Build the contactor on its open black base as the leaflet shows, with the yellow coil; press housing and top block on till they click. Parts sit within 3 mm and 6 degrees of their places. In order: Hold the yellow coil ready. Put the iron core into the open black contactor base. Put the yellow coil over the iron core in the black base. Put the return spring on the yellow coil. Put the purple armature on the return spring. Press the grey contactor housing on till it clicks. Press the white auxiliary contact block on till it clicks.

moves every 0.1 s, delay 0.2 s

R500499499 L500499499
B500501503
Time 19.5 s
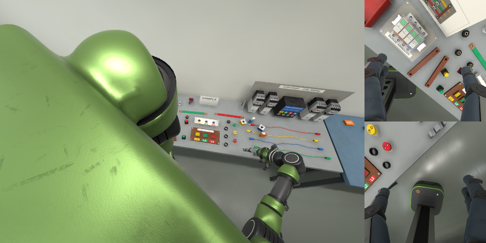C560 R610703308500599513571509430126t500425646i512574647m488574647e566643223 L452703386503599516583489555126t500575645i512426647m488426647e478650292 E557560

B500504511
B500507522
B500511533
B500515543
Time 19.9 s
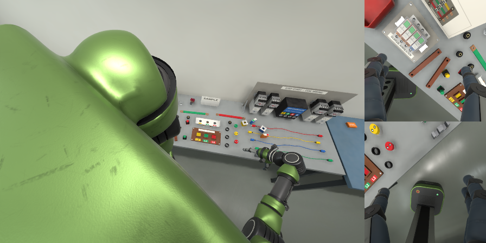C560 R610703308500599513571509430126t500425646i512574647m488574647e565643224 L452703386503599516583489555126t500575645i512426647m488426647e478650292 E557560

B500518552
B500520559
B499522566
B499524572
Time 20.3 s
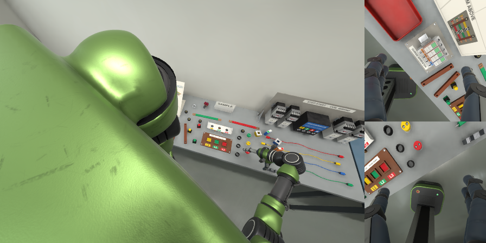C560 R610703308500599513571509430126t500425646i512574647m488574647e566643221 L452703386503599516583489555126t500575645i512426647m488426647e480650291 E557560

B499525576
B499526577
B499527578
B499526577
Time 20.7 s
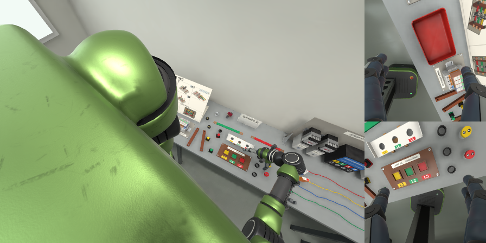C560 R610703308500599513571509430126t500425646i512574647m488574647e566643220 L452703386503599516583489555126t500575645i512426647m488426647e480650291 E557560

B499525575
B499524571
B499522565
B499519558
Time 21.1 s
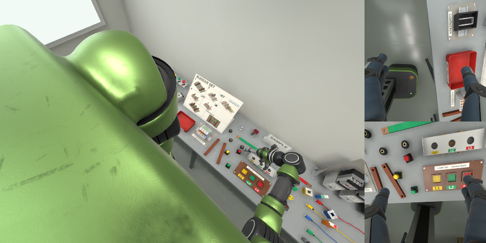C560 R610703308500599513571509430126t500425646i512574647m488574647e566643220 L452703385503599516583489555126t500575645i512426647m488426647e481650290 E557560

B500516550
B500514541
B500511530
R500500498 L500499498 B500507520
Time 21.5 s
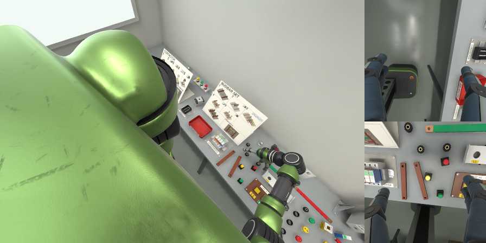C560 R611703308500599513571509430126t500425646i512574647m488574647e566643223 L453703385503599516583488555126t500575645i512426647m488426647e479650291 E557560

B500502509
hold
hold
hold
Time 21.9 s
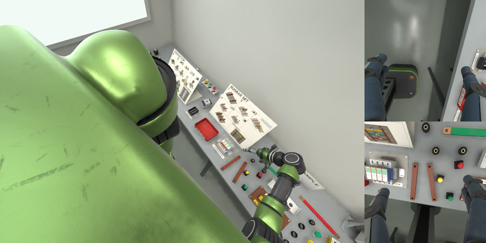C560 R611703307500599513571509430126t500425646i512574647m488574647e566643222 L453704385503599516583489555126t500575645i512426647m488426647e479650291 E557560

hold
hold
R499499500
hold
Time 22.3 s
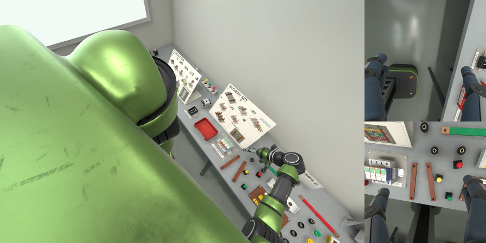C560 R610703308500599513571509430126t500425646i512574647m488574647e565643224 L452703386503599516583489555126t500575645i512426647m488426647e478650292 E557560

hold
hold
E495499
E474496
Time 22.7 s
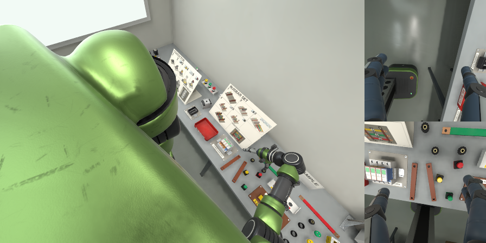C560 R610703308500599513571509430126t500425646i512574647m488574647e566643223 L452703386503599516583489555126t500575645i512426647m488426647e478650292 E557560

E443492
E410488
E387485
E380484
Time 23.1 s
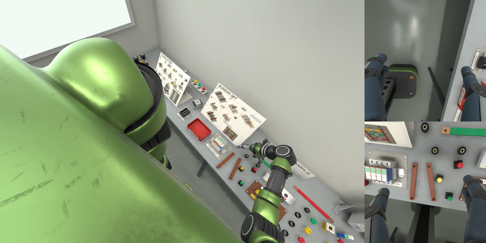C558 R599703322498599513580509440126t500425646i512574647m488574647e567643232 L432704377501599516574489566126t500575645i512426647m488426647e471651288 E549559

E391485
E419488
hold
hold
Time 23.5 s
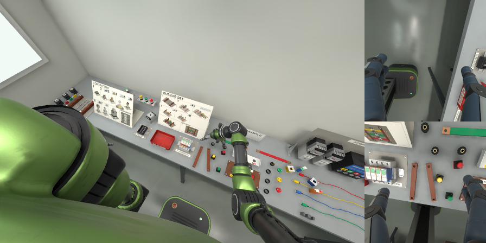C555 R546704357492599511598509485126t500425646i512574647m488574647e560644262 L373705326493599515534489593126t500575645i512426647m488426647e449652266 E520555

hold
hold
hold
hold
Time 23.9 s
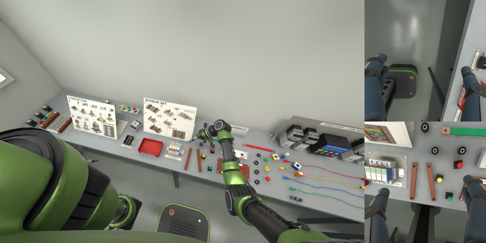C554 R532704361491599510599509496126t500425646i512574647m488574647e557644268 L363705311491599514524489596126t500575645i512426647m488426647e446652259 E514554

hold
R505492493503502499500t500506500i500494500m500494500 L508495506501504501500t500493500i500507500m500507500
R510484486506505497500t500512500i500488500m500488500 L517491514502508503500t500488500i500512500m500512500
R516473477509509496500i500489500m500489500 L529485523504513505500t500488500i500512500m500512500
R521465470512511495500t500511499i500490499m500490499 L537480529505516507500t500489500i500511500m500511500
R524459465514513494500t500511500i500489500m500489500 L543476534507519507500t500489500i500511500m500511500
R525457463515514493500t500511500i500489500m500489500 L547475536507521508500t500489500i500511500m500511500
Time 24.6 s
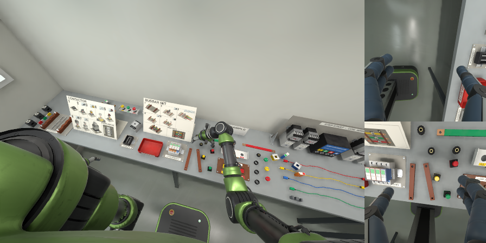C554 R535700357495599516599507492111t500435646i512563647m488563647e557647260 L368703315490598516532488594111t500565646i512437647m488437647e449652258 E514554

R526456463516514492500t500512500i500488500m500488500 L548474536507522507500t500489500i500511500m500511500
R526456463516514492500t500511500i500489500m500489500 L549474535507522507500t500489500i500511500m500511500
R526456463516514492500t500511500i500489500m500489500 L550473533507522507500t500489500i500511500m500511500
R525457464515514493500t500512500i500488500m500488500 L551473531507522507500t500500499i500500499m500500499
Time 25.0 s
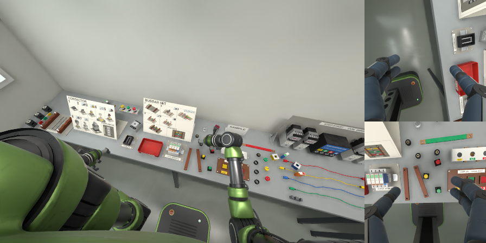C554 R543686346506594533597502477086t500448646i512551647m488551647e557652240 L383694328485595526554486583086t500552646i512449647m488449647e455652255 E514554

R523460466514513493500t500512500i500488500m500488500 L553472527506522506500t500488498i500509499m500509499
R521464470513512494500t500512500i500488500m500488500 L554471525506522506500t500497500i500503500m500503500
R517470475511510495500t500505499i500496499m500496499 L555471522507522506500t500495500i500505500m500505500
R513477481508508496500t500519495i500485497m500485497 L555472520507523506500t500485498i500513499m500513499
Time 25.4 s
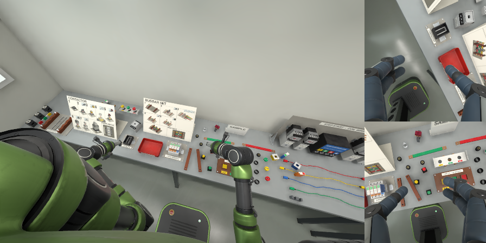C554 R551672336518587546593500463063t500460646i512539647m488539647e558651220 L398686339485592536573486567072t500545646i512456647m488456647e458652251 E514554

R508486488t500504499i500497499m500497499 L556473517507522506500t500499500i500501500m500501500
Rt500519495i500485497m500485497 L556474515507522507500
Rt500494502i500502501m500502501 L557475513508522507500
Rt500494502 L556475511508522507500
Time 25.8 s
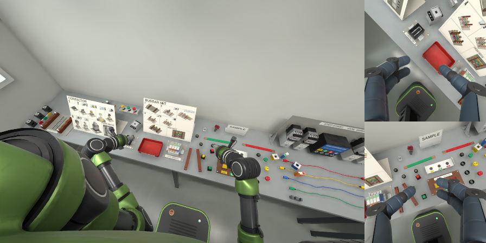C554 R557662328529580553588500453036t500474644i512527645m488527645e558650210 L417676347489588546589488545050t500533645i512466646m488466646e458651247 E514554

R500500499501500500500 L552477509507520507500t500502500i500499500m500499500
L547479507507517506500
L538483505506514505500
R500500499500500500500 L530487503505511504500
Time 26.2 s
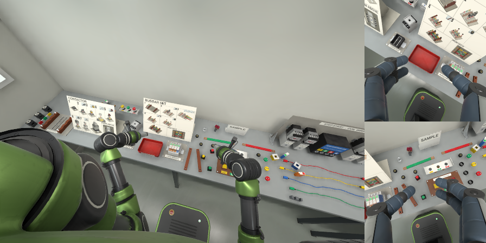C554 R557661328530579554588500452037t500472645i512526646m488526646e558649209 L439667352495582556598495517059t500538645i512462646m488462646e457651243 E514554

L518492501
hold
hold
hold
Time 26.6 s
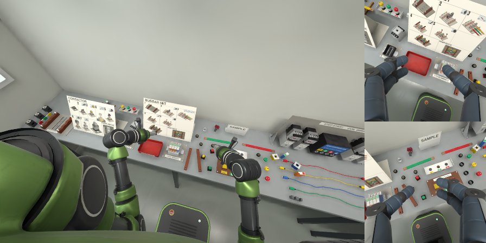C554 R557662328530579554588500452039t500471645i512527646m488527646e558649209 L450662354498579562600500503060t500539645i512462646m488462646e455651243 E514554

hold
hold
hold
R500499498 L500499498
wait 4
B502496493
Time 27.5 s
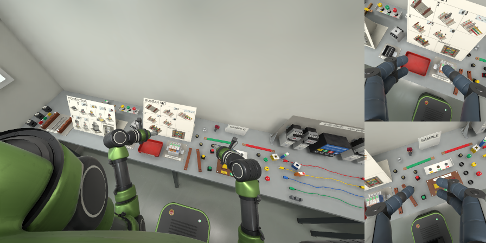C554 R557662328530579554588500452039t500471645i512527646m488527646e558649209 L451661354499579562600500502060t500539645i512462646m488462646e455651242 E514554

B505490481
B509483468
B512476456
B515470446
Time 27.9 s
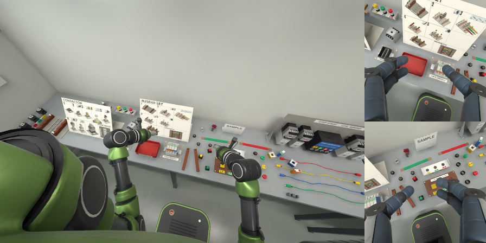C554 R558661328530579554588500452039t500471645i512527646m488527646e559649210 L452662354499579562600499502060t500539645i512462646m488462646e456651242 E514554

B516466437
B517463431
B518460427
B519459425
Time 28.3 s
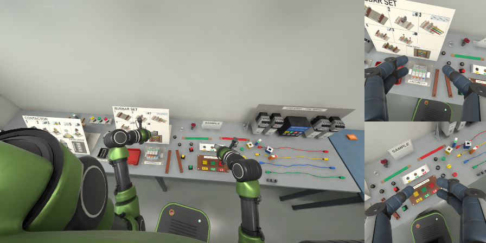C554 R558662327530579554588500452039t500471645i512527646m488527646e558649208 L451662354499579562600500502060t500539645i512462646m488462646e455651242 E514554

B518460426
B517462430
B516466436
B515470444
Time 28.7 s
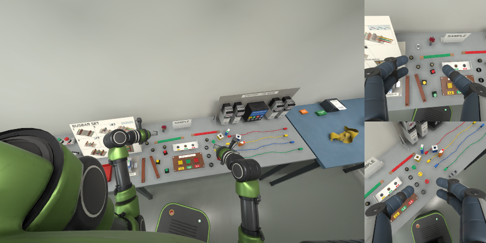C554 R557662327530579554588500452039t500471645i512527646m488527646e556649209 L451662354498579562600500502060t500539645i512462646m488462646e452651240 E514554

B512475454
B509482465
B506489478
B502496491
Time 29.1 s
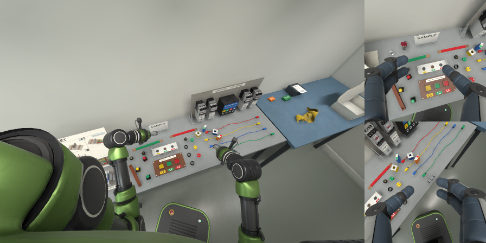C554 R557662327529579554588500452039t500471645i512527646m488527646e556649208 L450661354498579562600500502060t500539645i512462646m488462646e453651241 E514554

hold
hold
hold
hold
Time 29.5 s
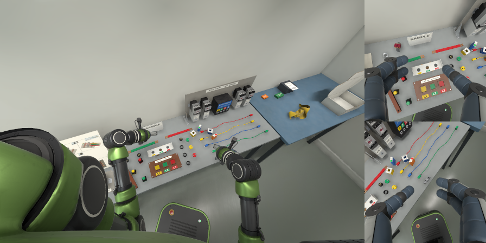C554 R557662327529579554588500452039t500471645i512527646m488527646e557649208 L450661354498579562600500502060t500539645i512462646m488462646e454651242 E514554

hold
hold
hold
hold
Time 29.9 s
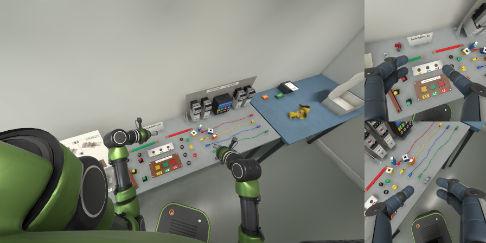C554 R557662327530579554588500452039t500471645i512527646m488527646e558649209 L451661354499579562600500502060t500539645i512462646m488462646e455651242 E514554

hold
hold
R500502499 L500502499
R500507499e500507500 L501507499e500507500
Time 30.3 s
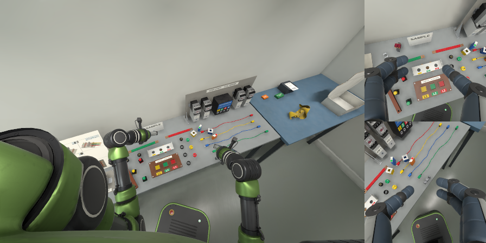C554 R557662328530579554588500452039t500471645i512527646m488527646e558649209 L451661354499579562600500502060t500539645i512462646m488462646e455651242 E514554

R501513499e500514500 L501513499e500514500
R500520499e500522501 L500519499e500522501
R500524499e500525500 L499524499e500525500
R500530499e500526498 L499530499e501526498
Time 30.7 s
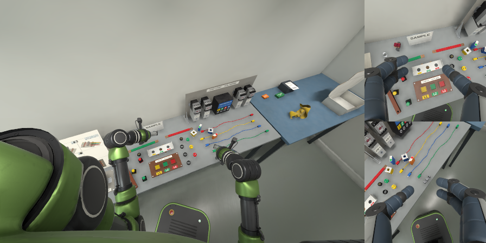C554 R557662327530579554588500452039t500471645i512527646m488527646e558648209 L451662354499579562600500502060t500539645i512462646m488462646e455650242 E514554

R500532499e500526498 L500532499e501526497
R500530499e500526499 L500530499e500526498
R500527499e500526500 L500527499e500526500
R500525499e500526500 L500525499e500526500
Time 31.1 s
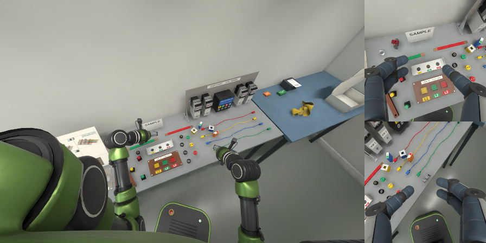C554 R558663327530579554588500452039t500471645i512527646m488527646e558649208 L451663354499579562600500502060t500539645i512462646m488462646e455651241 E514554

R500524499e500526501 L500524499e500526501
R500525499e500526500 L500525499e500526500
R500524499e500526501 L500524499e500526501
R500525499e500526500 L500525499e500526500
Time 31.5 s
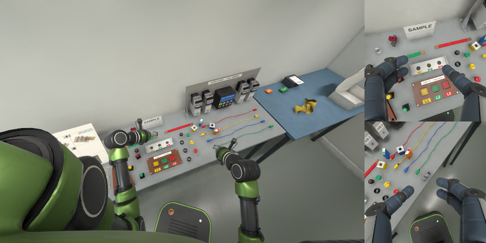C554 R557663327530579554588500452039t500471645i512527646m488527646e558648208 L451663354499579562600500502060t500539645i512462646m488462646e455649241 E514554

R500526499e500526500 L500526499e500526500
R500525499e500526500 L500525500e500526501
R500525499e500526500 L500525499e500526500
R500525499e500526500 L500525499e500526500
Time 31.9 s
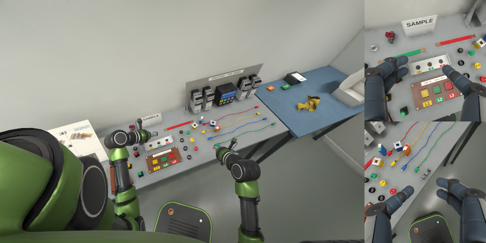C554 R557663327530579554588500452039t500471645i512527646m488527646e558648208 L451663354499579562600500502060t500539645i512462646m488462646e455649241 E514554

R500525499e500526501 L500525499e500526500
R500526499e500526500 L500525499e500526500
R500525499e500526500 L500525499e500526500
R500526500e500526500 L500526499e500526500
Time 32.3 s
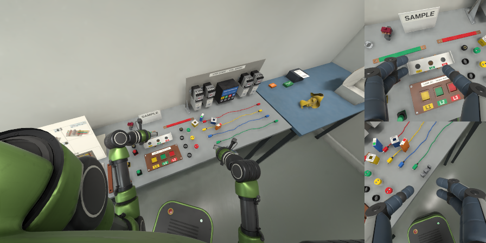C554 R558663327530579554588500452039t500471645i512527646m488527646e558648208 L451663354499579562600500502060t500539645i512462646m488462646e455649241 E514554

R500524500e500526501 L500525499e500526501
R500524499e500526501 L500524500e500526501
R500521499e500526502 L500521500e499526502
R500517499e500524502 L500516499e499524503
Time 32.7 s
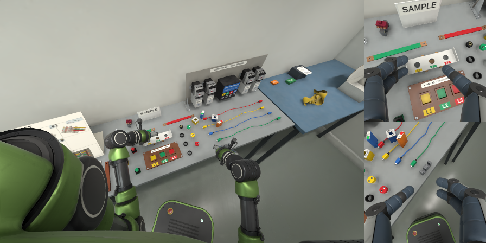C554 R558663328530579554588500452039t500471645i512527646m488527646e558648208 L451663354499579562600500502060t500539645i512462646m488462646e455649241 E514554

R500510499e500516502 L500510499e499516502
hold
hold
hold
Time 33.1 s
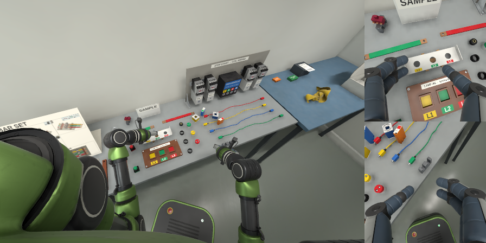C554 R558662327530579554588500452039t500471645i512527646m488527646e558649209 L451661354499579562600500502060t500539645i512462646m488462646e455651242 E514554

R501502502499503502500 L509501504499503500500
R503503506497507504500 L519502510498506500500
R505505511495511507500 L532502519497510501500
R506506515494515509500 L541503526496513501500
R507507516493517511500 L548503530496515501500
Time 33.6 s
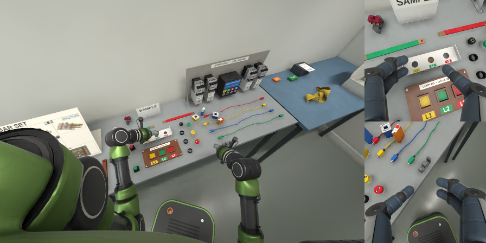C554 R558662328530580552586501449039t500471645i512527646m488527646e558650211 L453662356500579561600500499060t500539645i512462646m488462646e454651244 E514554

R508507517492518512500 L551504531496517501500
R509507517492518512500 L553504532496519502500
R508507517492519512500 L553504532495520502500
R509507517492519512500 L553504533496520502500
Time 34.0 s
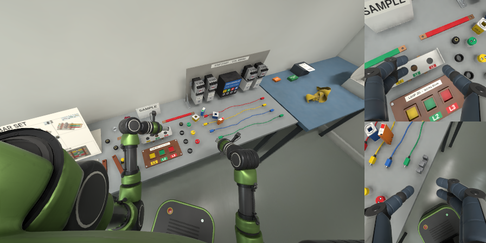C554 R560664333529586541576505436039t500471645i512527646m488527646e557651220 L467663364507582557599501485060t500539645i512462646m488462646e450652258 E514554

R509508518492519512500 L552505534496520502500
R509508518492519512500 L551507535497520502500
R509508517492519512500 L551508535497520501500
R509507517492519512500 L551509535497520501500
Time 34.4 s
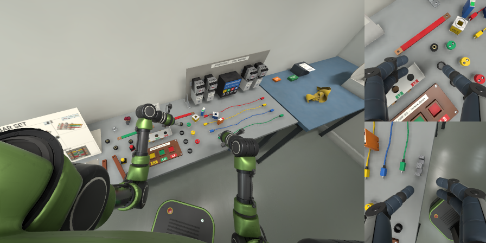C554 R563667339522594525557508418039t500471645i512527646m488527646e557652232 L487665376519585549592503460060t500539645i512462646m488462646e452650277 E514554

R509507517492518512500 L550510535497519500500
R509507516492518511500 L548511534498518500500
R508508516492517510500 L545512532498517499500
R507510513494515509500 L538513527498514499500
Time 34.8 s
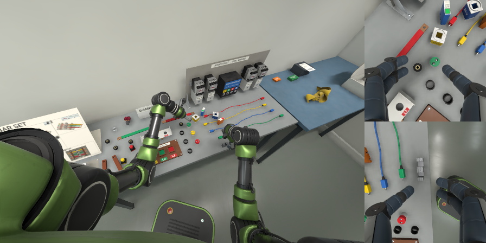C554 R566670345512599511535506407039t500471645i512527646m488527646e558651244 L505669389528588540580502440060t500539645i512462646m488462646e458644296 E514554

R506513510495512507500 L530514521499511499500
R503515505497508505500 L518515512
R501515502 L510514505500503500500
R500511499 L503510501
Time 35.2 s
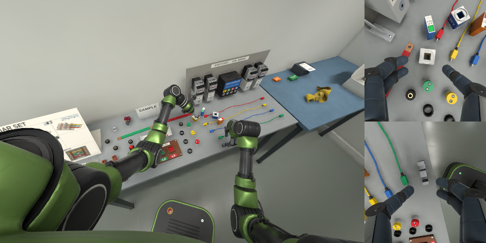C554 R568674349502600501517501401039t500471645i512527646m488527646e560650251 L519674399535588532568500426060t500539645i512462646m488462646e465634311 E514554

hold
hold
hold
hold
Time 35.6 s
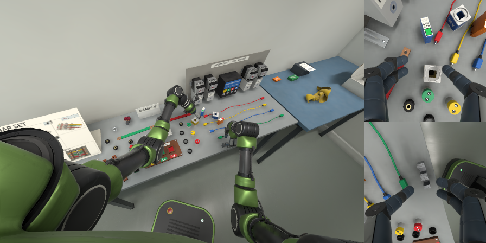C554 R569678350500600500514500401039t500471645i512527646m488527646e560650252 L522677400535588530566500424060t500539645i512462646m488462646e466632314 E514554

R500503500t500505500i500496500m500496500 L499500495t500495500i500505500m500505500
R500507500 L499502490
R500513500 L498505484500499500500i500505500m500505500
R500517499501499499500t500504500i500496500m500496500 L498508481t500495500i500505500m500505500
R500517499t500501500i500500501m500500501 L499513484t500497500i500502500m500502500
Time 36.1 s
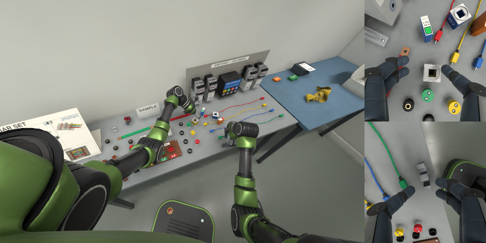C554 R569680350500600500514500401034t500474645i512525646m488525646e560650251 L521678399535588531566500425054t500536645i512465646m488465646e466633312 E514554

R500515499t500504499i500497500m500497500 L501517489501499500500i500502500m500502500
R500512499500500500500t500501500i500500501m500500501 L502519495t500497500i500502500m500502500
R500509499t500504499i500497499m500497499 L503518499t500500501i500501500m500501500
R500506499t500502501i500497500m500497500 L502513500t500497500i500503500m500503500
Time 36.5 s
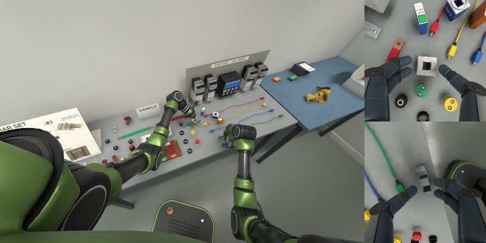C554 R569685351500600500515500401028t500477645i512523647m488523647e560650250 L521682395535588531567500425047t500532645i512468646m488468646e465637307 E514554

Rt500503501i500495500m500495500 L502509500t500496500i500504500m500504500
R500501499t500503500 L501505500t500494500i500505500m500505500
Rt500505500i500495500m500495500 L500503500t500495500i500505500m500505500
Rt500505500i500495500m500495500 Lt500499500i500505500m500505500
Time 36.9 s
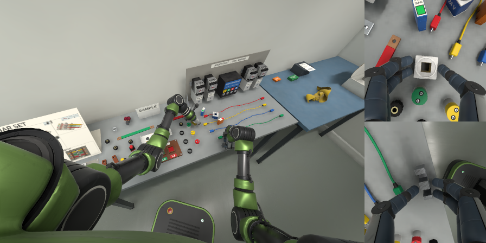C554 R569688350500600500514500401022t500481645i512520646m488520646e560650249 L522687394535588532567500426042t500530646i512471647m488471647e465637307 E514554

Rt500504500i500495500m500499500 L500501499t500498499i500501500m500501500
Rt500499500i500495500m500501500 Lt500494498i500503499m500503499
Ri500498500 Lt500490497i500505498m500505498
Rt500504499i500498499m500495499 Li500506498m500506498
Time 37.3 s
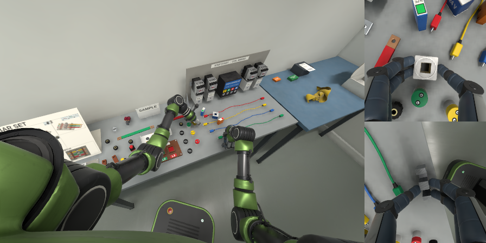C554 R569688351500600500514500401014t500484646i512514647m488516647e560650249 L522688395535588532567500426037t500528646i512474647m488474647e465637307 E514554

Rt500509497i500496498m500493498 L500499499t500491498
R500495500t500511496i500495497m500491497 L499494499
R499488499i500494498m500493498 L499488499
R498478500501499498500 L497477496501499499500m500507499
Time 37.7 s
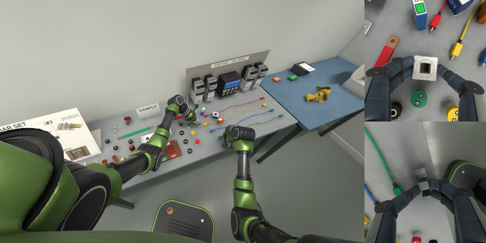C554 R569688351500600500514500401013t500485646i512513647m488516647e560650249 L522688395535588532567500426036t500526645i512474646m488474646e465637307 E514554

R496471500502497496500t500508497 L493468491502497498500
R491470502504493492500i500493497 L483462480504492496500
R487473503506489489500 L474459469506488494500
R484477504507487486500 L468459460508485493500
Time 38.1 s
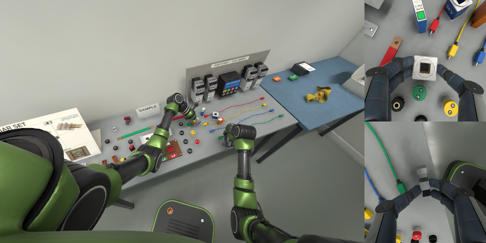C554 R568683350502600501516500401012t500486645i512514647m488516647e559650250 L521682393535588533568500427036t500526645i512473646m488473646e464638305 E514554

R484479504508486485500 L466460457509485493500
R484481505508486485500 L468463460509485493500
R485482505508486485500 L471467465508487494500
R485483505508486485500 L477473472507489495500
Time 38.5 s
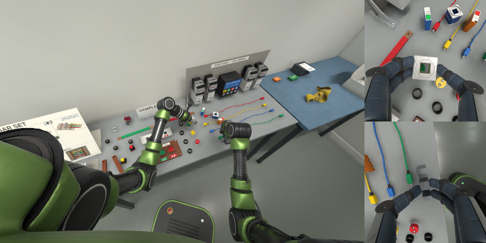C554 R564674352516598510530505405012t500486645i512514646m488516647e558650249 L512669382535582546579501438036t500526645i512473646m488473647e458647287 E514554

R485482505508486485500 L482480478505492496500
R484482504508486485500 L489488486503495497500
R485482504508486485500
R485483504508486485500
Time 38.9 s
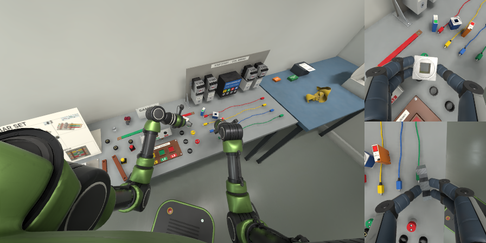C554 R559668355531592523546506412012t500486645i512514646m488516647e556651247 L503659372533575557586500450036t500526645i512473646m488473647e453651272 E514554

R485484504507486485500
R486484504507487486500
R487485503506488488500
R490488502506491490500 L500498499
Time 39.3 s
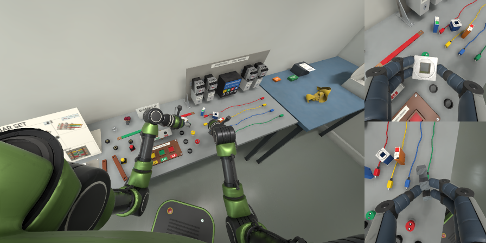C554 R554662357542583537561504421012t500486645i512514646m488516647e555651244 L502658371533574558587500451036t500526645i512473646m488473647e452651269 E514554

R493491501504493492500
R496494500503496495500m500492497
hold
hold
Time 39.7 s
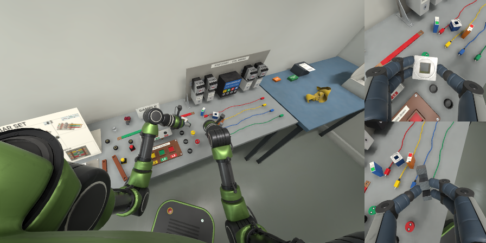C554 R551658359547574547571500429012t500486645i512514646m488516647e555651242 L502657371533574558587500451036t500526645i512473646m488473647e453651270 E514554

hold
R500499499 B500501501
B498506507
B493516519
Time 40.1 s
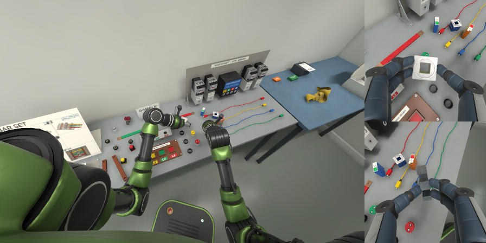C554 R550657359548573549572500431012t500486645i512514646m488515647e555651242 L502657371533574558587500451036t500526645i512473646m488473647e452651270 E514554

B487529533
B482540545
B478548554
B476553561
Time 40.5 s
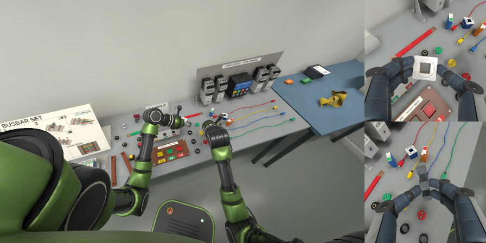C554 R549658359547573549572500431012t500486645i512514646m488515647e554651241 L500657371532574558587500452036t500526645i512474646m488473647e453651270 E514554

B474556565
B473556565
B474553563
B477549558
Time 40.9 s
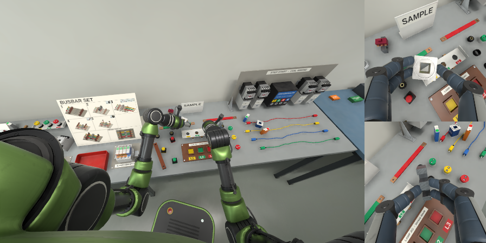C554 R550657358548573549572500430012t500486645i512514646m488515647e559651240 L502657370533574558587499451036t500526645i512473646m488473647e457651270 E514554

B481542550
B485533539
B490523527
B495511513
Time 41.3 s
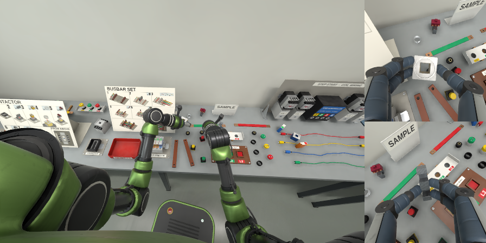C554 R551657359548573549572499430012t500486645i512513646m488515647e559651242 L503657371533574558587499451036t500526645i512473646m488473647e457651271 E514554

B500506507
B502513513
B502526526
Rt500507498i500493497 B502538538
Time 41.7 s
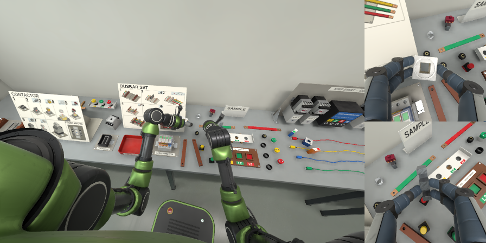C554 R551657359548573549572500430012t500486645i512514646m488515647e555651242 L502657371533574559587500451036t500526645i512473646m488473647e453651270 E514554

B502548548
B502556555
B501560559
B501561561
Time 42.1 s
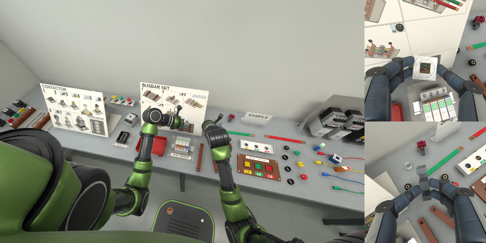C554 R549657359548573549572500431012t500485645i512513646m488515646e557651240 L501657371533574558587500452036t500526645i512473646m488473647e456651269 E514554

B501559561
B501556558
B502550552
B502542543
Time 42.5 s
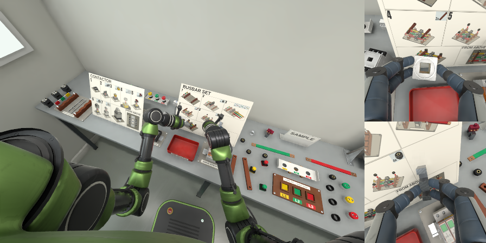C554 R550657359548573549572500430012t500485645i512513646m488515646e558651239 L502657371533574558587499451036t500526645i512473646m488473647e457651269 E514554

B502532532
Lt500493499i500507499m500508498 B501520520
B500508509
hold
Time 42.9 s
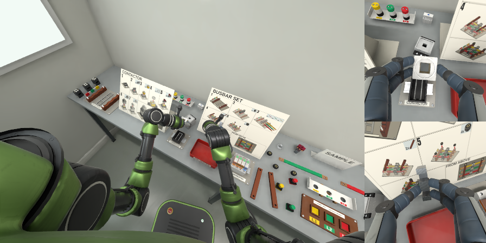C554 R551657358548573549572499430012t500485645i512513646m488515646e557651241 L503657370533574558587499451036t500526645i512473646m488473647e454651269 E514554

hold
hold
hold
hold
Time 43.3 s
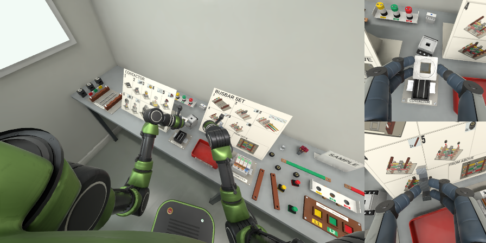C554 R550657359548573549572500430012t500485645i512513646m488515646e554651242 L502657371533574559587500451036t500527646i512474646m488474646e452651270 E514554

hold
hold
hold
R493501499497500502500 L491499499500498500500
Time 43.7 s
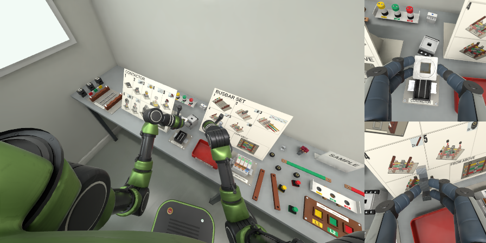C554 R550657359548573549572500430012t500485645i512513646m488515646e555651242 L502657371533574558587499451036t500527646i512474646m488474646e453651269 E514554

R482503500494499504500 L480499500500497500500
R469505501490498507500 L465499500500494500500
R460507502487498509500 L455499500500493500500
R453508502485497511500 L448499500499491501500
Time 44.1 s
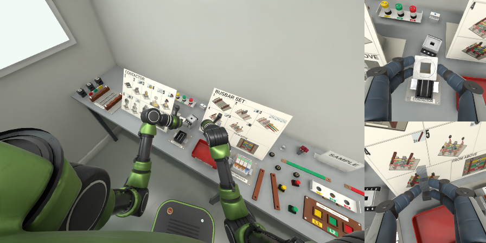C554 R548658359546575547572499431012t500485645i512513646m488515646e554651244 L499657371532574559588500453036t500527646i512474646m488474646e452651269 E514554

R450508503484497513500 L445499501499491501500
R447508503484497514500 L444499501499491501500
R446509504484497514500 L445499501500491501500
R445510503484497514500 L449499500500491501500
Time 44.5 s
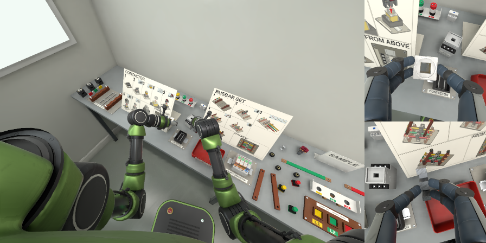C554 R531662360533588533575496434012t500485645i512513646m488515646e550649254 L480657372525575561593499462036t500527646i512474647m488474646e450652266 E514554

R446512503484497513500 L454499500500492501500
R449515501485497513500 L463499500500493501500
R454518501485497512500 L471499500500495501500
R462520500487497510500 L483499499
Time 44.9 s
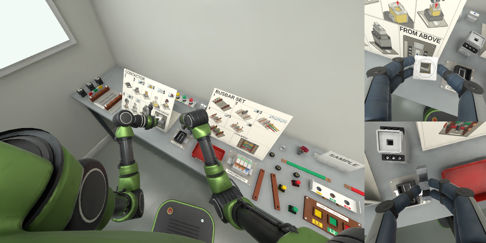C554 R511666361518597515578496437012t500485646i512513646m488515646e545645265 L462657372519575563596500472036t500527646i512474647m488474646e449652265 E514554

R470520499489498508500
R482518499493499505500 L499499499500499500500
R492514499497499503500
R499509498
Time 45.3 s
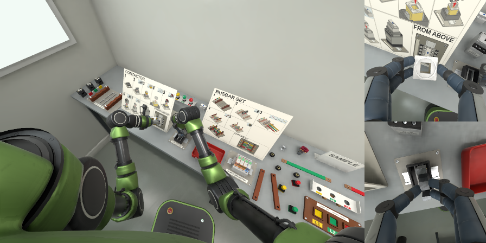C554 R498674361507600500580495440012t500485646i512513646m488515646e541641272 L456657372516575564597500475036t500527646i512474646m488474646e449652265 E514554

hold
hold
hold
hold
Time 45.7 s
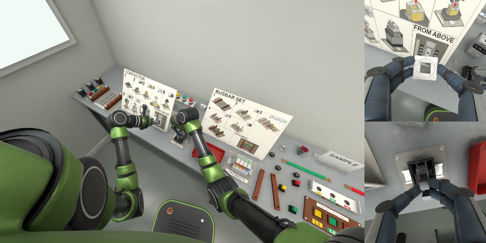C554 R497677361505600499580495441012t500485646i512513646m488515646e540640273 L456657372516575564597500476036t500527646i512474647m488474646e449652265 E514554

hold
hold
R501498499 L501498498
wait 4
R501500500501500501500
R501502500501499502500
R501504500
R501505499
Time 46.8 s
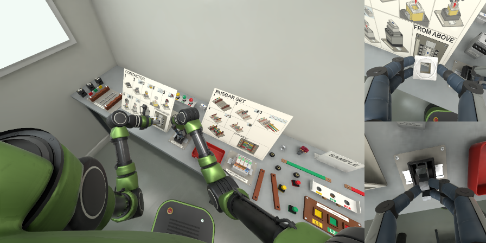C554 R497677361505600499580496441012t500485646i512513646m488515646e540640273 L457657372516575564597500475036t500527646i512474646m488474646e449652265 E514554

R501506499
R501506499
R501506499
R501505499
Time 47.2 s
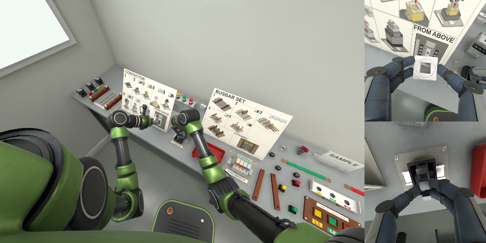C554 R497679361503600500581497441012t500485646i512513646m488515646e541641272 L457657372516575564597500475036t500527646i512474646m488474646e449652265 E514554

R500505499
R500505499
R500506499
R501506498
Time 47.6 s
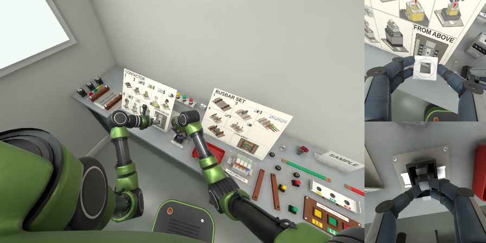C554 R497682361503600500581497441012t500485646i512513646m488515646e541641272 L456657372516575564597500475036t500527646i512474646m488474646e449652265 E514554

R501506498
R501505499
R501503499
hold
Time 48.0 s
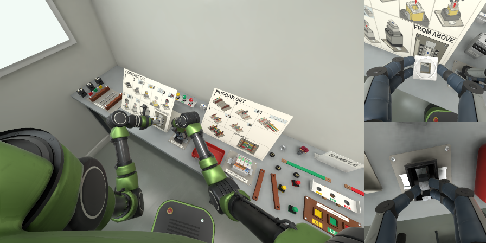C554 R497684361503600500581497441012t500485646i512513646m488515646e541641272 L457657372516575564597500475036t500527646i512474646m488474646e449652265 E514554

hold
Rt500504498i500497499m500497499
Rt500501500i500500501m500500501
Rt500498500i500502500m500502500
Rt500497500i500503500m500503500
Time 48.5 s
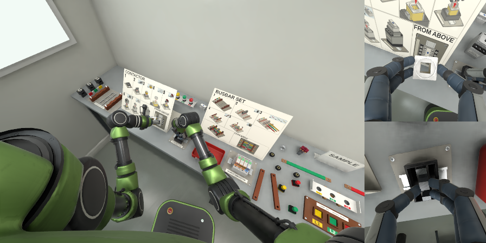C554 R497685361503600500581497441012t500485646i512513646m488515646e541641272 L457657372516575564597500475036t500527646i512474646m488474646e449652265 E514554

Rt500496500i500504499m500505500
R500499499t500493500i500506500m500508500
R500494499t500492500m500510500
R502489498t500491501m500510501 L503499499
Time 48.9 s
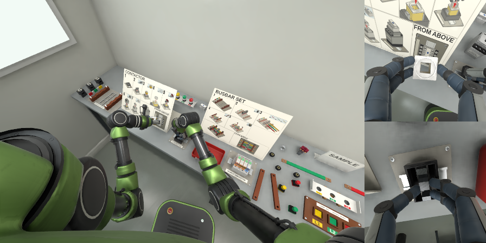C554 R497685361503600500581497441015t500484645i512516646m488515646e541641272 L457657372516575564597500475036t500527646i512474646m488474646e449652265 E514554

R511483496501502499500t500483500i500511500m500518501 L511501497498502501500
R523478492503505497500t500484500i500513500m500515500 L523504494495504501500
R538474488504507496500t500490500m500509500 L537508491493507502500
R549473484505509495500t500498500i500507500m500502500 L549512488491509503500
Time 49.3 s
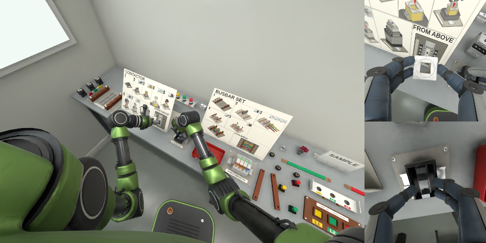C554 R497682361503600500581497441029t500476645i512520646m488523646e542641271 L457657372516575564597500475036t500527646i512474646m488474646e449652265 E514554

R557474482505510494500 L556516485490511503500
R559476481506510494500 L559518484489512503500
R561480481506509496500 L559520484489512503500
R562484480505508497500 L557519485491512503500
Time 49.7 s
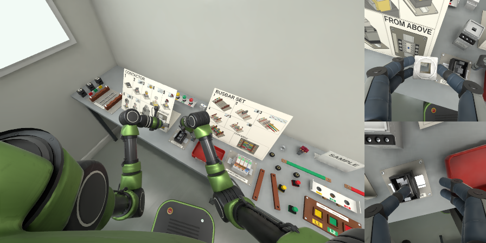C554 R513673357509599505574497433052t500465645i512533646m488534646e546645265 L472662369519582554594500466036t500527646i512474646m488474646e450652266 E514554

R563487479505506498500 L549519487493510502500
R562489479505506498500 L540517490495508501500
R562490479505505499500 L525516494497505501500
R562492479504505499500 L512515497
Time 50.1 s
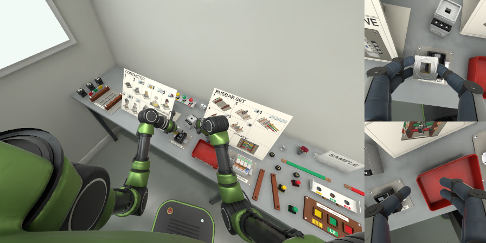C554 R531667351513599510568498427051t500465645i512533646m488534646e553649255 L490668364522588542589499455036t500527646i512474646m488474646e452651269 E514554

R563493478504505500500 L503510498499501500500
R563494478505505500500
R563495478505504501500
R563495478505504501500
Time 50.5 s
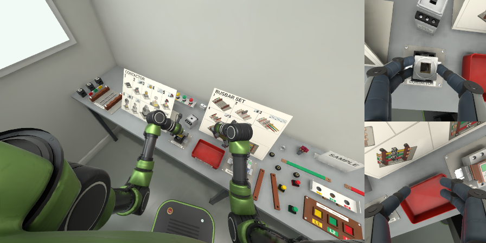C554 R553664345514598515563502423051t500465645i512533646m488534646e557651245 L498674363523590538586499450036t500527646i512474646m488474646e453651270 E514554

R563495479505504501500
R563496478504504500500
R563496479504504500500
R563497480504504501500
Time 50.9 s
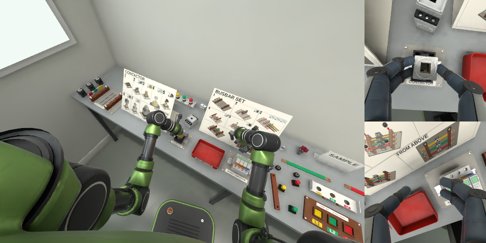C554 R578662337513597521559509420051t500465645i512533646m488534646e559652238 L498675363524590537586498450036t500527646i512474646m488474646e453651270 E514554

R563498481504503501500
R564499482504503501500
R565500484503503501500
R565501486502503502500
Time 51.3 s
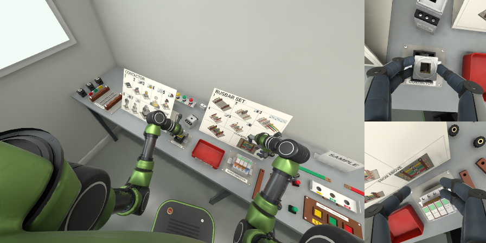C554 R600662330513596525555514418051t500465645i512533646m488534646e561652238 L498675363524590537586498450036t500527646i512474646m488474646e453651270 E514554

R565502490
R565504494499501502500
R565507500497500503500
R563511508495498503500
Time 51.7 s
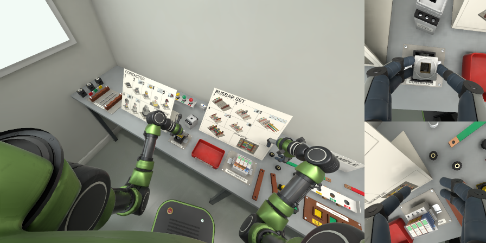C554 R622662326511595528552518417051t500465645i512533646m488534646e569651242 L498675363524590537586498450036t500527646i512474646m488474646e452651270 E514554

R556516521491496503500
R546521533487494503500
R537525542485492504500
R530526545485492504500
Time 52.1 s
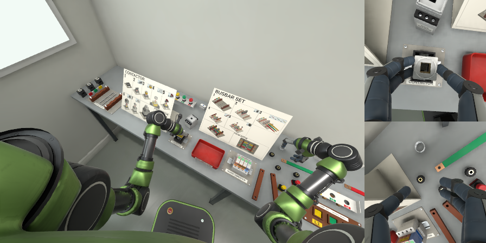C554 R644666328507597522553515417051t500465645i512533646m488534646e585645252 L498675363524590537586498450036t500527646i512474646m488474646e452651270 E514554

R523526539487493503500
R516524530490495501500
R508521517494497500500
R502517508
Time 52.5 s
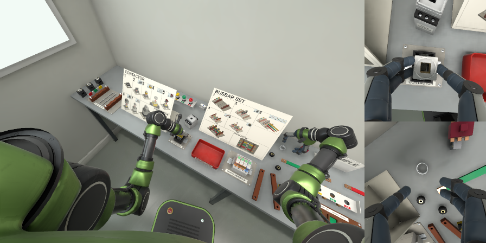C554 R656675342500600505560504420051t500465645i512533646m488534646e601632269 L498675362524590537586498450036t500527646i512474646m488474646e452651270 E514554

R499510501
hold
R499501499
hold
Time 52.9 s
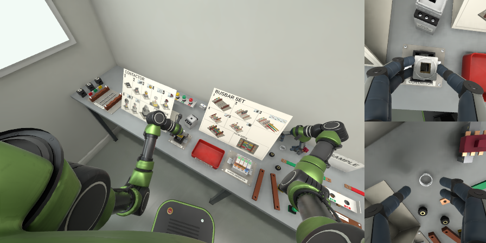C554 R658682346500600500562500422051t500465645i512533646m488534646e605626274 L498675362524590537586498450036t500527646i512474646m488474646e452651270 E514554

hold
hold
hold
hold
R497498500 L498500500
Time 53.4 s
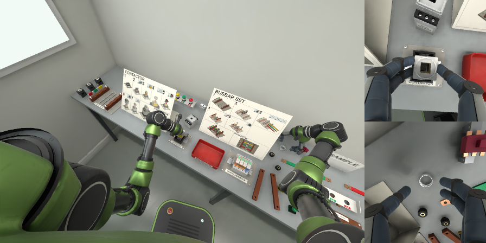C554 R658683346500600500562500422051t500465645i512533646m488534646e605627274 L498675362524590537586498450036t500527646i512474646m488474646e452651270 E514554

hold
hold
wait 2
L498499499500500499500
L498500499499500498500
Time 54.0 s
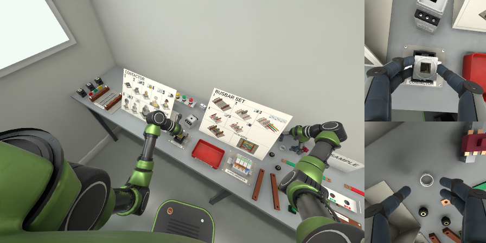C554 R657682346500600500562500422051t500465645i512533646m488534646e604627274 L497675362524590537586498450036t500527646i512474646m488474646e452651270 E514554

L497501499498501497500
L497502499498501496500
L497502500
L498504500499500498500
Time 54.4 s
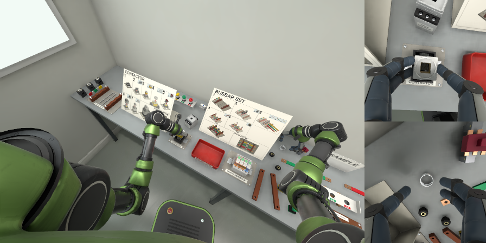C554 R657682347500600500562500422051t500465645i512533646m488534646e604627274 L497675362526590535586495449036t500527646i512474646m488474646e452651270 E514554

L499505499
L499505499
L499505499
L499506499
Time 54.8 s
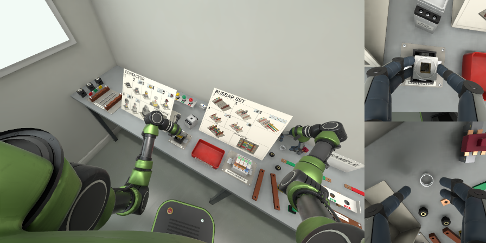C554 R658682346500600500562500422051t500465645i512533646m488534646e604627274 L497677362528590534586493449036t500527646i512474646m488474646e452651270 E514554

L499506499
L499506499
L499505499
L499505499
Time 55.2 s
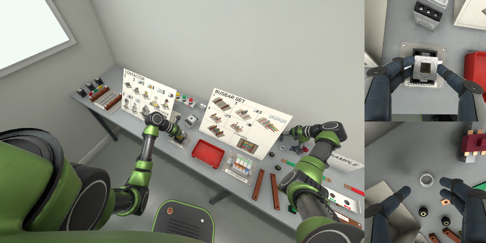C554 R658682346500600500562500422051t500465645i512533646m488534646e604627274 L497679362528590534586493449036t500527646i512474646m488474646e452651270 E514554

L499505499
L499505499
L499504499
hold
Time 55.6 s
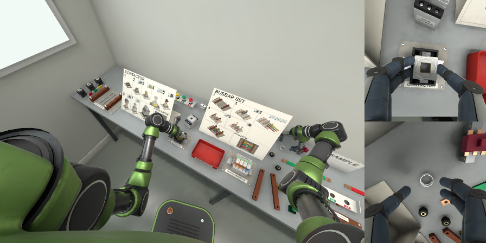C554 R658682347500600500562500422051t500465645i512533646m488534646e604627274 L497681362528590534586493449036t500527646i512474646m488474646e452651269 E514554

hold
R499503499t500504500i500496500m500496500 L500501500t500494499i500504499m500505499
R499507499500499500500t500505500m500495500 Lt500498500i500502500m500502500
R499513499i500495500 Lt500501500i500499500m500499500
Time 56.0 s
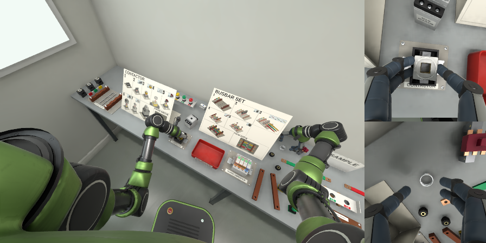C554 R658682347500600500562500422051t500465645i512533646m488534646e604627274 L497682363528590535586493449036t500527646i512474646m488474646e452651269 E514554

R500516499t500505500i500495500m500496500 L499500499t500502500i500498500m500498500
R500516499t500501500i500499500m500499500 L499496499t500503500i500496500m500496500
R499515499t500506499i500496500m500496500 L499489499t500504499i500495500m500494500
R499511499t500502500i500499500m500499500 L497478501t500504499i500495500m500494500
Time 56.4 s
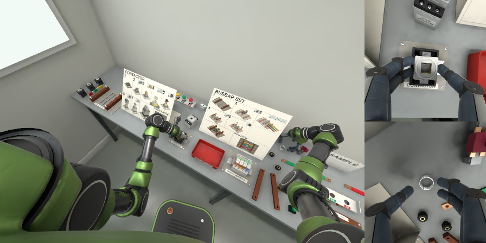C554 R658687346500600500563500422040t500471645i512528646m488529646e605626275 L497682363528590534586493449039t500529646i512473647m488474646e452651269 E514554

R498508499t500506499i500495499m500496499 L492470503502499500500
R499504499t500504500i500496500m500496500 L478469509505496499500t500510500i500490500m500490500
R499502499 L464471516508492499500t500513500i500486500m500487500
Rt500503501i500497501m500497501 L453475521510489498500
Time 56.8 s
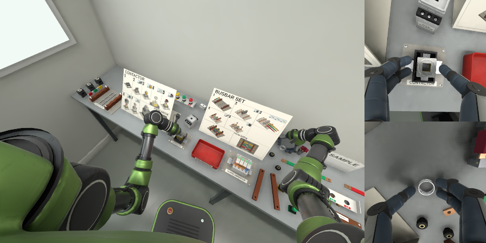C554 R658691346500600500563500422033t500475645i512525646m488526646e605626275 L495675363528589536586493449049t500534645i512468647m488467646e452651270 E514554

Rt500503501i500496501m500496501 L449477524511488498500t500507500m500493500
Rt500504500i500496500m500496500 L448479524511488498500
Rt500505500i500495500m500495500 L448479524511489499500
Rt500503499i500498499m500498499 L452481522510490499500
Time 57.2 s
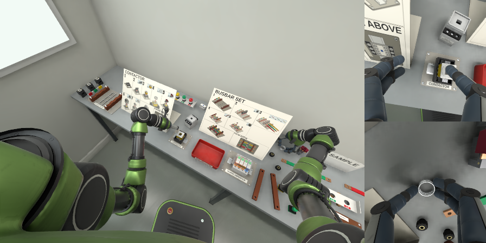C554 R658692346500600500563500422026t500479646i512521647m488522647e605626275 L480666371525584549591496460073t500546645i512455647m488456646e450651270 E514554

Rt500507497i500494498m500494498 L457483520509490499500
R499495499t500512495i500490496m500490496 L465486516508492499500
R498488498t500514494i500488496m500489496 L473489512506493500500
R495478495502500500500t500513495 L483493507504496500500
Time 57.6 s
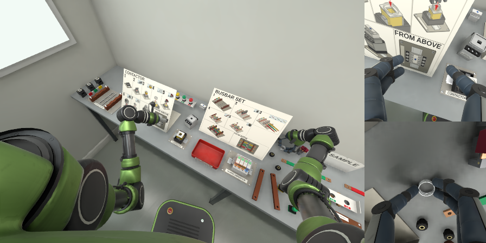C554 R658692346500600500563500422023t500480645i512520647m488521647e605626275 L464659379519577561596499471075t500547645i512455647m488455646e448651272 E514554

R491470489504499500500
R481464478509497500500t500512496
R471462467513495499500
R464462460516494499500
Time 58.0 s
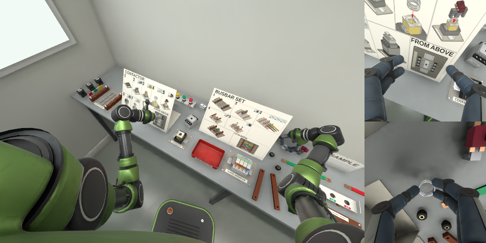C554 R656684344500600503563502423022t500481644i512520646m488520646e603629272 L459657382517574565597500475075t500547645i512455647m488455646e447651272 E514554

R460463457517493499500
R454467462516492499500
R447471470513491499500
R441477480509490499500
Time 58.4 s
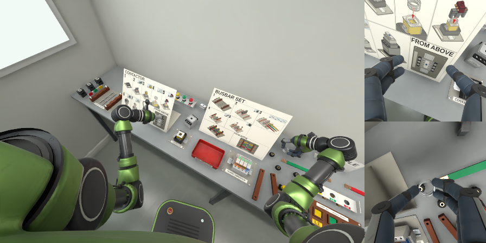C554 R644672332501598522569515429022t500481645i512520646m488520646e592641258 L459657382517574565597500475075t500547645i512455647m488455646e447651273 E514554

R437481489506489499500
R434486497503489499500
R433489502500489498500
R434492507499489498500
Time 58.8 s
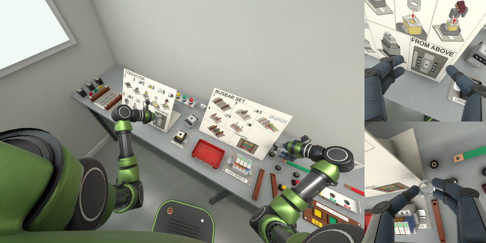C554 R624664326500595532577521439022t500481645i512520646m488520646e578648248 L459657382517574565597500475075t500547645i512455647m488455646e447651273 E514554

R434494510498489498500
R435495512497489498500
R435496514496489498500
R435497515495490498500
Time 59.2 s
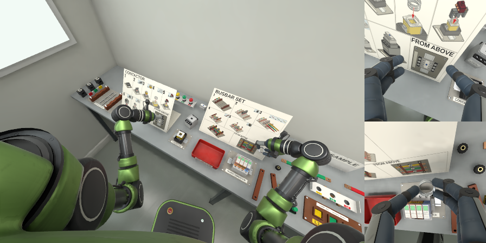C554 R602661329499595531585517449022t500481645i512520646m488520646e569651244 L459657382517574565597500475075t500547645i512455647m488455646e447651273 E514554

R435499517495490498500
R436500518495490497500
R436500519495489497500
R436500519494489497500
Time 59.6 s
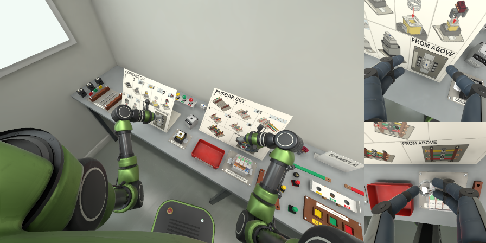C554 R579661334499597525591512459022t500481645i512520646m488520646e564651245 L459657382517574565597500475075t500547645i512455647m488455646e447651273 E514554

R436500519494489498500
R436500520494490498500
R437501520494490498500
R437502520494489498500
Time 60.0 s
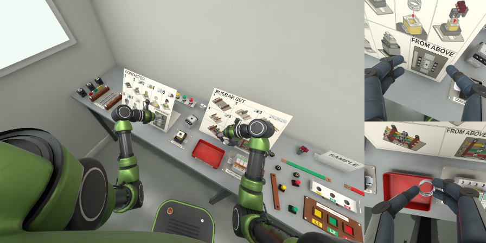C554 R560661340500598518595506469022t500481645i512520646m488520646e561650251 L459657382517574565597500475075t500547645i512455647m488455646e447651273 E514554

R437502520495489498500
R437503520495489498500
R436503520495489498500
R437505520495488498500 L500499499
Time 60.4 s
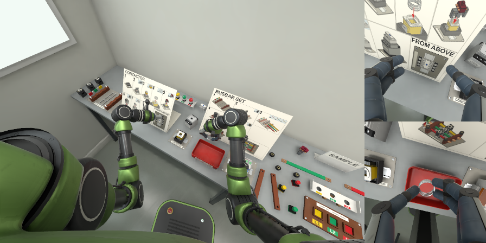C554 R536662348502599510598500483022t500481645i512520646m488520646e557647262 L459657382517574565597500475075t500547645i512455647m488455646e447651272 E514554

R438507521495487499500
R441511521495486500500
R446515521496486502500
R456518518497486503500
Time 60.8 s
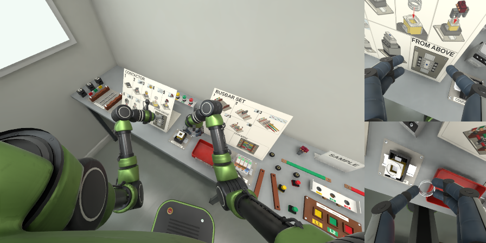C554 R514664355503600503600497497022t500481645i512520646m488520646e549642273 L459657382517574565597500475075t500547645i512455647m488455646e448651272 E514554

R466519515498488503500
R479518509499492502500
R490516504
R498511500
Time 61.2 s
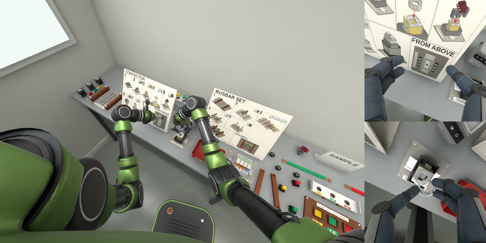C554 R499671362501600499599499513022t500481645i512520646m488520646e541635283 L459657382517574565597500475075t500547645i512455647m488455646e448651272 E514554

hold
R501501499501500501500
hold
hold
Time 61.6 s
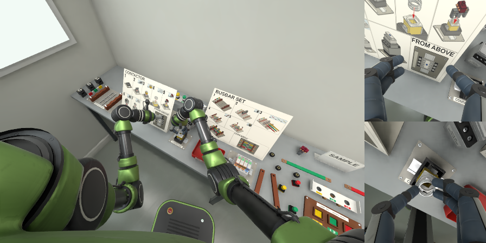C554 R497674362500600499599500515022t500481645i512520646m488520646e540634284 L459657382517574565597500475075t500547645i512455647m488455646e448651272 E514554

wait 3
R502499498 L502499498
hold
R502500498
hold
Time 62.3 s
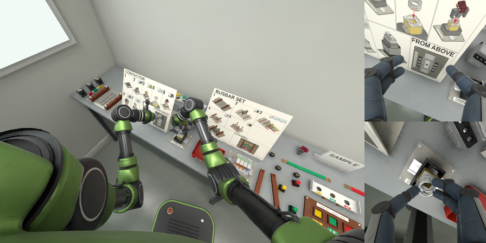C554 R497674363500600500599500515022t500481645i512520646m488520646e541634284 L459657382517574565597500475075t500547645i512455647m488455646e448651272 E514554

L501499499
R501499499
hold
R501500500
R501502501500500499500
R501504501
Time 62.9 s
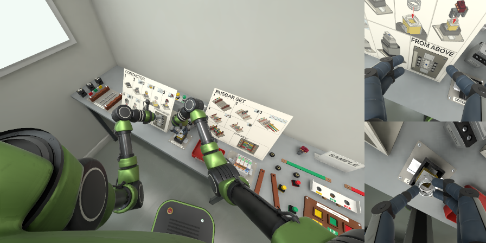C554 R498675362500600500599500515022t500481645i512520646m488520646e541634284 L459657382517574565597500475075t500547645i512455647m488455646e448651272 E514554

R501504500
R501505499
R501505498
R501505498
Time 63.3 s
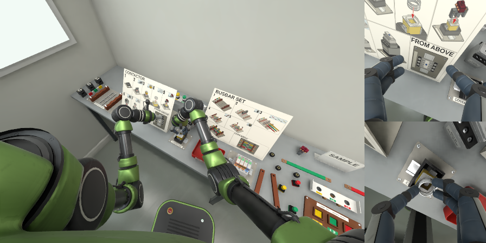C554 R498676363501600500599499515022t500481645i512520646m488520646e541634284 L459657382517574565597500475075t500547645i512455647m488455646e448651272 E514554

hold
hold
R500499499
hold
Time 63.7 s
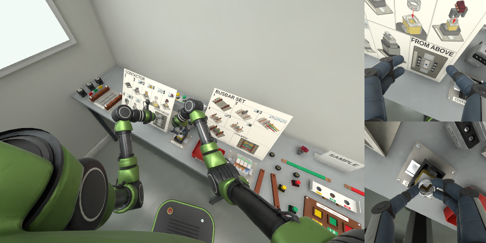C554 R498677363501600500599499515022t500481645i512520646m488520646e541634284 L459657382517574565597500475075t500547645i512455647m488455646e448651272 E514554

hold
hold
hold
hold
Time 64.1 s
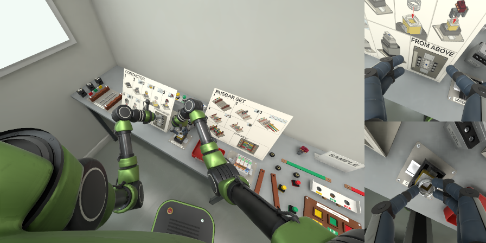C554 R498677363501600500599499515022t500481645i512520646m488520646e541634284 L459657382517574565597500475075t500547645i512455647m488455646e448651272 E514554

Rt500507498i500493498m500494498
Rt500501500i500499500m500499500
Rt500499500i500501500m500501500
Ri500501500m500501500
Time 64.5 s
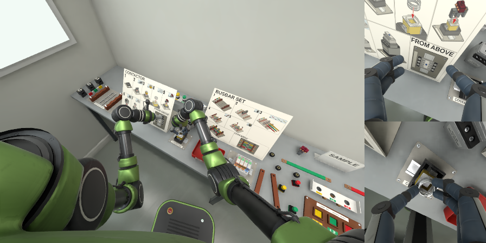C554 R498677363501600500599499515022t500481645i512520646m488520646e541634284 L459657382517574565597500475075t500547645i512455647m488455646e448651272 E514554

R500499498
R499499498
hold
hold
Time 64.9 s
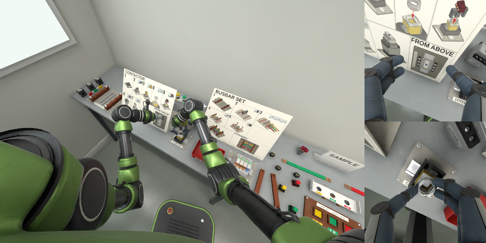C554 R497677363501600500599499515026t500479645i512522647m488522646e541634284 L459657382517574565597500475075t500547645i512455647m488455646e448651272 E514554

hold
hold
R501500499t500493500i500506500m500506500
R501501499t500491500i500507500m500507500
Rt500491500i500507500m500507500
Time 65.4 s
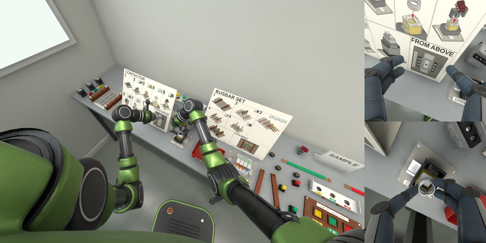C554 R497677363501600500599499515026t500479645i512522647m488522646e540634284 L459657382517574565597500475075t500547645i512455647m488455646e448651272 E514554

R501499499t500496500i500503500m500502500
R501494498
R503489498500501500500t500495500i500505500m500504500 L502499498
R515487494502504500500t500492501i500509500m500508500 L511498495500503501500
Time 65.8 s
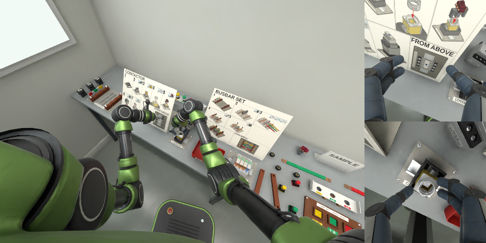C554 R497677363501600500599499515041t500470645i512528647m488529647e540634284 L459657382517574565597500475075t500547645i512455647m488455646e448651272 E514554

R529486490503508499500i500508500m500508500 L523497492499507502500
R545486485505512498500t500495500 L539496487499511503500
R556486481507516498500 L551496485498515503500
R563487479508517497500 L560496483498517503500
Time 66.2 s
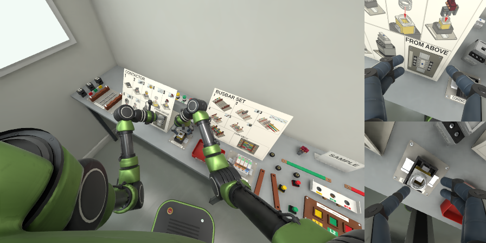C554 R503673361501600502600499509055t500463646i512536647m488535647e543636281 L464657380519575563596501471075t500547645i512455647m488455646e448651272 E514554

R565487478508518497500 L564496486498518503500
R565488479507517497500 L565498492499519502500
R565490479506516498500 L564502501498519501500
R565491480506514498500 L559507514498520499500
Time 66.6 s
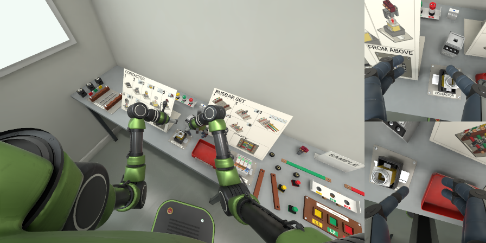C554 R524668355505599511599496489058t500462645i512537647m488537646e550644269 L484656375527577557588504453075t500547645i512455647m488455646e450651274 E514554

R565492479506513498500 L552512525497520498500
R565493479506512498500 L541516528497517498500
R565494479505511498500 L530518524498513499500
R565494479505510498500 L519518515499508499500
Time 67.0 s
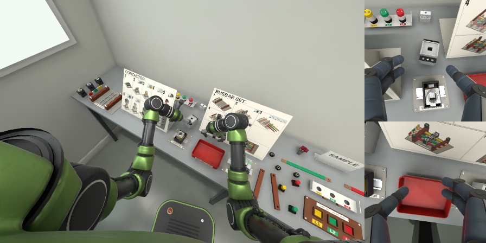C554 R547665348509598517596496472058t500462645i512537647m488537646e557648258 L504659381540578547575502433075t500547645i512455647m488455646e454648285 E514554

R565494479505509498500 L510515508
R565495479505508498500 L504510502
R565496479505508499500
R565496480505507499500
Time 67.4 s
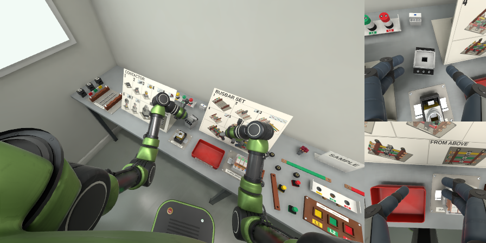C554 R569664341513597522592497460058t500462645i512537647m488537646e561650249 L511665386545579542568500427075t500547645i512455647m488455646e457645294 E514554

R565497480504507499500
R565497481504507499500
R566498482504507499500
R566498483504508498500
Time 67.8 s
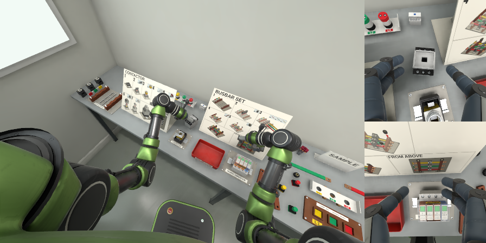C554 R589663336515595526589499453058t500462645i512537647m488537646e564651245 L511666386545579542568500427075t500547645i512455647m488455646e457645294 E514554

R567499485504508498500
R567499488504508498500
R567500490504508498500
R567501493504509497500
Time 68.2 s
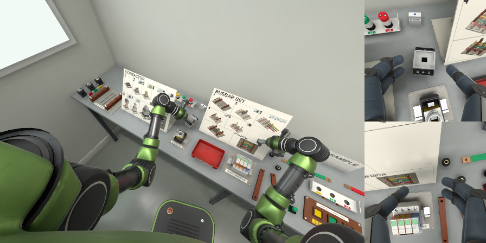C554 R612662330518594529584500446058t500462645i512537647m488537646e569650245 L511666386545579542568500427075t500547645i512455647m488455646e457645294 E514554

R567503496504510497500
R567504500503510497500
R566505505503511496500
R565507511503511496500
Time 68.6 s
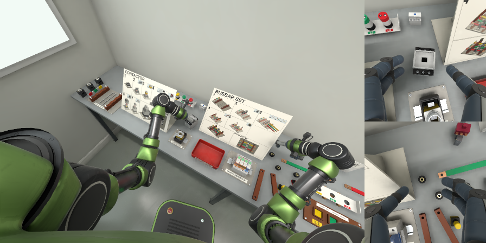C554 R636663328523592531578502438058t500462645i512537647m488537646e577648248 L511666386545579542568500427075t500547645i512455647m488455646e457645294 E514554

R564509515503512496500
R562509517503512496500
R558510517502511495500
R549512515502509496500
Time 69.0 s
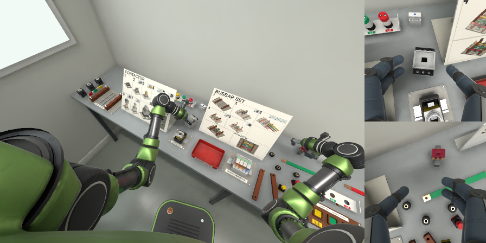C554 R662666332531590531568501427058t500462645i512537647m488537646e588644253 L511666386545579542568500427075t500547645i512455647m488455646e457645294 E514554

R538513513502507497500
R523514509501505498500
R511514505
R503509502
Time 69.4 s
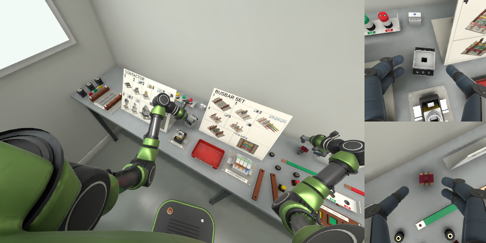C554 R679670337537588529560501420058t500462645i512537647m488537646e597638258 L511666386545579542568500427075t500547645i512455647m488455646e457645294 E514554

hold
hold
hold
hold
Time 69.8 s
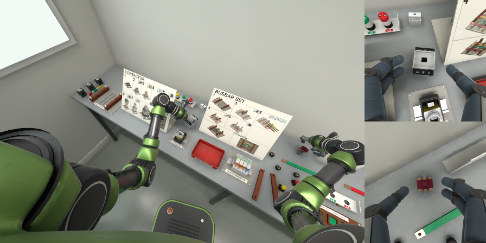C554 R681674338539588528559500419058t500462645i512537647m488537646e599637259 L511666386545579542568500427075t500547645i512455647m488455646e457645294 E514554

hold
hold
R498499500 L498500500
R497499500
hold
R498498500 L498499500
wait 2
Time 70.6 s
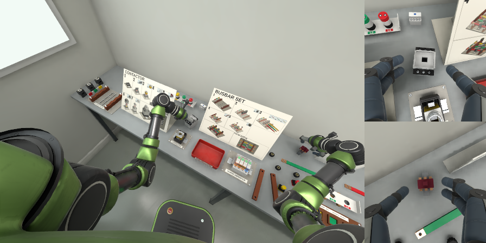C554 R680674338539588528559500419058t500462645i512537647m488537646e598638259 L511666386545579542568500427075t500547645i512455647m488455646e457645294 E514554

hold
R501504500t500505500i500495500m500495500 L500504500t500495500i500505500m500505500
R502509501 L501510502
R503516502501499499500t500505500i500495500m500495500 L502518503t500495500i500505500m500505500
R504520503t500501500i500499500m500499500 L503522504t500499500i500501500m500501500
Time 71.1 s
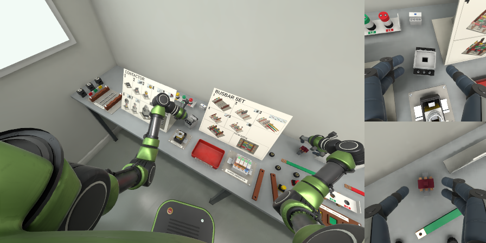C554 R680674338539588528559500419057t500462645i512536647m488536647e598637259 L510666386545579542568500427074t500546645i512455647m488456646e457645294 E514554

R503521502t500504500i500497500m500497500 L504525504t500495500i500504500m500504500
R503519502500500500500t500503500 L505526504t500497500i500503500m500502500
R502514501t500505499i500496499m500496499 L505524504t500495500i500504500m500504500
R501510501t500503500i500497500m500497500 L504521503t500499500i500501500m500501500
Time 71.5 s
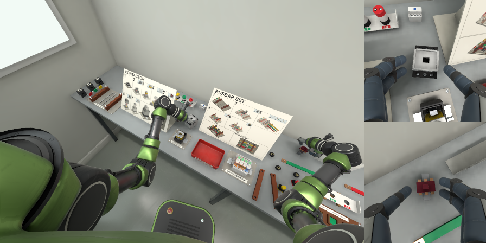C554 R682681339539587529560500420048t500467645i512532647m488532647e599637260 L512673388545579542568500427065t500541645i512459647m488460646e457645294 E514554

R500505500t500504500i500495500m500495500 L502515503t500501500
R499503500t500504501 L501511502t500496500i500504500m500504500
Rt500504500i500495500m500496500 L500507501t500495500i500505500m500505500
Rt500501500i500499500m500500501 Li500505500
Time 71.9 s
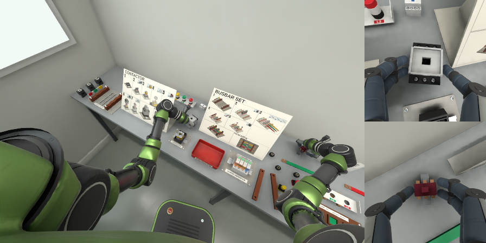C554 R683685340539587529560500420039t500472645i512528646m488528646e600636260 L513681389545579542568500427059t500538645i512462647m488462646e458644294 E514554

Rt500504499i500496499m500496499 L499502499t500501500i500505500m500505500
Rt500510497i500492498m500492498 Lt500497500i500502500m500502500
Rt500514495i500489497m500489496 Lt500491498i500506499m500506499
R499498499m500490497 Lt500484496i500509498m500508498
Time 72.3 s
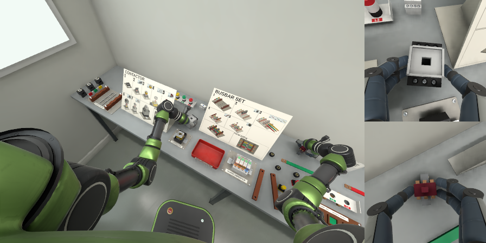C554 R683686340539587529559500420036t500473645i512526647m488526647e600636260 L514683390545579542568500427053t500536646i512466647m488466646e458644295 E514554

R499493499t500513496i500489497m500489497 Lt500484496i500510498m500510498
R498487499 L499499500i500511498m500511498
R493477497 L499495500i500512498m500512498
R485469495499499499500 L498489499
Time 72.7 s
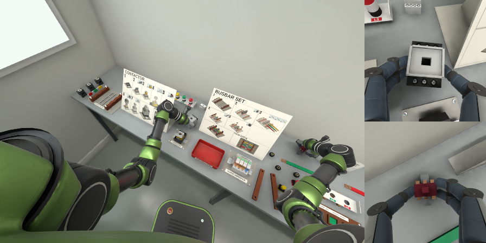C554 R683685340539587529559500420033t500475644i512525646m488525646e600636260 L514683390545579542568500427050t500533645i512466647m488466646e458644295 E514554

R470463490498498499500 L496478497500499500500
R457462484496498498500 L492469494500498500500
R447463480496497498500 L484461487500495500500
R443464479496497498500 L476456480500492500500
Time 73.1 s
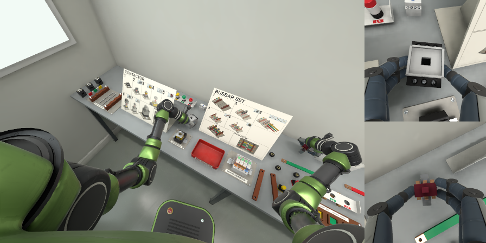C554 R678677338539587529560499420033t500475644i512525646m488525646e596639259 L513680389545579542568500427050t500533645i512467647m488466646e457644294 E514554

R441466480496497498500 L470454475501490500500
R441468481496497498500 L468454473501489500500
R439471484496497498500 L466455473501489500500
R437475487497497499500 L465456473501489500500
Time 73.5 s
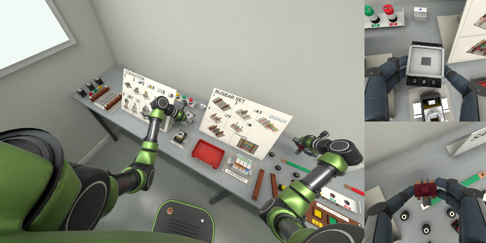C554 R660664332541588526563494422033t500475644i512525646m488525646e585645253 L507666384541579546574501433050t500533645i512467647m488466646e455647289 E514554

R434480491498496500500 L462458475501489499500
R432484495499496500500 L459460478502489498500
R431488499499496501500 L454465484504490496500
R431492502500496501500 L450470492505490495500
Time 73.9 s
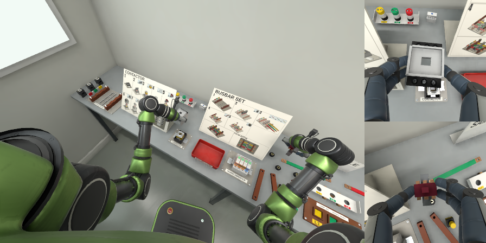C554 R642656328542588524565490425033t500475644i512525646m488525646e574649248 L497653376535578551581501442050t500533645i512467647m488466646e452649281 E514554

R432495505500495502500 L447477504504488496500
R432498508501495502500 L447482514503486498500
R433501510501495502500 L451486520501485500500
R433504512502496502500 L457489520500485501500
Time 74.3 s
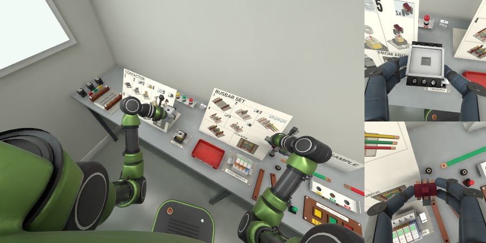C554 R616653328540588526569490428033t500475644i512525646m488525646e565651243 L479640373531574560589499454050t500533645i512467647m488466646e449650278 E514554

R434506513502496502500 L465492518499487501500
R434507514503495503500 L474493514499490501500
R435507515503495503500 L485496508
R435507516503495503500 L493497503
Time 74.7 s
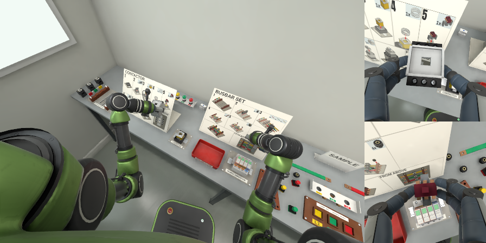C554 R593654332537588529573492432033t500475644i512525646m488525646e560652237 L463636379521574564595499470050t500533645i512467647m488466646e446649282 E514554

R435507517502495503500
R435507517502495503500
R435506517502495502500 L500499499
R435506517502495502500
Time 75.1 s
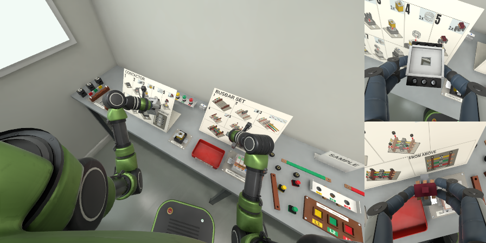C554 R573656338533588533576496435033t500475644i512525646m488525646e558652235 L459636382517574564597500475050t500533645i512467647m488466646e445648284 E514554

R435505518502496502500
R436505519502496502500
R436504520502495501500
R436504520502495501500
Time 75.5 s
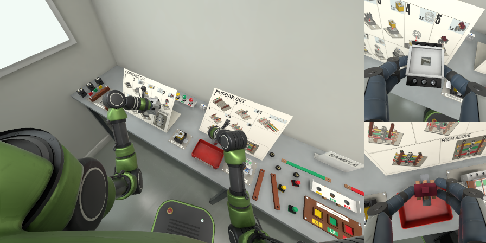C554 R547659345529588537580499440033t500475644i512525646m488525646e556652239 L459636382517574565597500475050t500533645i512467647m488466646e445648284 E514554

R436503521501495500500
R436503521501495500500
R438502521501495500500
R441503520501496500500
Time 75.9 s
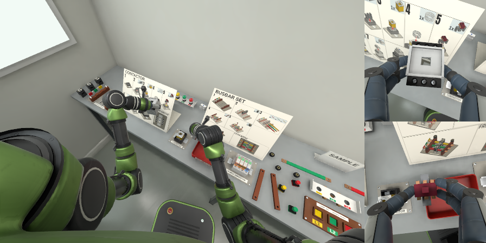C554 R525661352526588539583500444033t500475644i512525646m488525646e551650248 L459636382517574565597500475050t500533645i512467647m488466646e445648284 E514554

R449503518501496500500
R458504514
R474507508
R487510503
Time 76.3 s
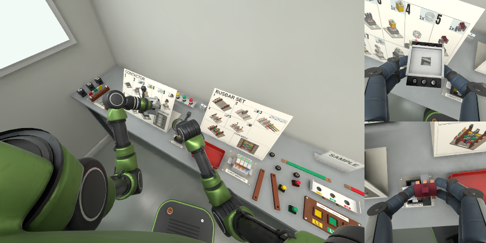C554 R505662360525587541586499449033t500475644i512525646m488525646e543647257 L459636382517574565597500475050t500533645i512467647m488466646e445648284 E514554

R497508500500499501500
R500504499
hold
hold
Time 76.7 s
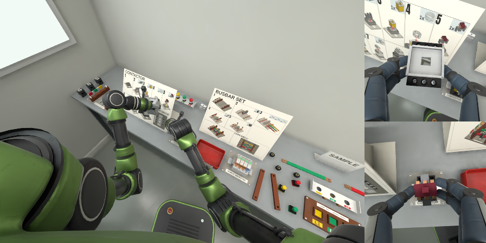C554 R498666362525587542587500450033t500475644i512525646m488525646e541646260 L459636382517574565597500475050t500533645i512467647m488466646e445648284 E514554

hold
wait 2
L502498498
R502499498
L502498498
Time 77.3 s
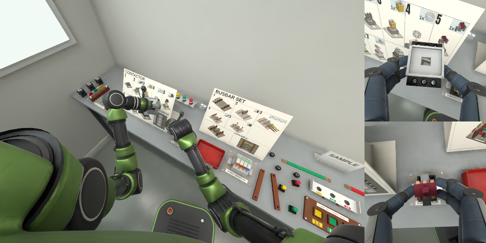C554 R498666362524588542587500450033t500475644i512525646m488525646e541646260 L459636382517574565597500475050t500533645i512467647m488466646e445648284 E514554

L502499498
hold
hold
hold
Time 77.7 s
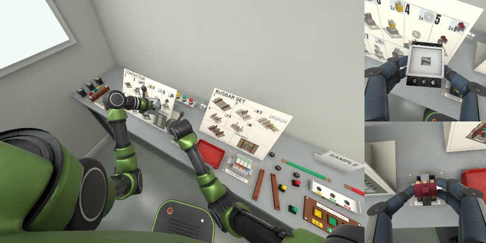C554 R498666362524588542587500450033t500475644i512525646m488525646e541646259 L459636382517574565597500475050t500533645i512467647m488466646e445648284 E514554

R501500499501500499500
R500501500501501498500
R500503500500501498500
R500503499
R500504499
R501505499
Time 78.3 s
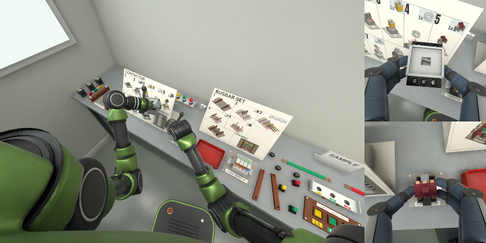C554 R498667362526587542586499450033t500475644i512525646m488525646e541646260 L460636382517574565597500475050t500533645i512467647m488466646e445648284 E514554

R501505499
R501505498
R500504498
R500505498
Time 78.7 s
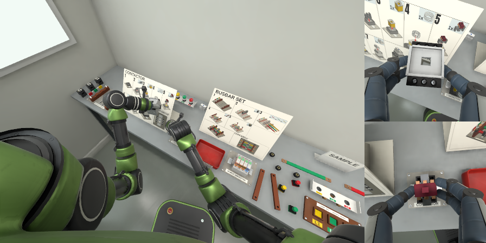C554 R498669363526587542586498450033t500475644i512525646m488525646e541646259 L460636382517574565597500475050t500533645i512467647m488466646e446648284 E514554

R501505499t500511498i500488497m500488497
R501505499
R501505499 Lt500487498i500512497
R501505499t500513496m500489497
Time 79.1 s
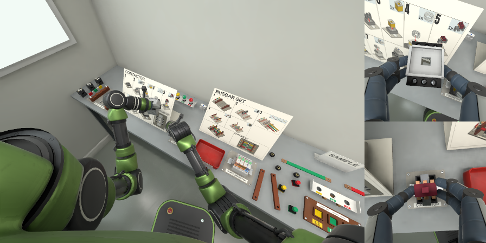C554 R498671362526587542586498450033t500475645i512525646m488525646e541646259 L460636382517574565597500475050t500533645i512467647m488466646e446648284 E514554

R501504499
hold
hold
R500500498
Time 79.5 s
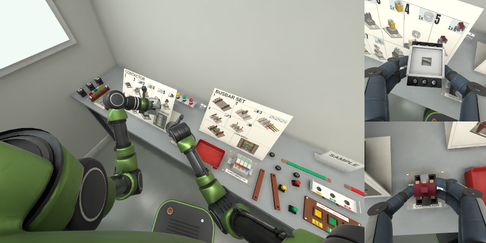C554 R498673363526587542586498450033t500474645i512524646m488524646e541647258 L460636382517574565597500475050t500534645i512467646m488467646e446648284 E514554

Rt500509498i500493498m500493498
Rt500502500i500498500m500498500
R501499499t500499500i500501500m500501500
Rt500497500i500502500m500502500
R501498499t500497500i500503500m500503500
R501493499t500495500i500505500m500505500
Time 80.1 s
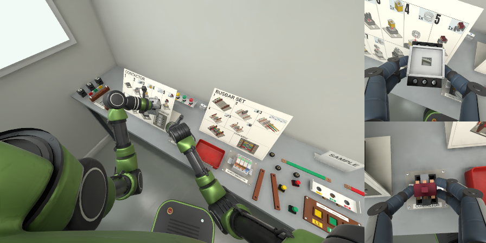C554 R498673363526587542586498450035t500473646i512525647m488525647e541647258 L459636382517574565597500475050t500534645i512467646m488467646e445648284 E514554

R501485498 L503499497
R502474496 L512500493498501501500
R505469489501500500500 L523502488495503501500
R513475471502500499500m500501500 L537503483493505502500
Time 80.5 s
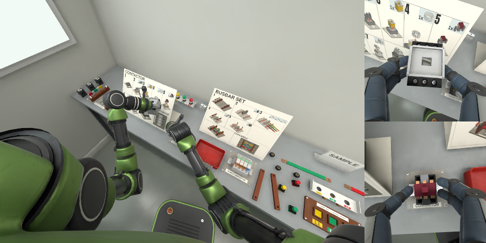C554 R498671362526587542586498450044t500469645i512530647m488530646e541646259 L460636382517574565597500475050t500534645i512467646m488467646e446648284 E514554

R521487453502500499500 L548505480494508503500
R527497441503500499500 L556505479496511504500
R529502437503501499500 L559507482499513504500
R529504437503501499500 L559513490501513503500
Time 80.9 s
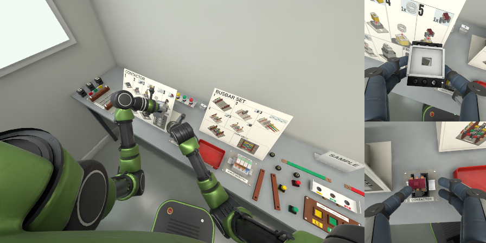C554 R501663354526586543586499450046t500468645i512531647m488531646e544648253 L470637377518579559595500470050t500534645i512467646m488467646e449649283 E514554

R527504439503500499500 L557520499501512501500
R525504444502500499500 L554526507501510499500
R522504451502500499500 L548528512501507498500
R518503460 L540526513501505498500
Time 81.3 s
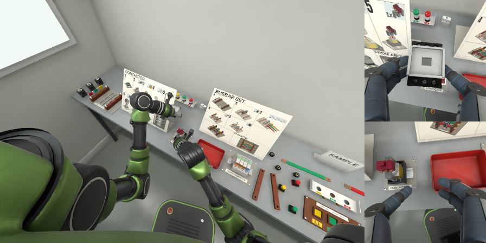C554 R511664334527584547586500449046t500468645i512531647m488531646e556652234 L490642374524580555590504456050t500534645i512467646m488467646e453649283 E514554

R514502470501500499500 L531521512501503498500
R508501482 L523516509500502498500
L515511506500501498500
hold
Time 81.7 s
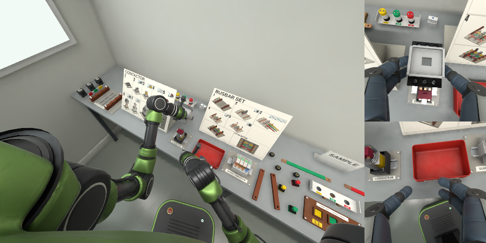C554 R517665320528583548586501450046t500468645i512531647m488531646e566651220 L504650377528579554587503450050t500534645i512467646m488467646e456648283 E514554

hold
hold
L500499499
hold
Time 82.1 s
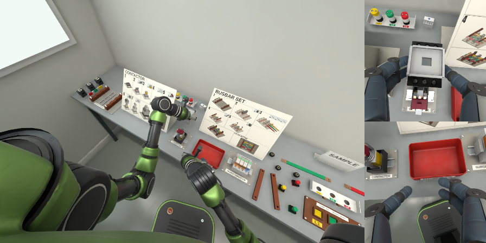C554 R518665317528583549586500450046t500468645i512531647m488531646e568651218 L509654380530579553586501449050t500534645i512467646m488467646e457648284 E514554

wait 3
R499500499 L499499499
hold
R499500499
hold
hold
L494499491
L488499482
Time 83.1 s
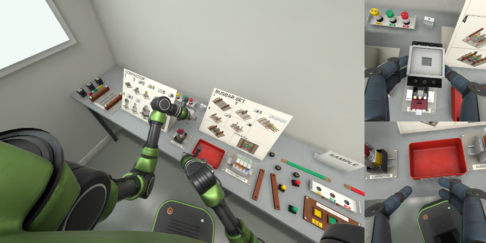C554 R518666317528583548586500450046t500468645i512531647m488531646e568651218 L509654380531579553586501449050t500534645i512467646m488467646e457648284 E514554

L480499471
L476499463499501499500
L476499462
L478499467
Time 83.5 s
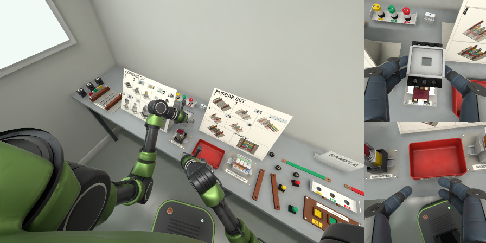C554 R518666317528583548586500450046t500468645i512531647m488531646e568651218 L504654373531579553586501449050t500534645i512467646m488467646e455650279 E514554

L483499475
L488500482
L493506489
L497513494
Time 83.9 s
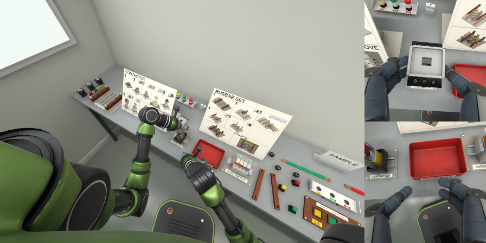C554 R518666317528583548586500450046t500468645i512531647m488531646e568651218 L497654363532579552586500448050t500534645i512467646m488467646e452652269 E514554

L499521498
L500526499
L500528499
L500528499
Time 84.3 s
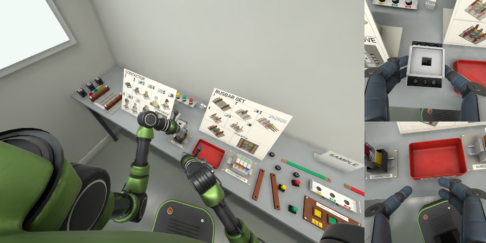C554 R518666317528583548586500450046t500468645i512531647m488531646e568651218 L496659361532579552586500448050t500534645i512467646m488467646e451652265 E514554

L500525498
L500522498
L500518499
L500514499
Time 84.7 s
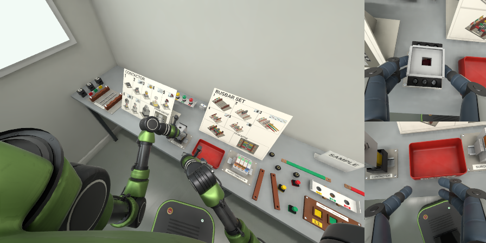C554 R518666317528583548586500450046t500468645i512531647m488531646e568651218 L496669361532579552586500448050t500534645i512467646m488467646e451652261 E514554

L500511499
L500507499
hold
hold
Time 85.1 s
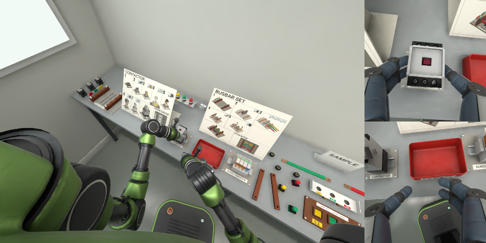C554 R518666317528583548586500450046t500468645i512531647m488531646e568651218 L496674361532579552586500448050t500534645i512467646m488467646e450652259 E514554

hold
L500503499t500474493i500519496m500520495
L500506499t500460483i500531490m500531489
L500509499t500456480i500534488m500535487
L499510499i500535488
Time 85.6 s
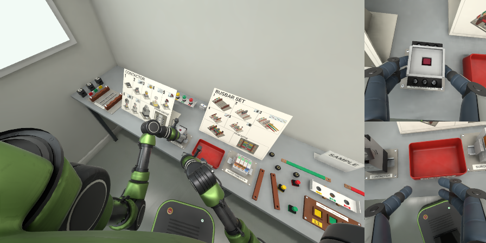C554 R518666317528583548586500450046t500468645i512531647m488531646e568651219 L496675361532579553586500448049t500534645i512467646m488467646e450652259 E514554

L499512500m500536487
L499513500
Lt500457479m500535488
hold
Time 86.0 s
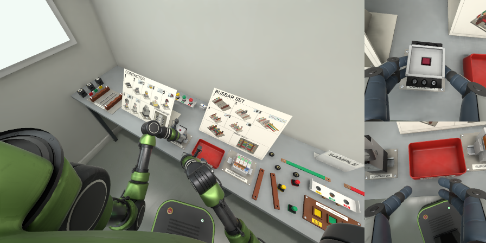C553 R518666318528583549586500450046t500468645i512531647m488531646e567651219 L496675362532578553586500448048t500532644i512468646m488468646e450652259 E514554

hold
L499508500
L499504500
L499501500
L500499499
L500499499
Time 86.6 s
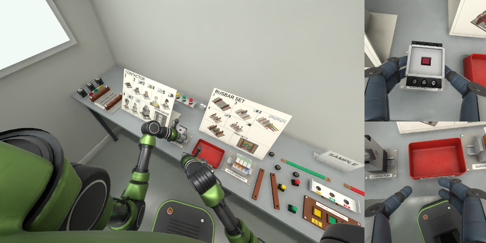C553 R518666318528583549586500450046t500468645i512531647m488531646e567651219 L496675362532578554586501448048t500532644i512467646m488468646e450652259 E514554

hold
L499499499
hold
hold
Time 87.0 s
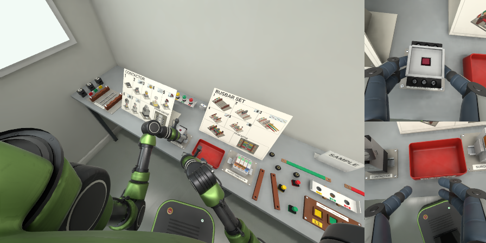C554 R518666317528583548586500450046t500468645i512531647m488531646e567651219 L497675361531579553586500448048t500532644i512467646m488467646e450652258 E514554

L499500499t500476493i500519496m500519496
L499501499t500499500i500501500m500501500
Lt500501500i500499500m500499500
Lt500502500i500497500m500497500
Lt500502500i500496500m500497500
L500499500t500504500i500495500m500495500
L500495500t500505500
L500489499t500504501
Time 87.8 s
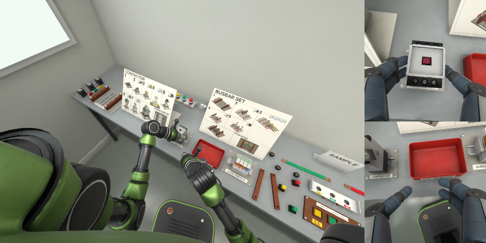C554 R518666317528583548586500450046t500468645i512531647m488531646e568651219 L496675361532579552586500448054t500536645i512465646m488465646e450652258 E514554

L500478499
L500468499t500500501i500500501m500500501
L498456500500499500500t500491499i500506500m500506500
L495451501501496500500t500497500i500502500m500502500
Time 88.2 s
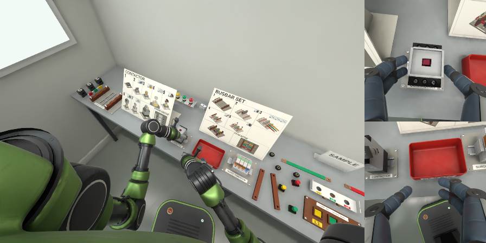C554 R518666317528583548586500450046t500468645i512531647m488531646e568651218 L496673361532579552586500449062t500540645i512461646m488461646e450652259 E514554

L488457503502491499500t500488498i500509499m500509499
L482470505503485499500t500502500i500499500m500499500
L479480506503483499500
L479486506503484499500t500506501
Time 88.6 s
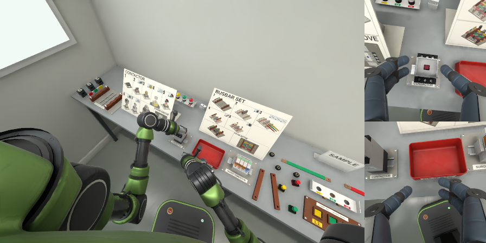C554 R518666317528583548586500450046t500468645i512531647m488531646e568651218 L495657362530579554588500452053t500535645i512464646m488464646e451652264 E514554

L483490505503487499500
L486493504502489499500
L492495502
hold
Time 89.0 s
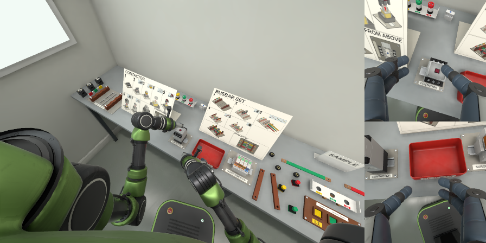C554 R518666317528583548586500450046t500468645i512531647m488531646e568651219 L488651364520576561595500469057t500538645i512463646m488463646e451652262 E514554

L499498499501499500500
L500499499
hold
hold
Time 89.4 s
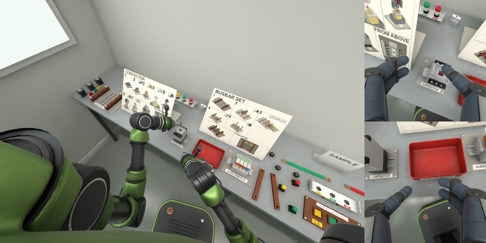C554 R518666317528583548586500450046t500468645i512531647m488531646e568651218 L485650365517576563597500475058t500538645i512463646m488463646e450652261 E514554

B500499496
B501495485
B502490469
B502485454
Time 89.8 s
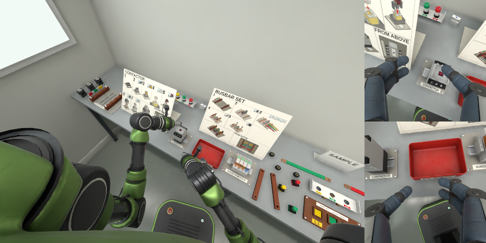C554 R518666317528583548586500450046t500468645i512531647m488531646e568651218 L485650365516575564597500475058t500538645i512463646m488463646e451652260 E514554

B502481443
B503479435
B503478432
B502478432
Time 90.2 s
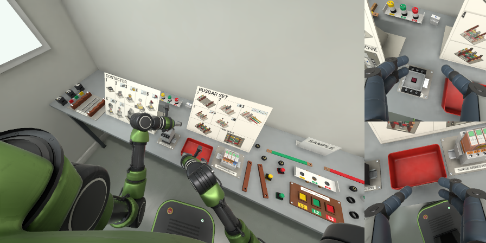C554 R519666317528583548586500450046t500468645i512531647m488531646e568651218 L486650365517575564597500475058t500538645i512463646m488463646e451652260 E514554

B502480437
B502483446
B502487458
B501492473
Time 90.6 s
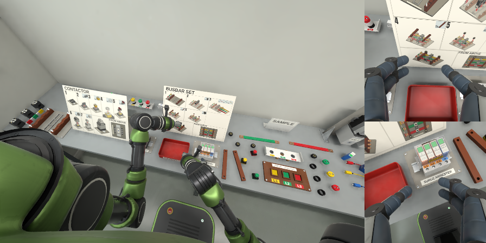C554 R518666317528583548586500450046t500468645i512531647m488531646e567651218 L485650365516575564597500475058t500538645i512463646m488463646e450652260 E514554

B501497489
hold
hold
hold
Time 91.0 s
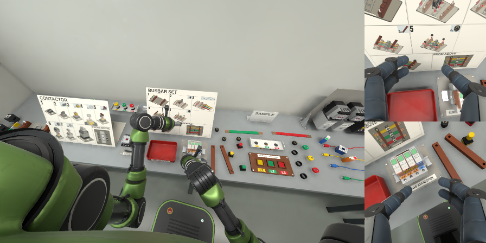C554 R518666317528583548586501450046t500468645i512531647m488531646e567651219 L485650365516575564597500475058t500538645i512463646m488463646e449652260 E514554

hold
hold
hold
hold
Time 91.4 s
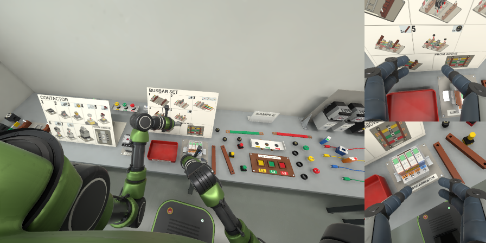C554 R518666317528583548586500450046t500468645i512531647m488531646e568651218 L486650365517575564597500475058t500538645i512463646m488463646e451652260 E514554

hold
L489500499498497499500t500496500i500503500m500503500
L477500500497493498500t500481496i500514498m500514498
L462501502494487497500t500495499i500504500m500504500
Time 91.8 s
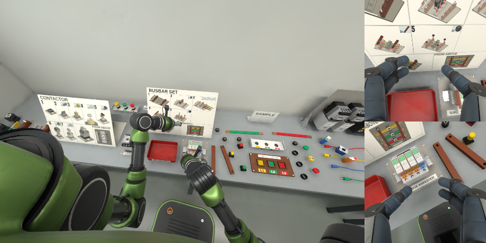C554 R518666317528583548586500450046t500468645i512531647m488531646e568651218 L485650365516575564597500475058t500538645i512463646m488463646e450652260 E514554

L453501505492484496500t500480495i500517497m500517497
L447501509491481495500t500508502i500496501m500496501
L445500513490480495500t500508502
L446500517490479495500
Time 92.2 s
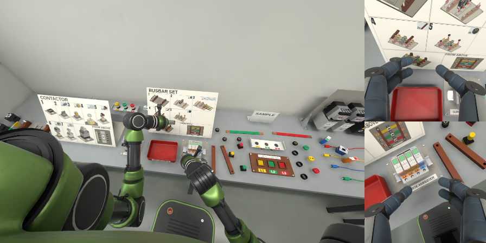C554 R518666317528583548586500450046t500468645i512531647m488531646e568651219 L474651366512579561599495487037t500526644i512472646m488472646e450652261 E514554

L448499520490479494500
L449499522490479494500
L451499524490480494500
L454500526490480494500
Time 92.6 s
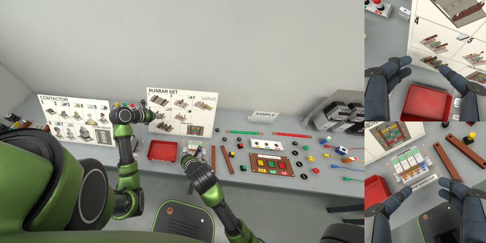C554 R518666317528583548586500450046t500468645i512531647m488531646e568651218 L458651371504584554599489509048t500533645i512468646m488468646e449652268 E514554

L458501527490480494500
L463503529490479494500
L468506530490479494500
L474508532490479494500
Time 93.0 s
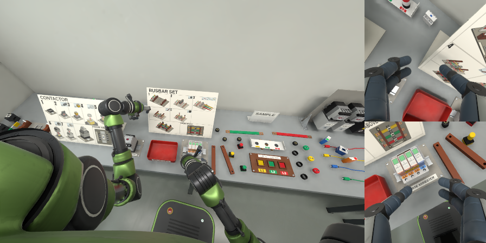C554 R518666317528583548586500450046t500468645i512531647m488531646e568651218 L441652379500590543593484534049t500534645i512468646m488468646e444649280 E514554

L479511534490480494500
L486514536490480495500
L492517537490480495500
L498519538490479495500
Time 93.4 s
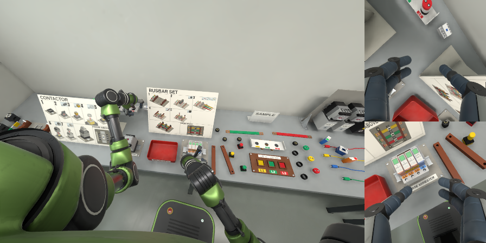C554 R518666317528583548586500450046t500468645i512531647m488531646e568651218 L429655391498596529578483560049t500534645i512468646m488468646e440645292 E514554

L503522538490479495500
L508524539491479495500
L511526540491480495500
L512526540491480496500
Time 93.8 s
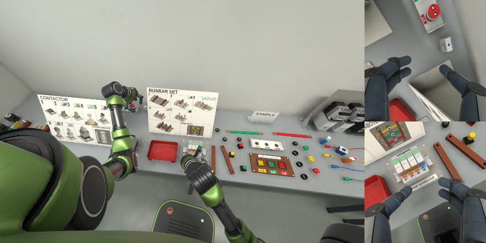C554 R518666317528583548586500450046t500468645i512531647m488531646e568651218 L427662404499599516560488579049t500534645i512468646m488468646e438639304 E514554

L512526538491481496500
L511526532492484496500
L509525525494487497500
L506522515
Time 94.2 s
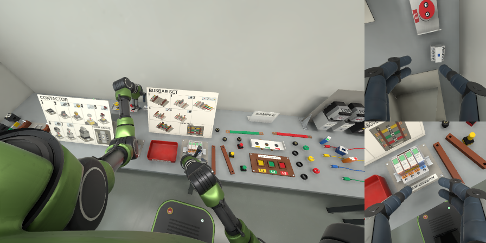C554 R518666317528583548586500450046t500468645i512531647m488531646e568651218 L431671418502600504538496592049t500534645i512468646m488468646e439631316 E514554

L503517507
L502511501
L501504499
hold
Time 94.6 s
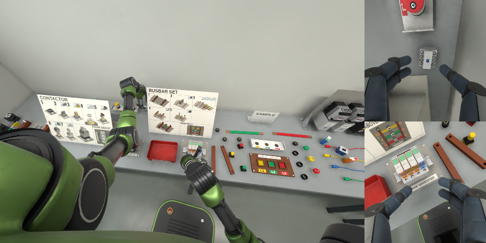C554 R518666317528583548586500450046t500468645i512531647m488531646e568651218 L433680425505600498528500596049t500534645i512468646m488468646e439625323 E514554

hold
hold
L501502500t500498500i500501500m500501500
L502507501t500494499i500505500m500505500
L502512501t500498500i500502500m500501500
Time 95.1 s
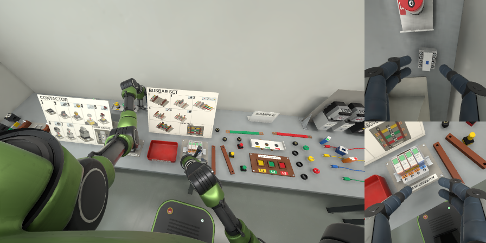C554 R518666317528583548586500450046t500468645i512531647m488531646e568651218 L433681425505600499528500596049t500534645i512468646m488468646e440625323 E514554

L502516500t500493498i500506499m500506499
L501517499t500500501i500501500m500501500
L501515499
L501512499t500502501i500498501
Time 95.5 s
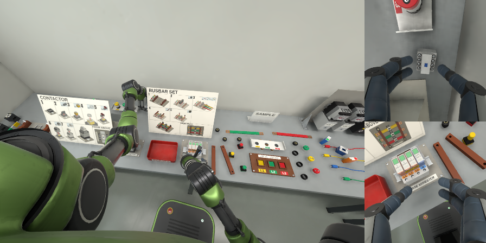C554 R518666317528583548586500450046t500468645i512531647m488531646e568651218 L433685426505600499528500596043t500530645i512471646m488470646e440624324 E514554

L501508499t500496500i500503500m500503500
L501505499t500494500i500505500m500504500
L501503499m500504500
Lt500498500i500505500m500504500
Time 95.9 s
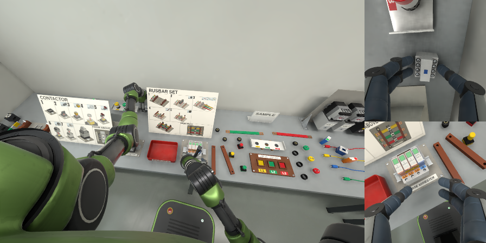C554 R518666317528583548586500450046t500468645i512531647m488531646e568651218 L434689426505600499528500596042t500530646i512471647m488471646e440624324 E514554

Lt500496499i500502500m500502500
Lt500491497i500506498m500506498
Lt500486495i500510497m500510497
Lt500486495i500511497
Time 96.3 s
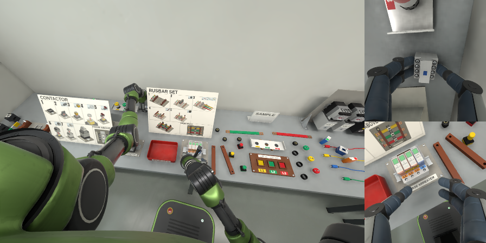C554 R518666317528583548586500450046t500468645i512531647m488531646e568651218 L434690426505600499528500596035t500526646i512474647m488474647e440624325 E514554

L500499498i500511497m500511497
L500494498
L500488497
L500477494
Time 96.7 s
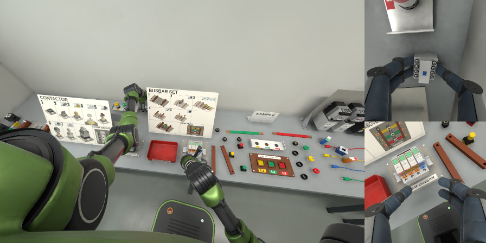C554 R518666317528583548586500450046t500468645i512531647m488531646e568651218 L434691426505600499528500596033t500525645i512475646m488475646e440623325 E514554

L500469486
L498462472
L497459459499500501500
L496459449
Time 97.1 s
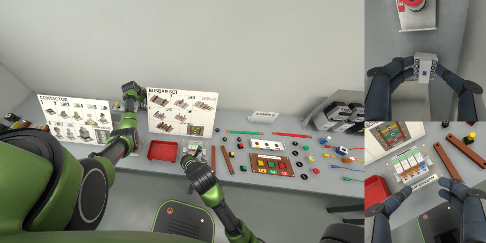C554 R518666317528583548586500450046t500468645i512531647m488531646e568651218 L433683423505600499528500596033t500525645i512475646m488475646e440626322 E514554

L496459445499501501500
L495461444499501501500
L495461444499501502500
L496462443
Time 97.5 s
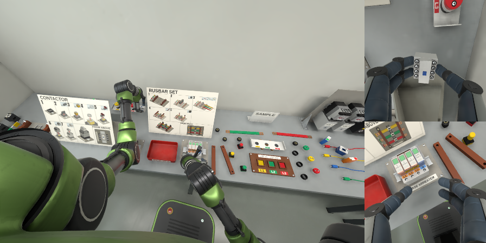C554 R518666317528583548586500450046t500468645i512531647m488531646e568651218 L432669407504600499528500596033t500525645i512475646m488475646e441636310 E514554

L496464442499500502500
L497470441500500503500
L496478439501499504500
L493490437501496502500
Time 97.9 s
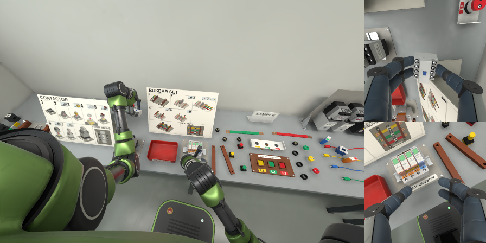C554 R518666317528583548586500450046t500468645i512531647m488531646e568651218 L430657387501600499528501596033t500525645i512475646m488475646e441642299 E514554

L489501436500493499500
L485509437499491497500
L484511441499490496500
L486511448499491496500
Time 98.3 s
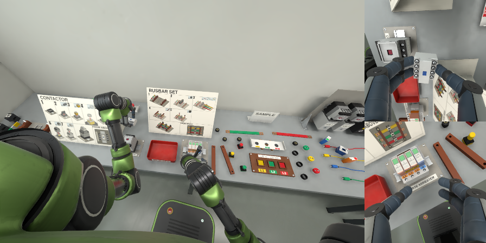C554 R518666317528583548586500450046t500468645i512531647m488531646e568651218 L427654366500600501523499597033t500525645i512475646m488475646e443648284 E514554

L489511458499492496500
L493513473
L496513486
L499510494
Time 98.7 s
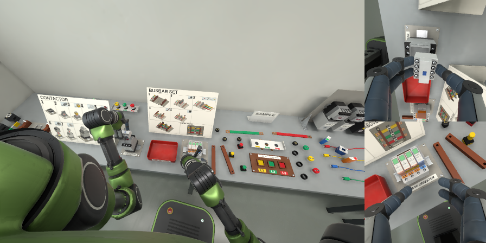C554 R518666317528583548586500450046t500468645i512531647m488531646e568651219 L423658350505600500513499599033t500525645i512475646m488475646e446651269 E514554

hold
hold
hold
hold
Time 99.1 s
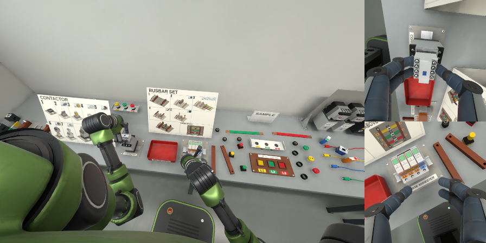C554 R518666317528583548586500450046t500468645i512531647m488531646e568651218 L422661347505600500512500599033t500525645i512475646m488475646e448652264 E514554

L501500500499500500500
L501501501
L501503501499499500500
L500505500
L500506499
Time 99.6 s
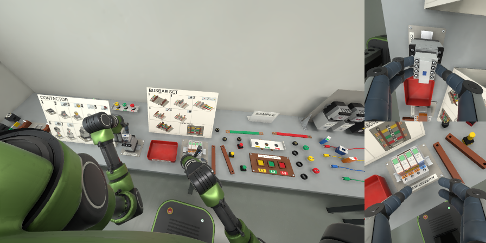C554 R518666317528583548586500450046t500468645i512531647m488531646e568651218 L422662348505600499512501599033t500525645i512475646m488475646e447652265 E514554

L500506499
L501504498
L501502499
hold
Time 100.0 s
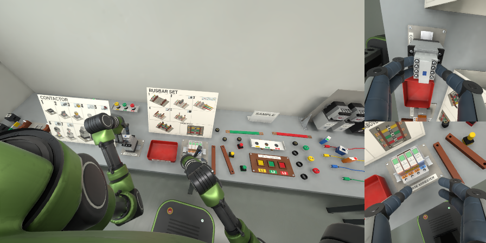C554 R518666317528583548586500450046t500468645i512531647m488531646e568651218 L422664348505600498511501599033t500525645i512475646m488475646e448652264 E514554

L500501499
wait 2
L500503499t500477492i500520494m500519494
L500506499t500464482i500531487m500530488
L500508499t500460477i500534484m500534485
L500510499
L500512499t500461478i500534485
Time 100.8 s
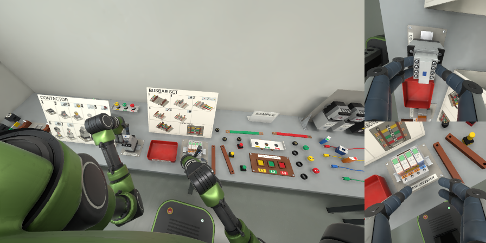C554 R518666317528583548586500450046t500468645i512531647m488531646e568651219 L422665348505600499511501599032t500524644i512475646m488475646e448652264 E514554

L500513499t500461477i500533486m500533486
hold
hold
hold
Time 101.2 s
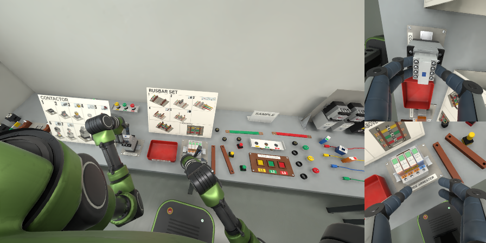C553 R518666318528583549586500450046t500468645i512531647m488531646e567651219 L422665349505600499511500599031t500523643i512475646m488475645e448652264 E514554

L500515499
L500518499
hold
hold
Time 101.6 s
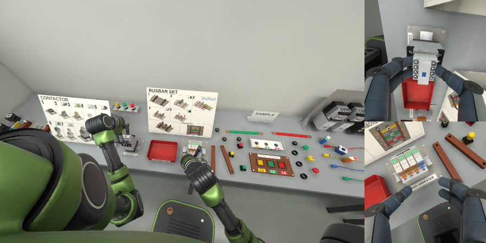C553 R518666318528583549586500450046t500468645i512531647m488531646e567651219 L422665349505600499511500599031t500522643i512475645m488475645e448652264 E514554

hold
L500511499
L500506499
L500502499
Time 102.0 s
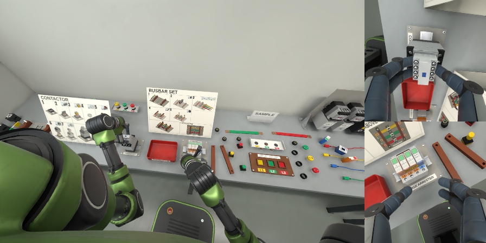C553 R518666318528583549586500450046t500468645i512531647m488531646e567651220 L421666349505600499511500599031t500523643i512475645m488475645e447652264 E514554

L500498499
L501498499
hold
hold
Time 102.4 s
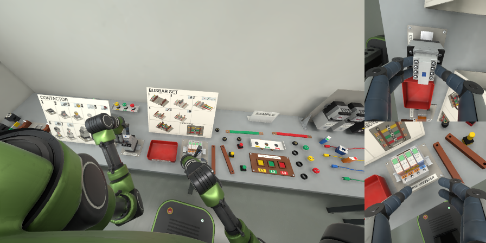C554 R518666317528583548586500450046t500468645i512531647m488531646e568651219 L422665348505600498511502599031t500523643i512475645m488475645e448652264 E514554

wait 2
Lt500479492i500518495m500518495
L500500499t500501500i500501500m500501500
Lt500501500i500499500m500499500
Lt500502500i500498500m500498500
Lt500502500i500497500m500497500
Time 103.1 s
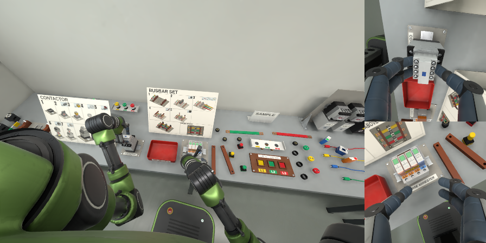C554 R518666317528583548586500450046t500468645i512531647m488531646e568651219 L422665348505600498511502599033t500524643i512474646m488474646e448652264 E514554

L501499499t500506500i500495500m500495500
L501495499t500508501i500494500m500494500
L500488499i500496501m500496501
L499479501501501502500t500513502i500489501m500489501
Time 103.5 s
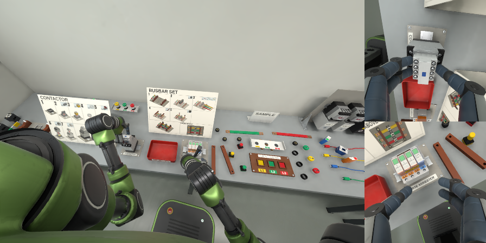C554 R518666317528583548586500450046t500468645i512531647m488531646e568651219 L422665348505600498511501599038t500526644i512471646m488471646e448652263 E514554

L498471504502503504500t500513501i500488501m500488501
L496469509504507508500i500490500m500490500
L494471514506511512500
L493474516507513515500
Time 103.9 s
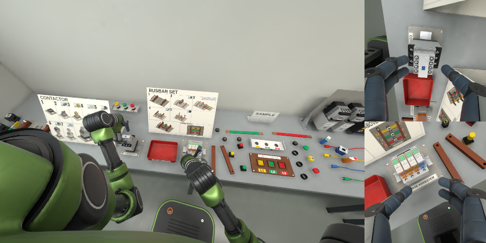C554 R518666317528583548586500450046t500468645i512531647m488531646e568651219 L422659349503600499512500599062t500540645i512461647m488461647e447652266 E514554

L493476518508514516500
L493477518508514516500
L492477518508514516500
L492477518508514516500
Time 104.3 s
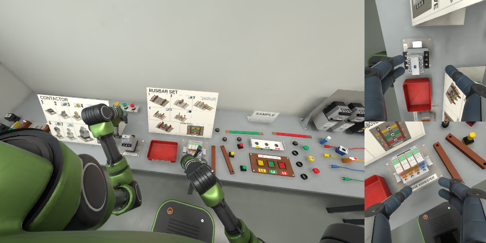C554 R518666317528583548586500450046t500468645i512531647m488531646e568651218 L419650355488599507526496596072t500545645i512456647m488456647e445651272 E514554

L492478518508514516500
L491478518508513516500
L492478518508513516500
L492478517508514516500
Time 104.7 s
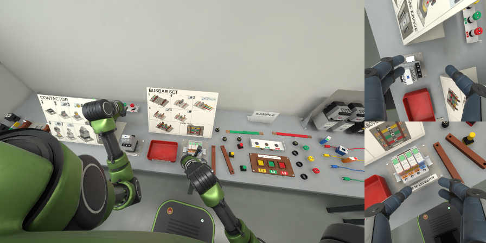C554 R518666317528583548586500450046t500468645i512531647m488531646e568651218 L416642362472594520543494590073t500545645i512456647m488456646e444650276 E514554

L492478517508514516500
L492480516507513515500
L493482514507511513500
L494485511505509511500
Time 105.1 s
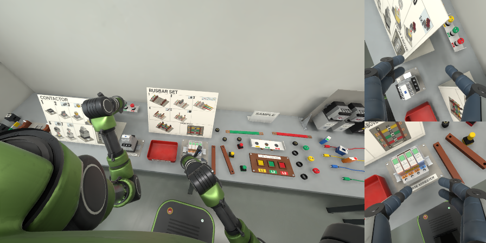C554 R518666317528583548586500450046t500468645i512531647m488531646e568651218 L413635368459585534558496581073t500545645i512456647m488456646e444650278 E514554

L496488508504507508500
L498492505503504505500
L499496502
L500499500501501501500
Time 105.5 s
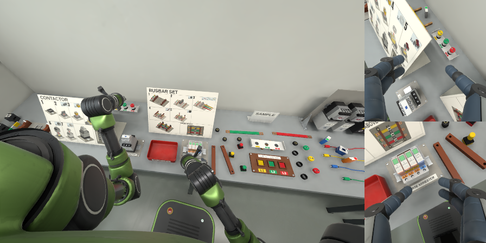C554 R518666317528583548586500450046t500468645i512531647m488531646e568651218 L410629373452576544568500573073t500545645i512456647m488456646e443649279 E514554

hold
hold
hold
hold
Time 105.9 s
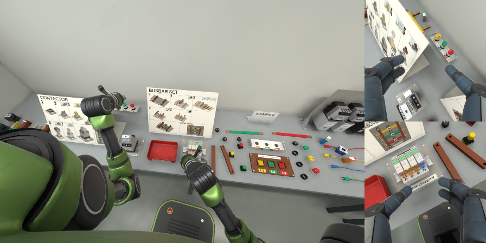C554 R518666317528583548586500450046t500468645i512531647m488531646e568651218 L410628374452574546569500572073t500545645i512456647m488456646e443649279 E514554

hold
L501499498
hold
hold
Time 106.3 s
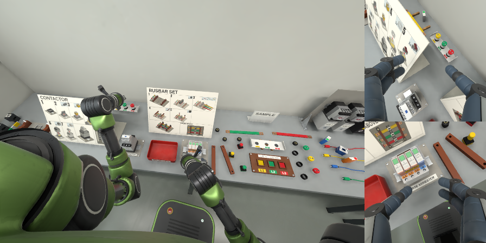C554 R518666317528583548586500450046t500468645i512531647m488531646e568651218 L410628374452574546569500572073t500545645i512456647m488456646e443650279 E514554

hold
hold
hold
hold
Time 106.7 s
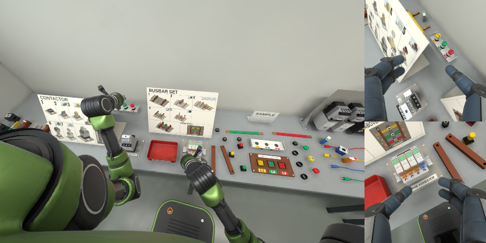C554 R518666317528583548586500450046t500468645i512531647m488531646e568651218 L410628374452574546569500572073t500545645i512456647m488456646e443650279 E514554

done
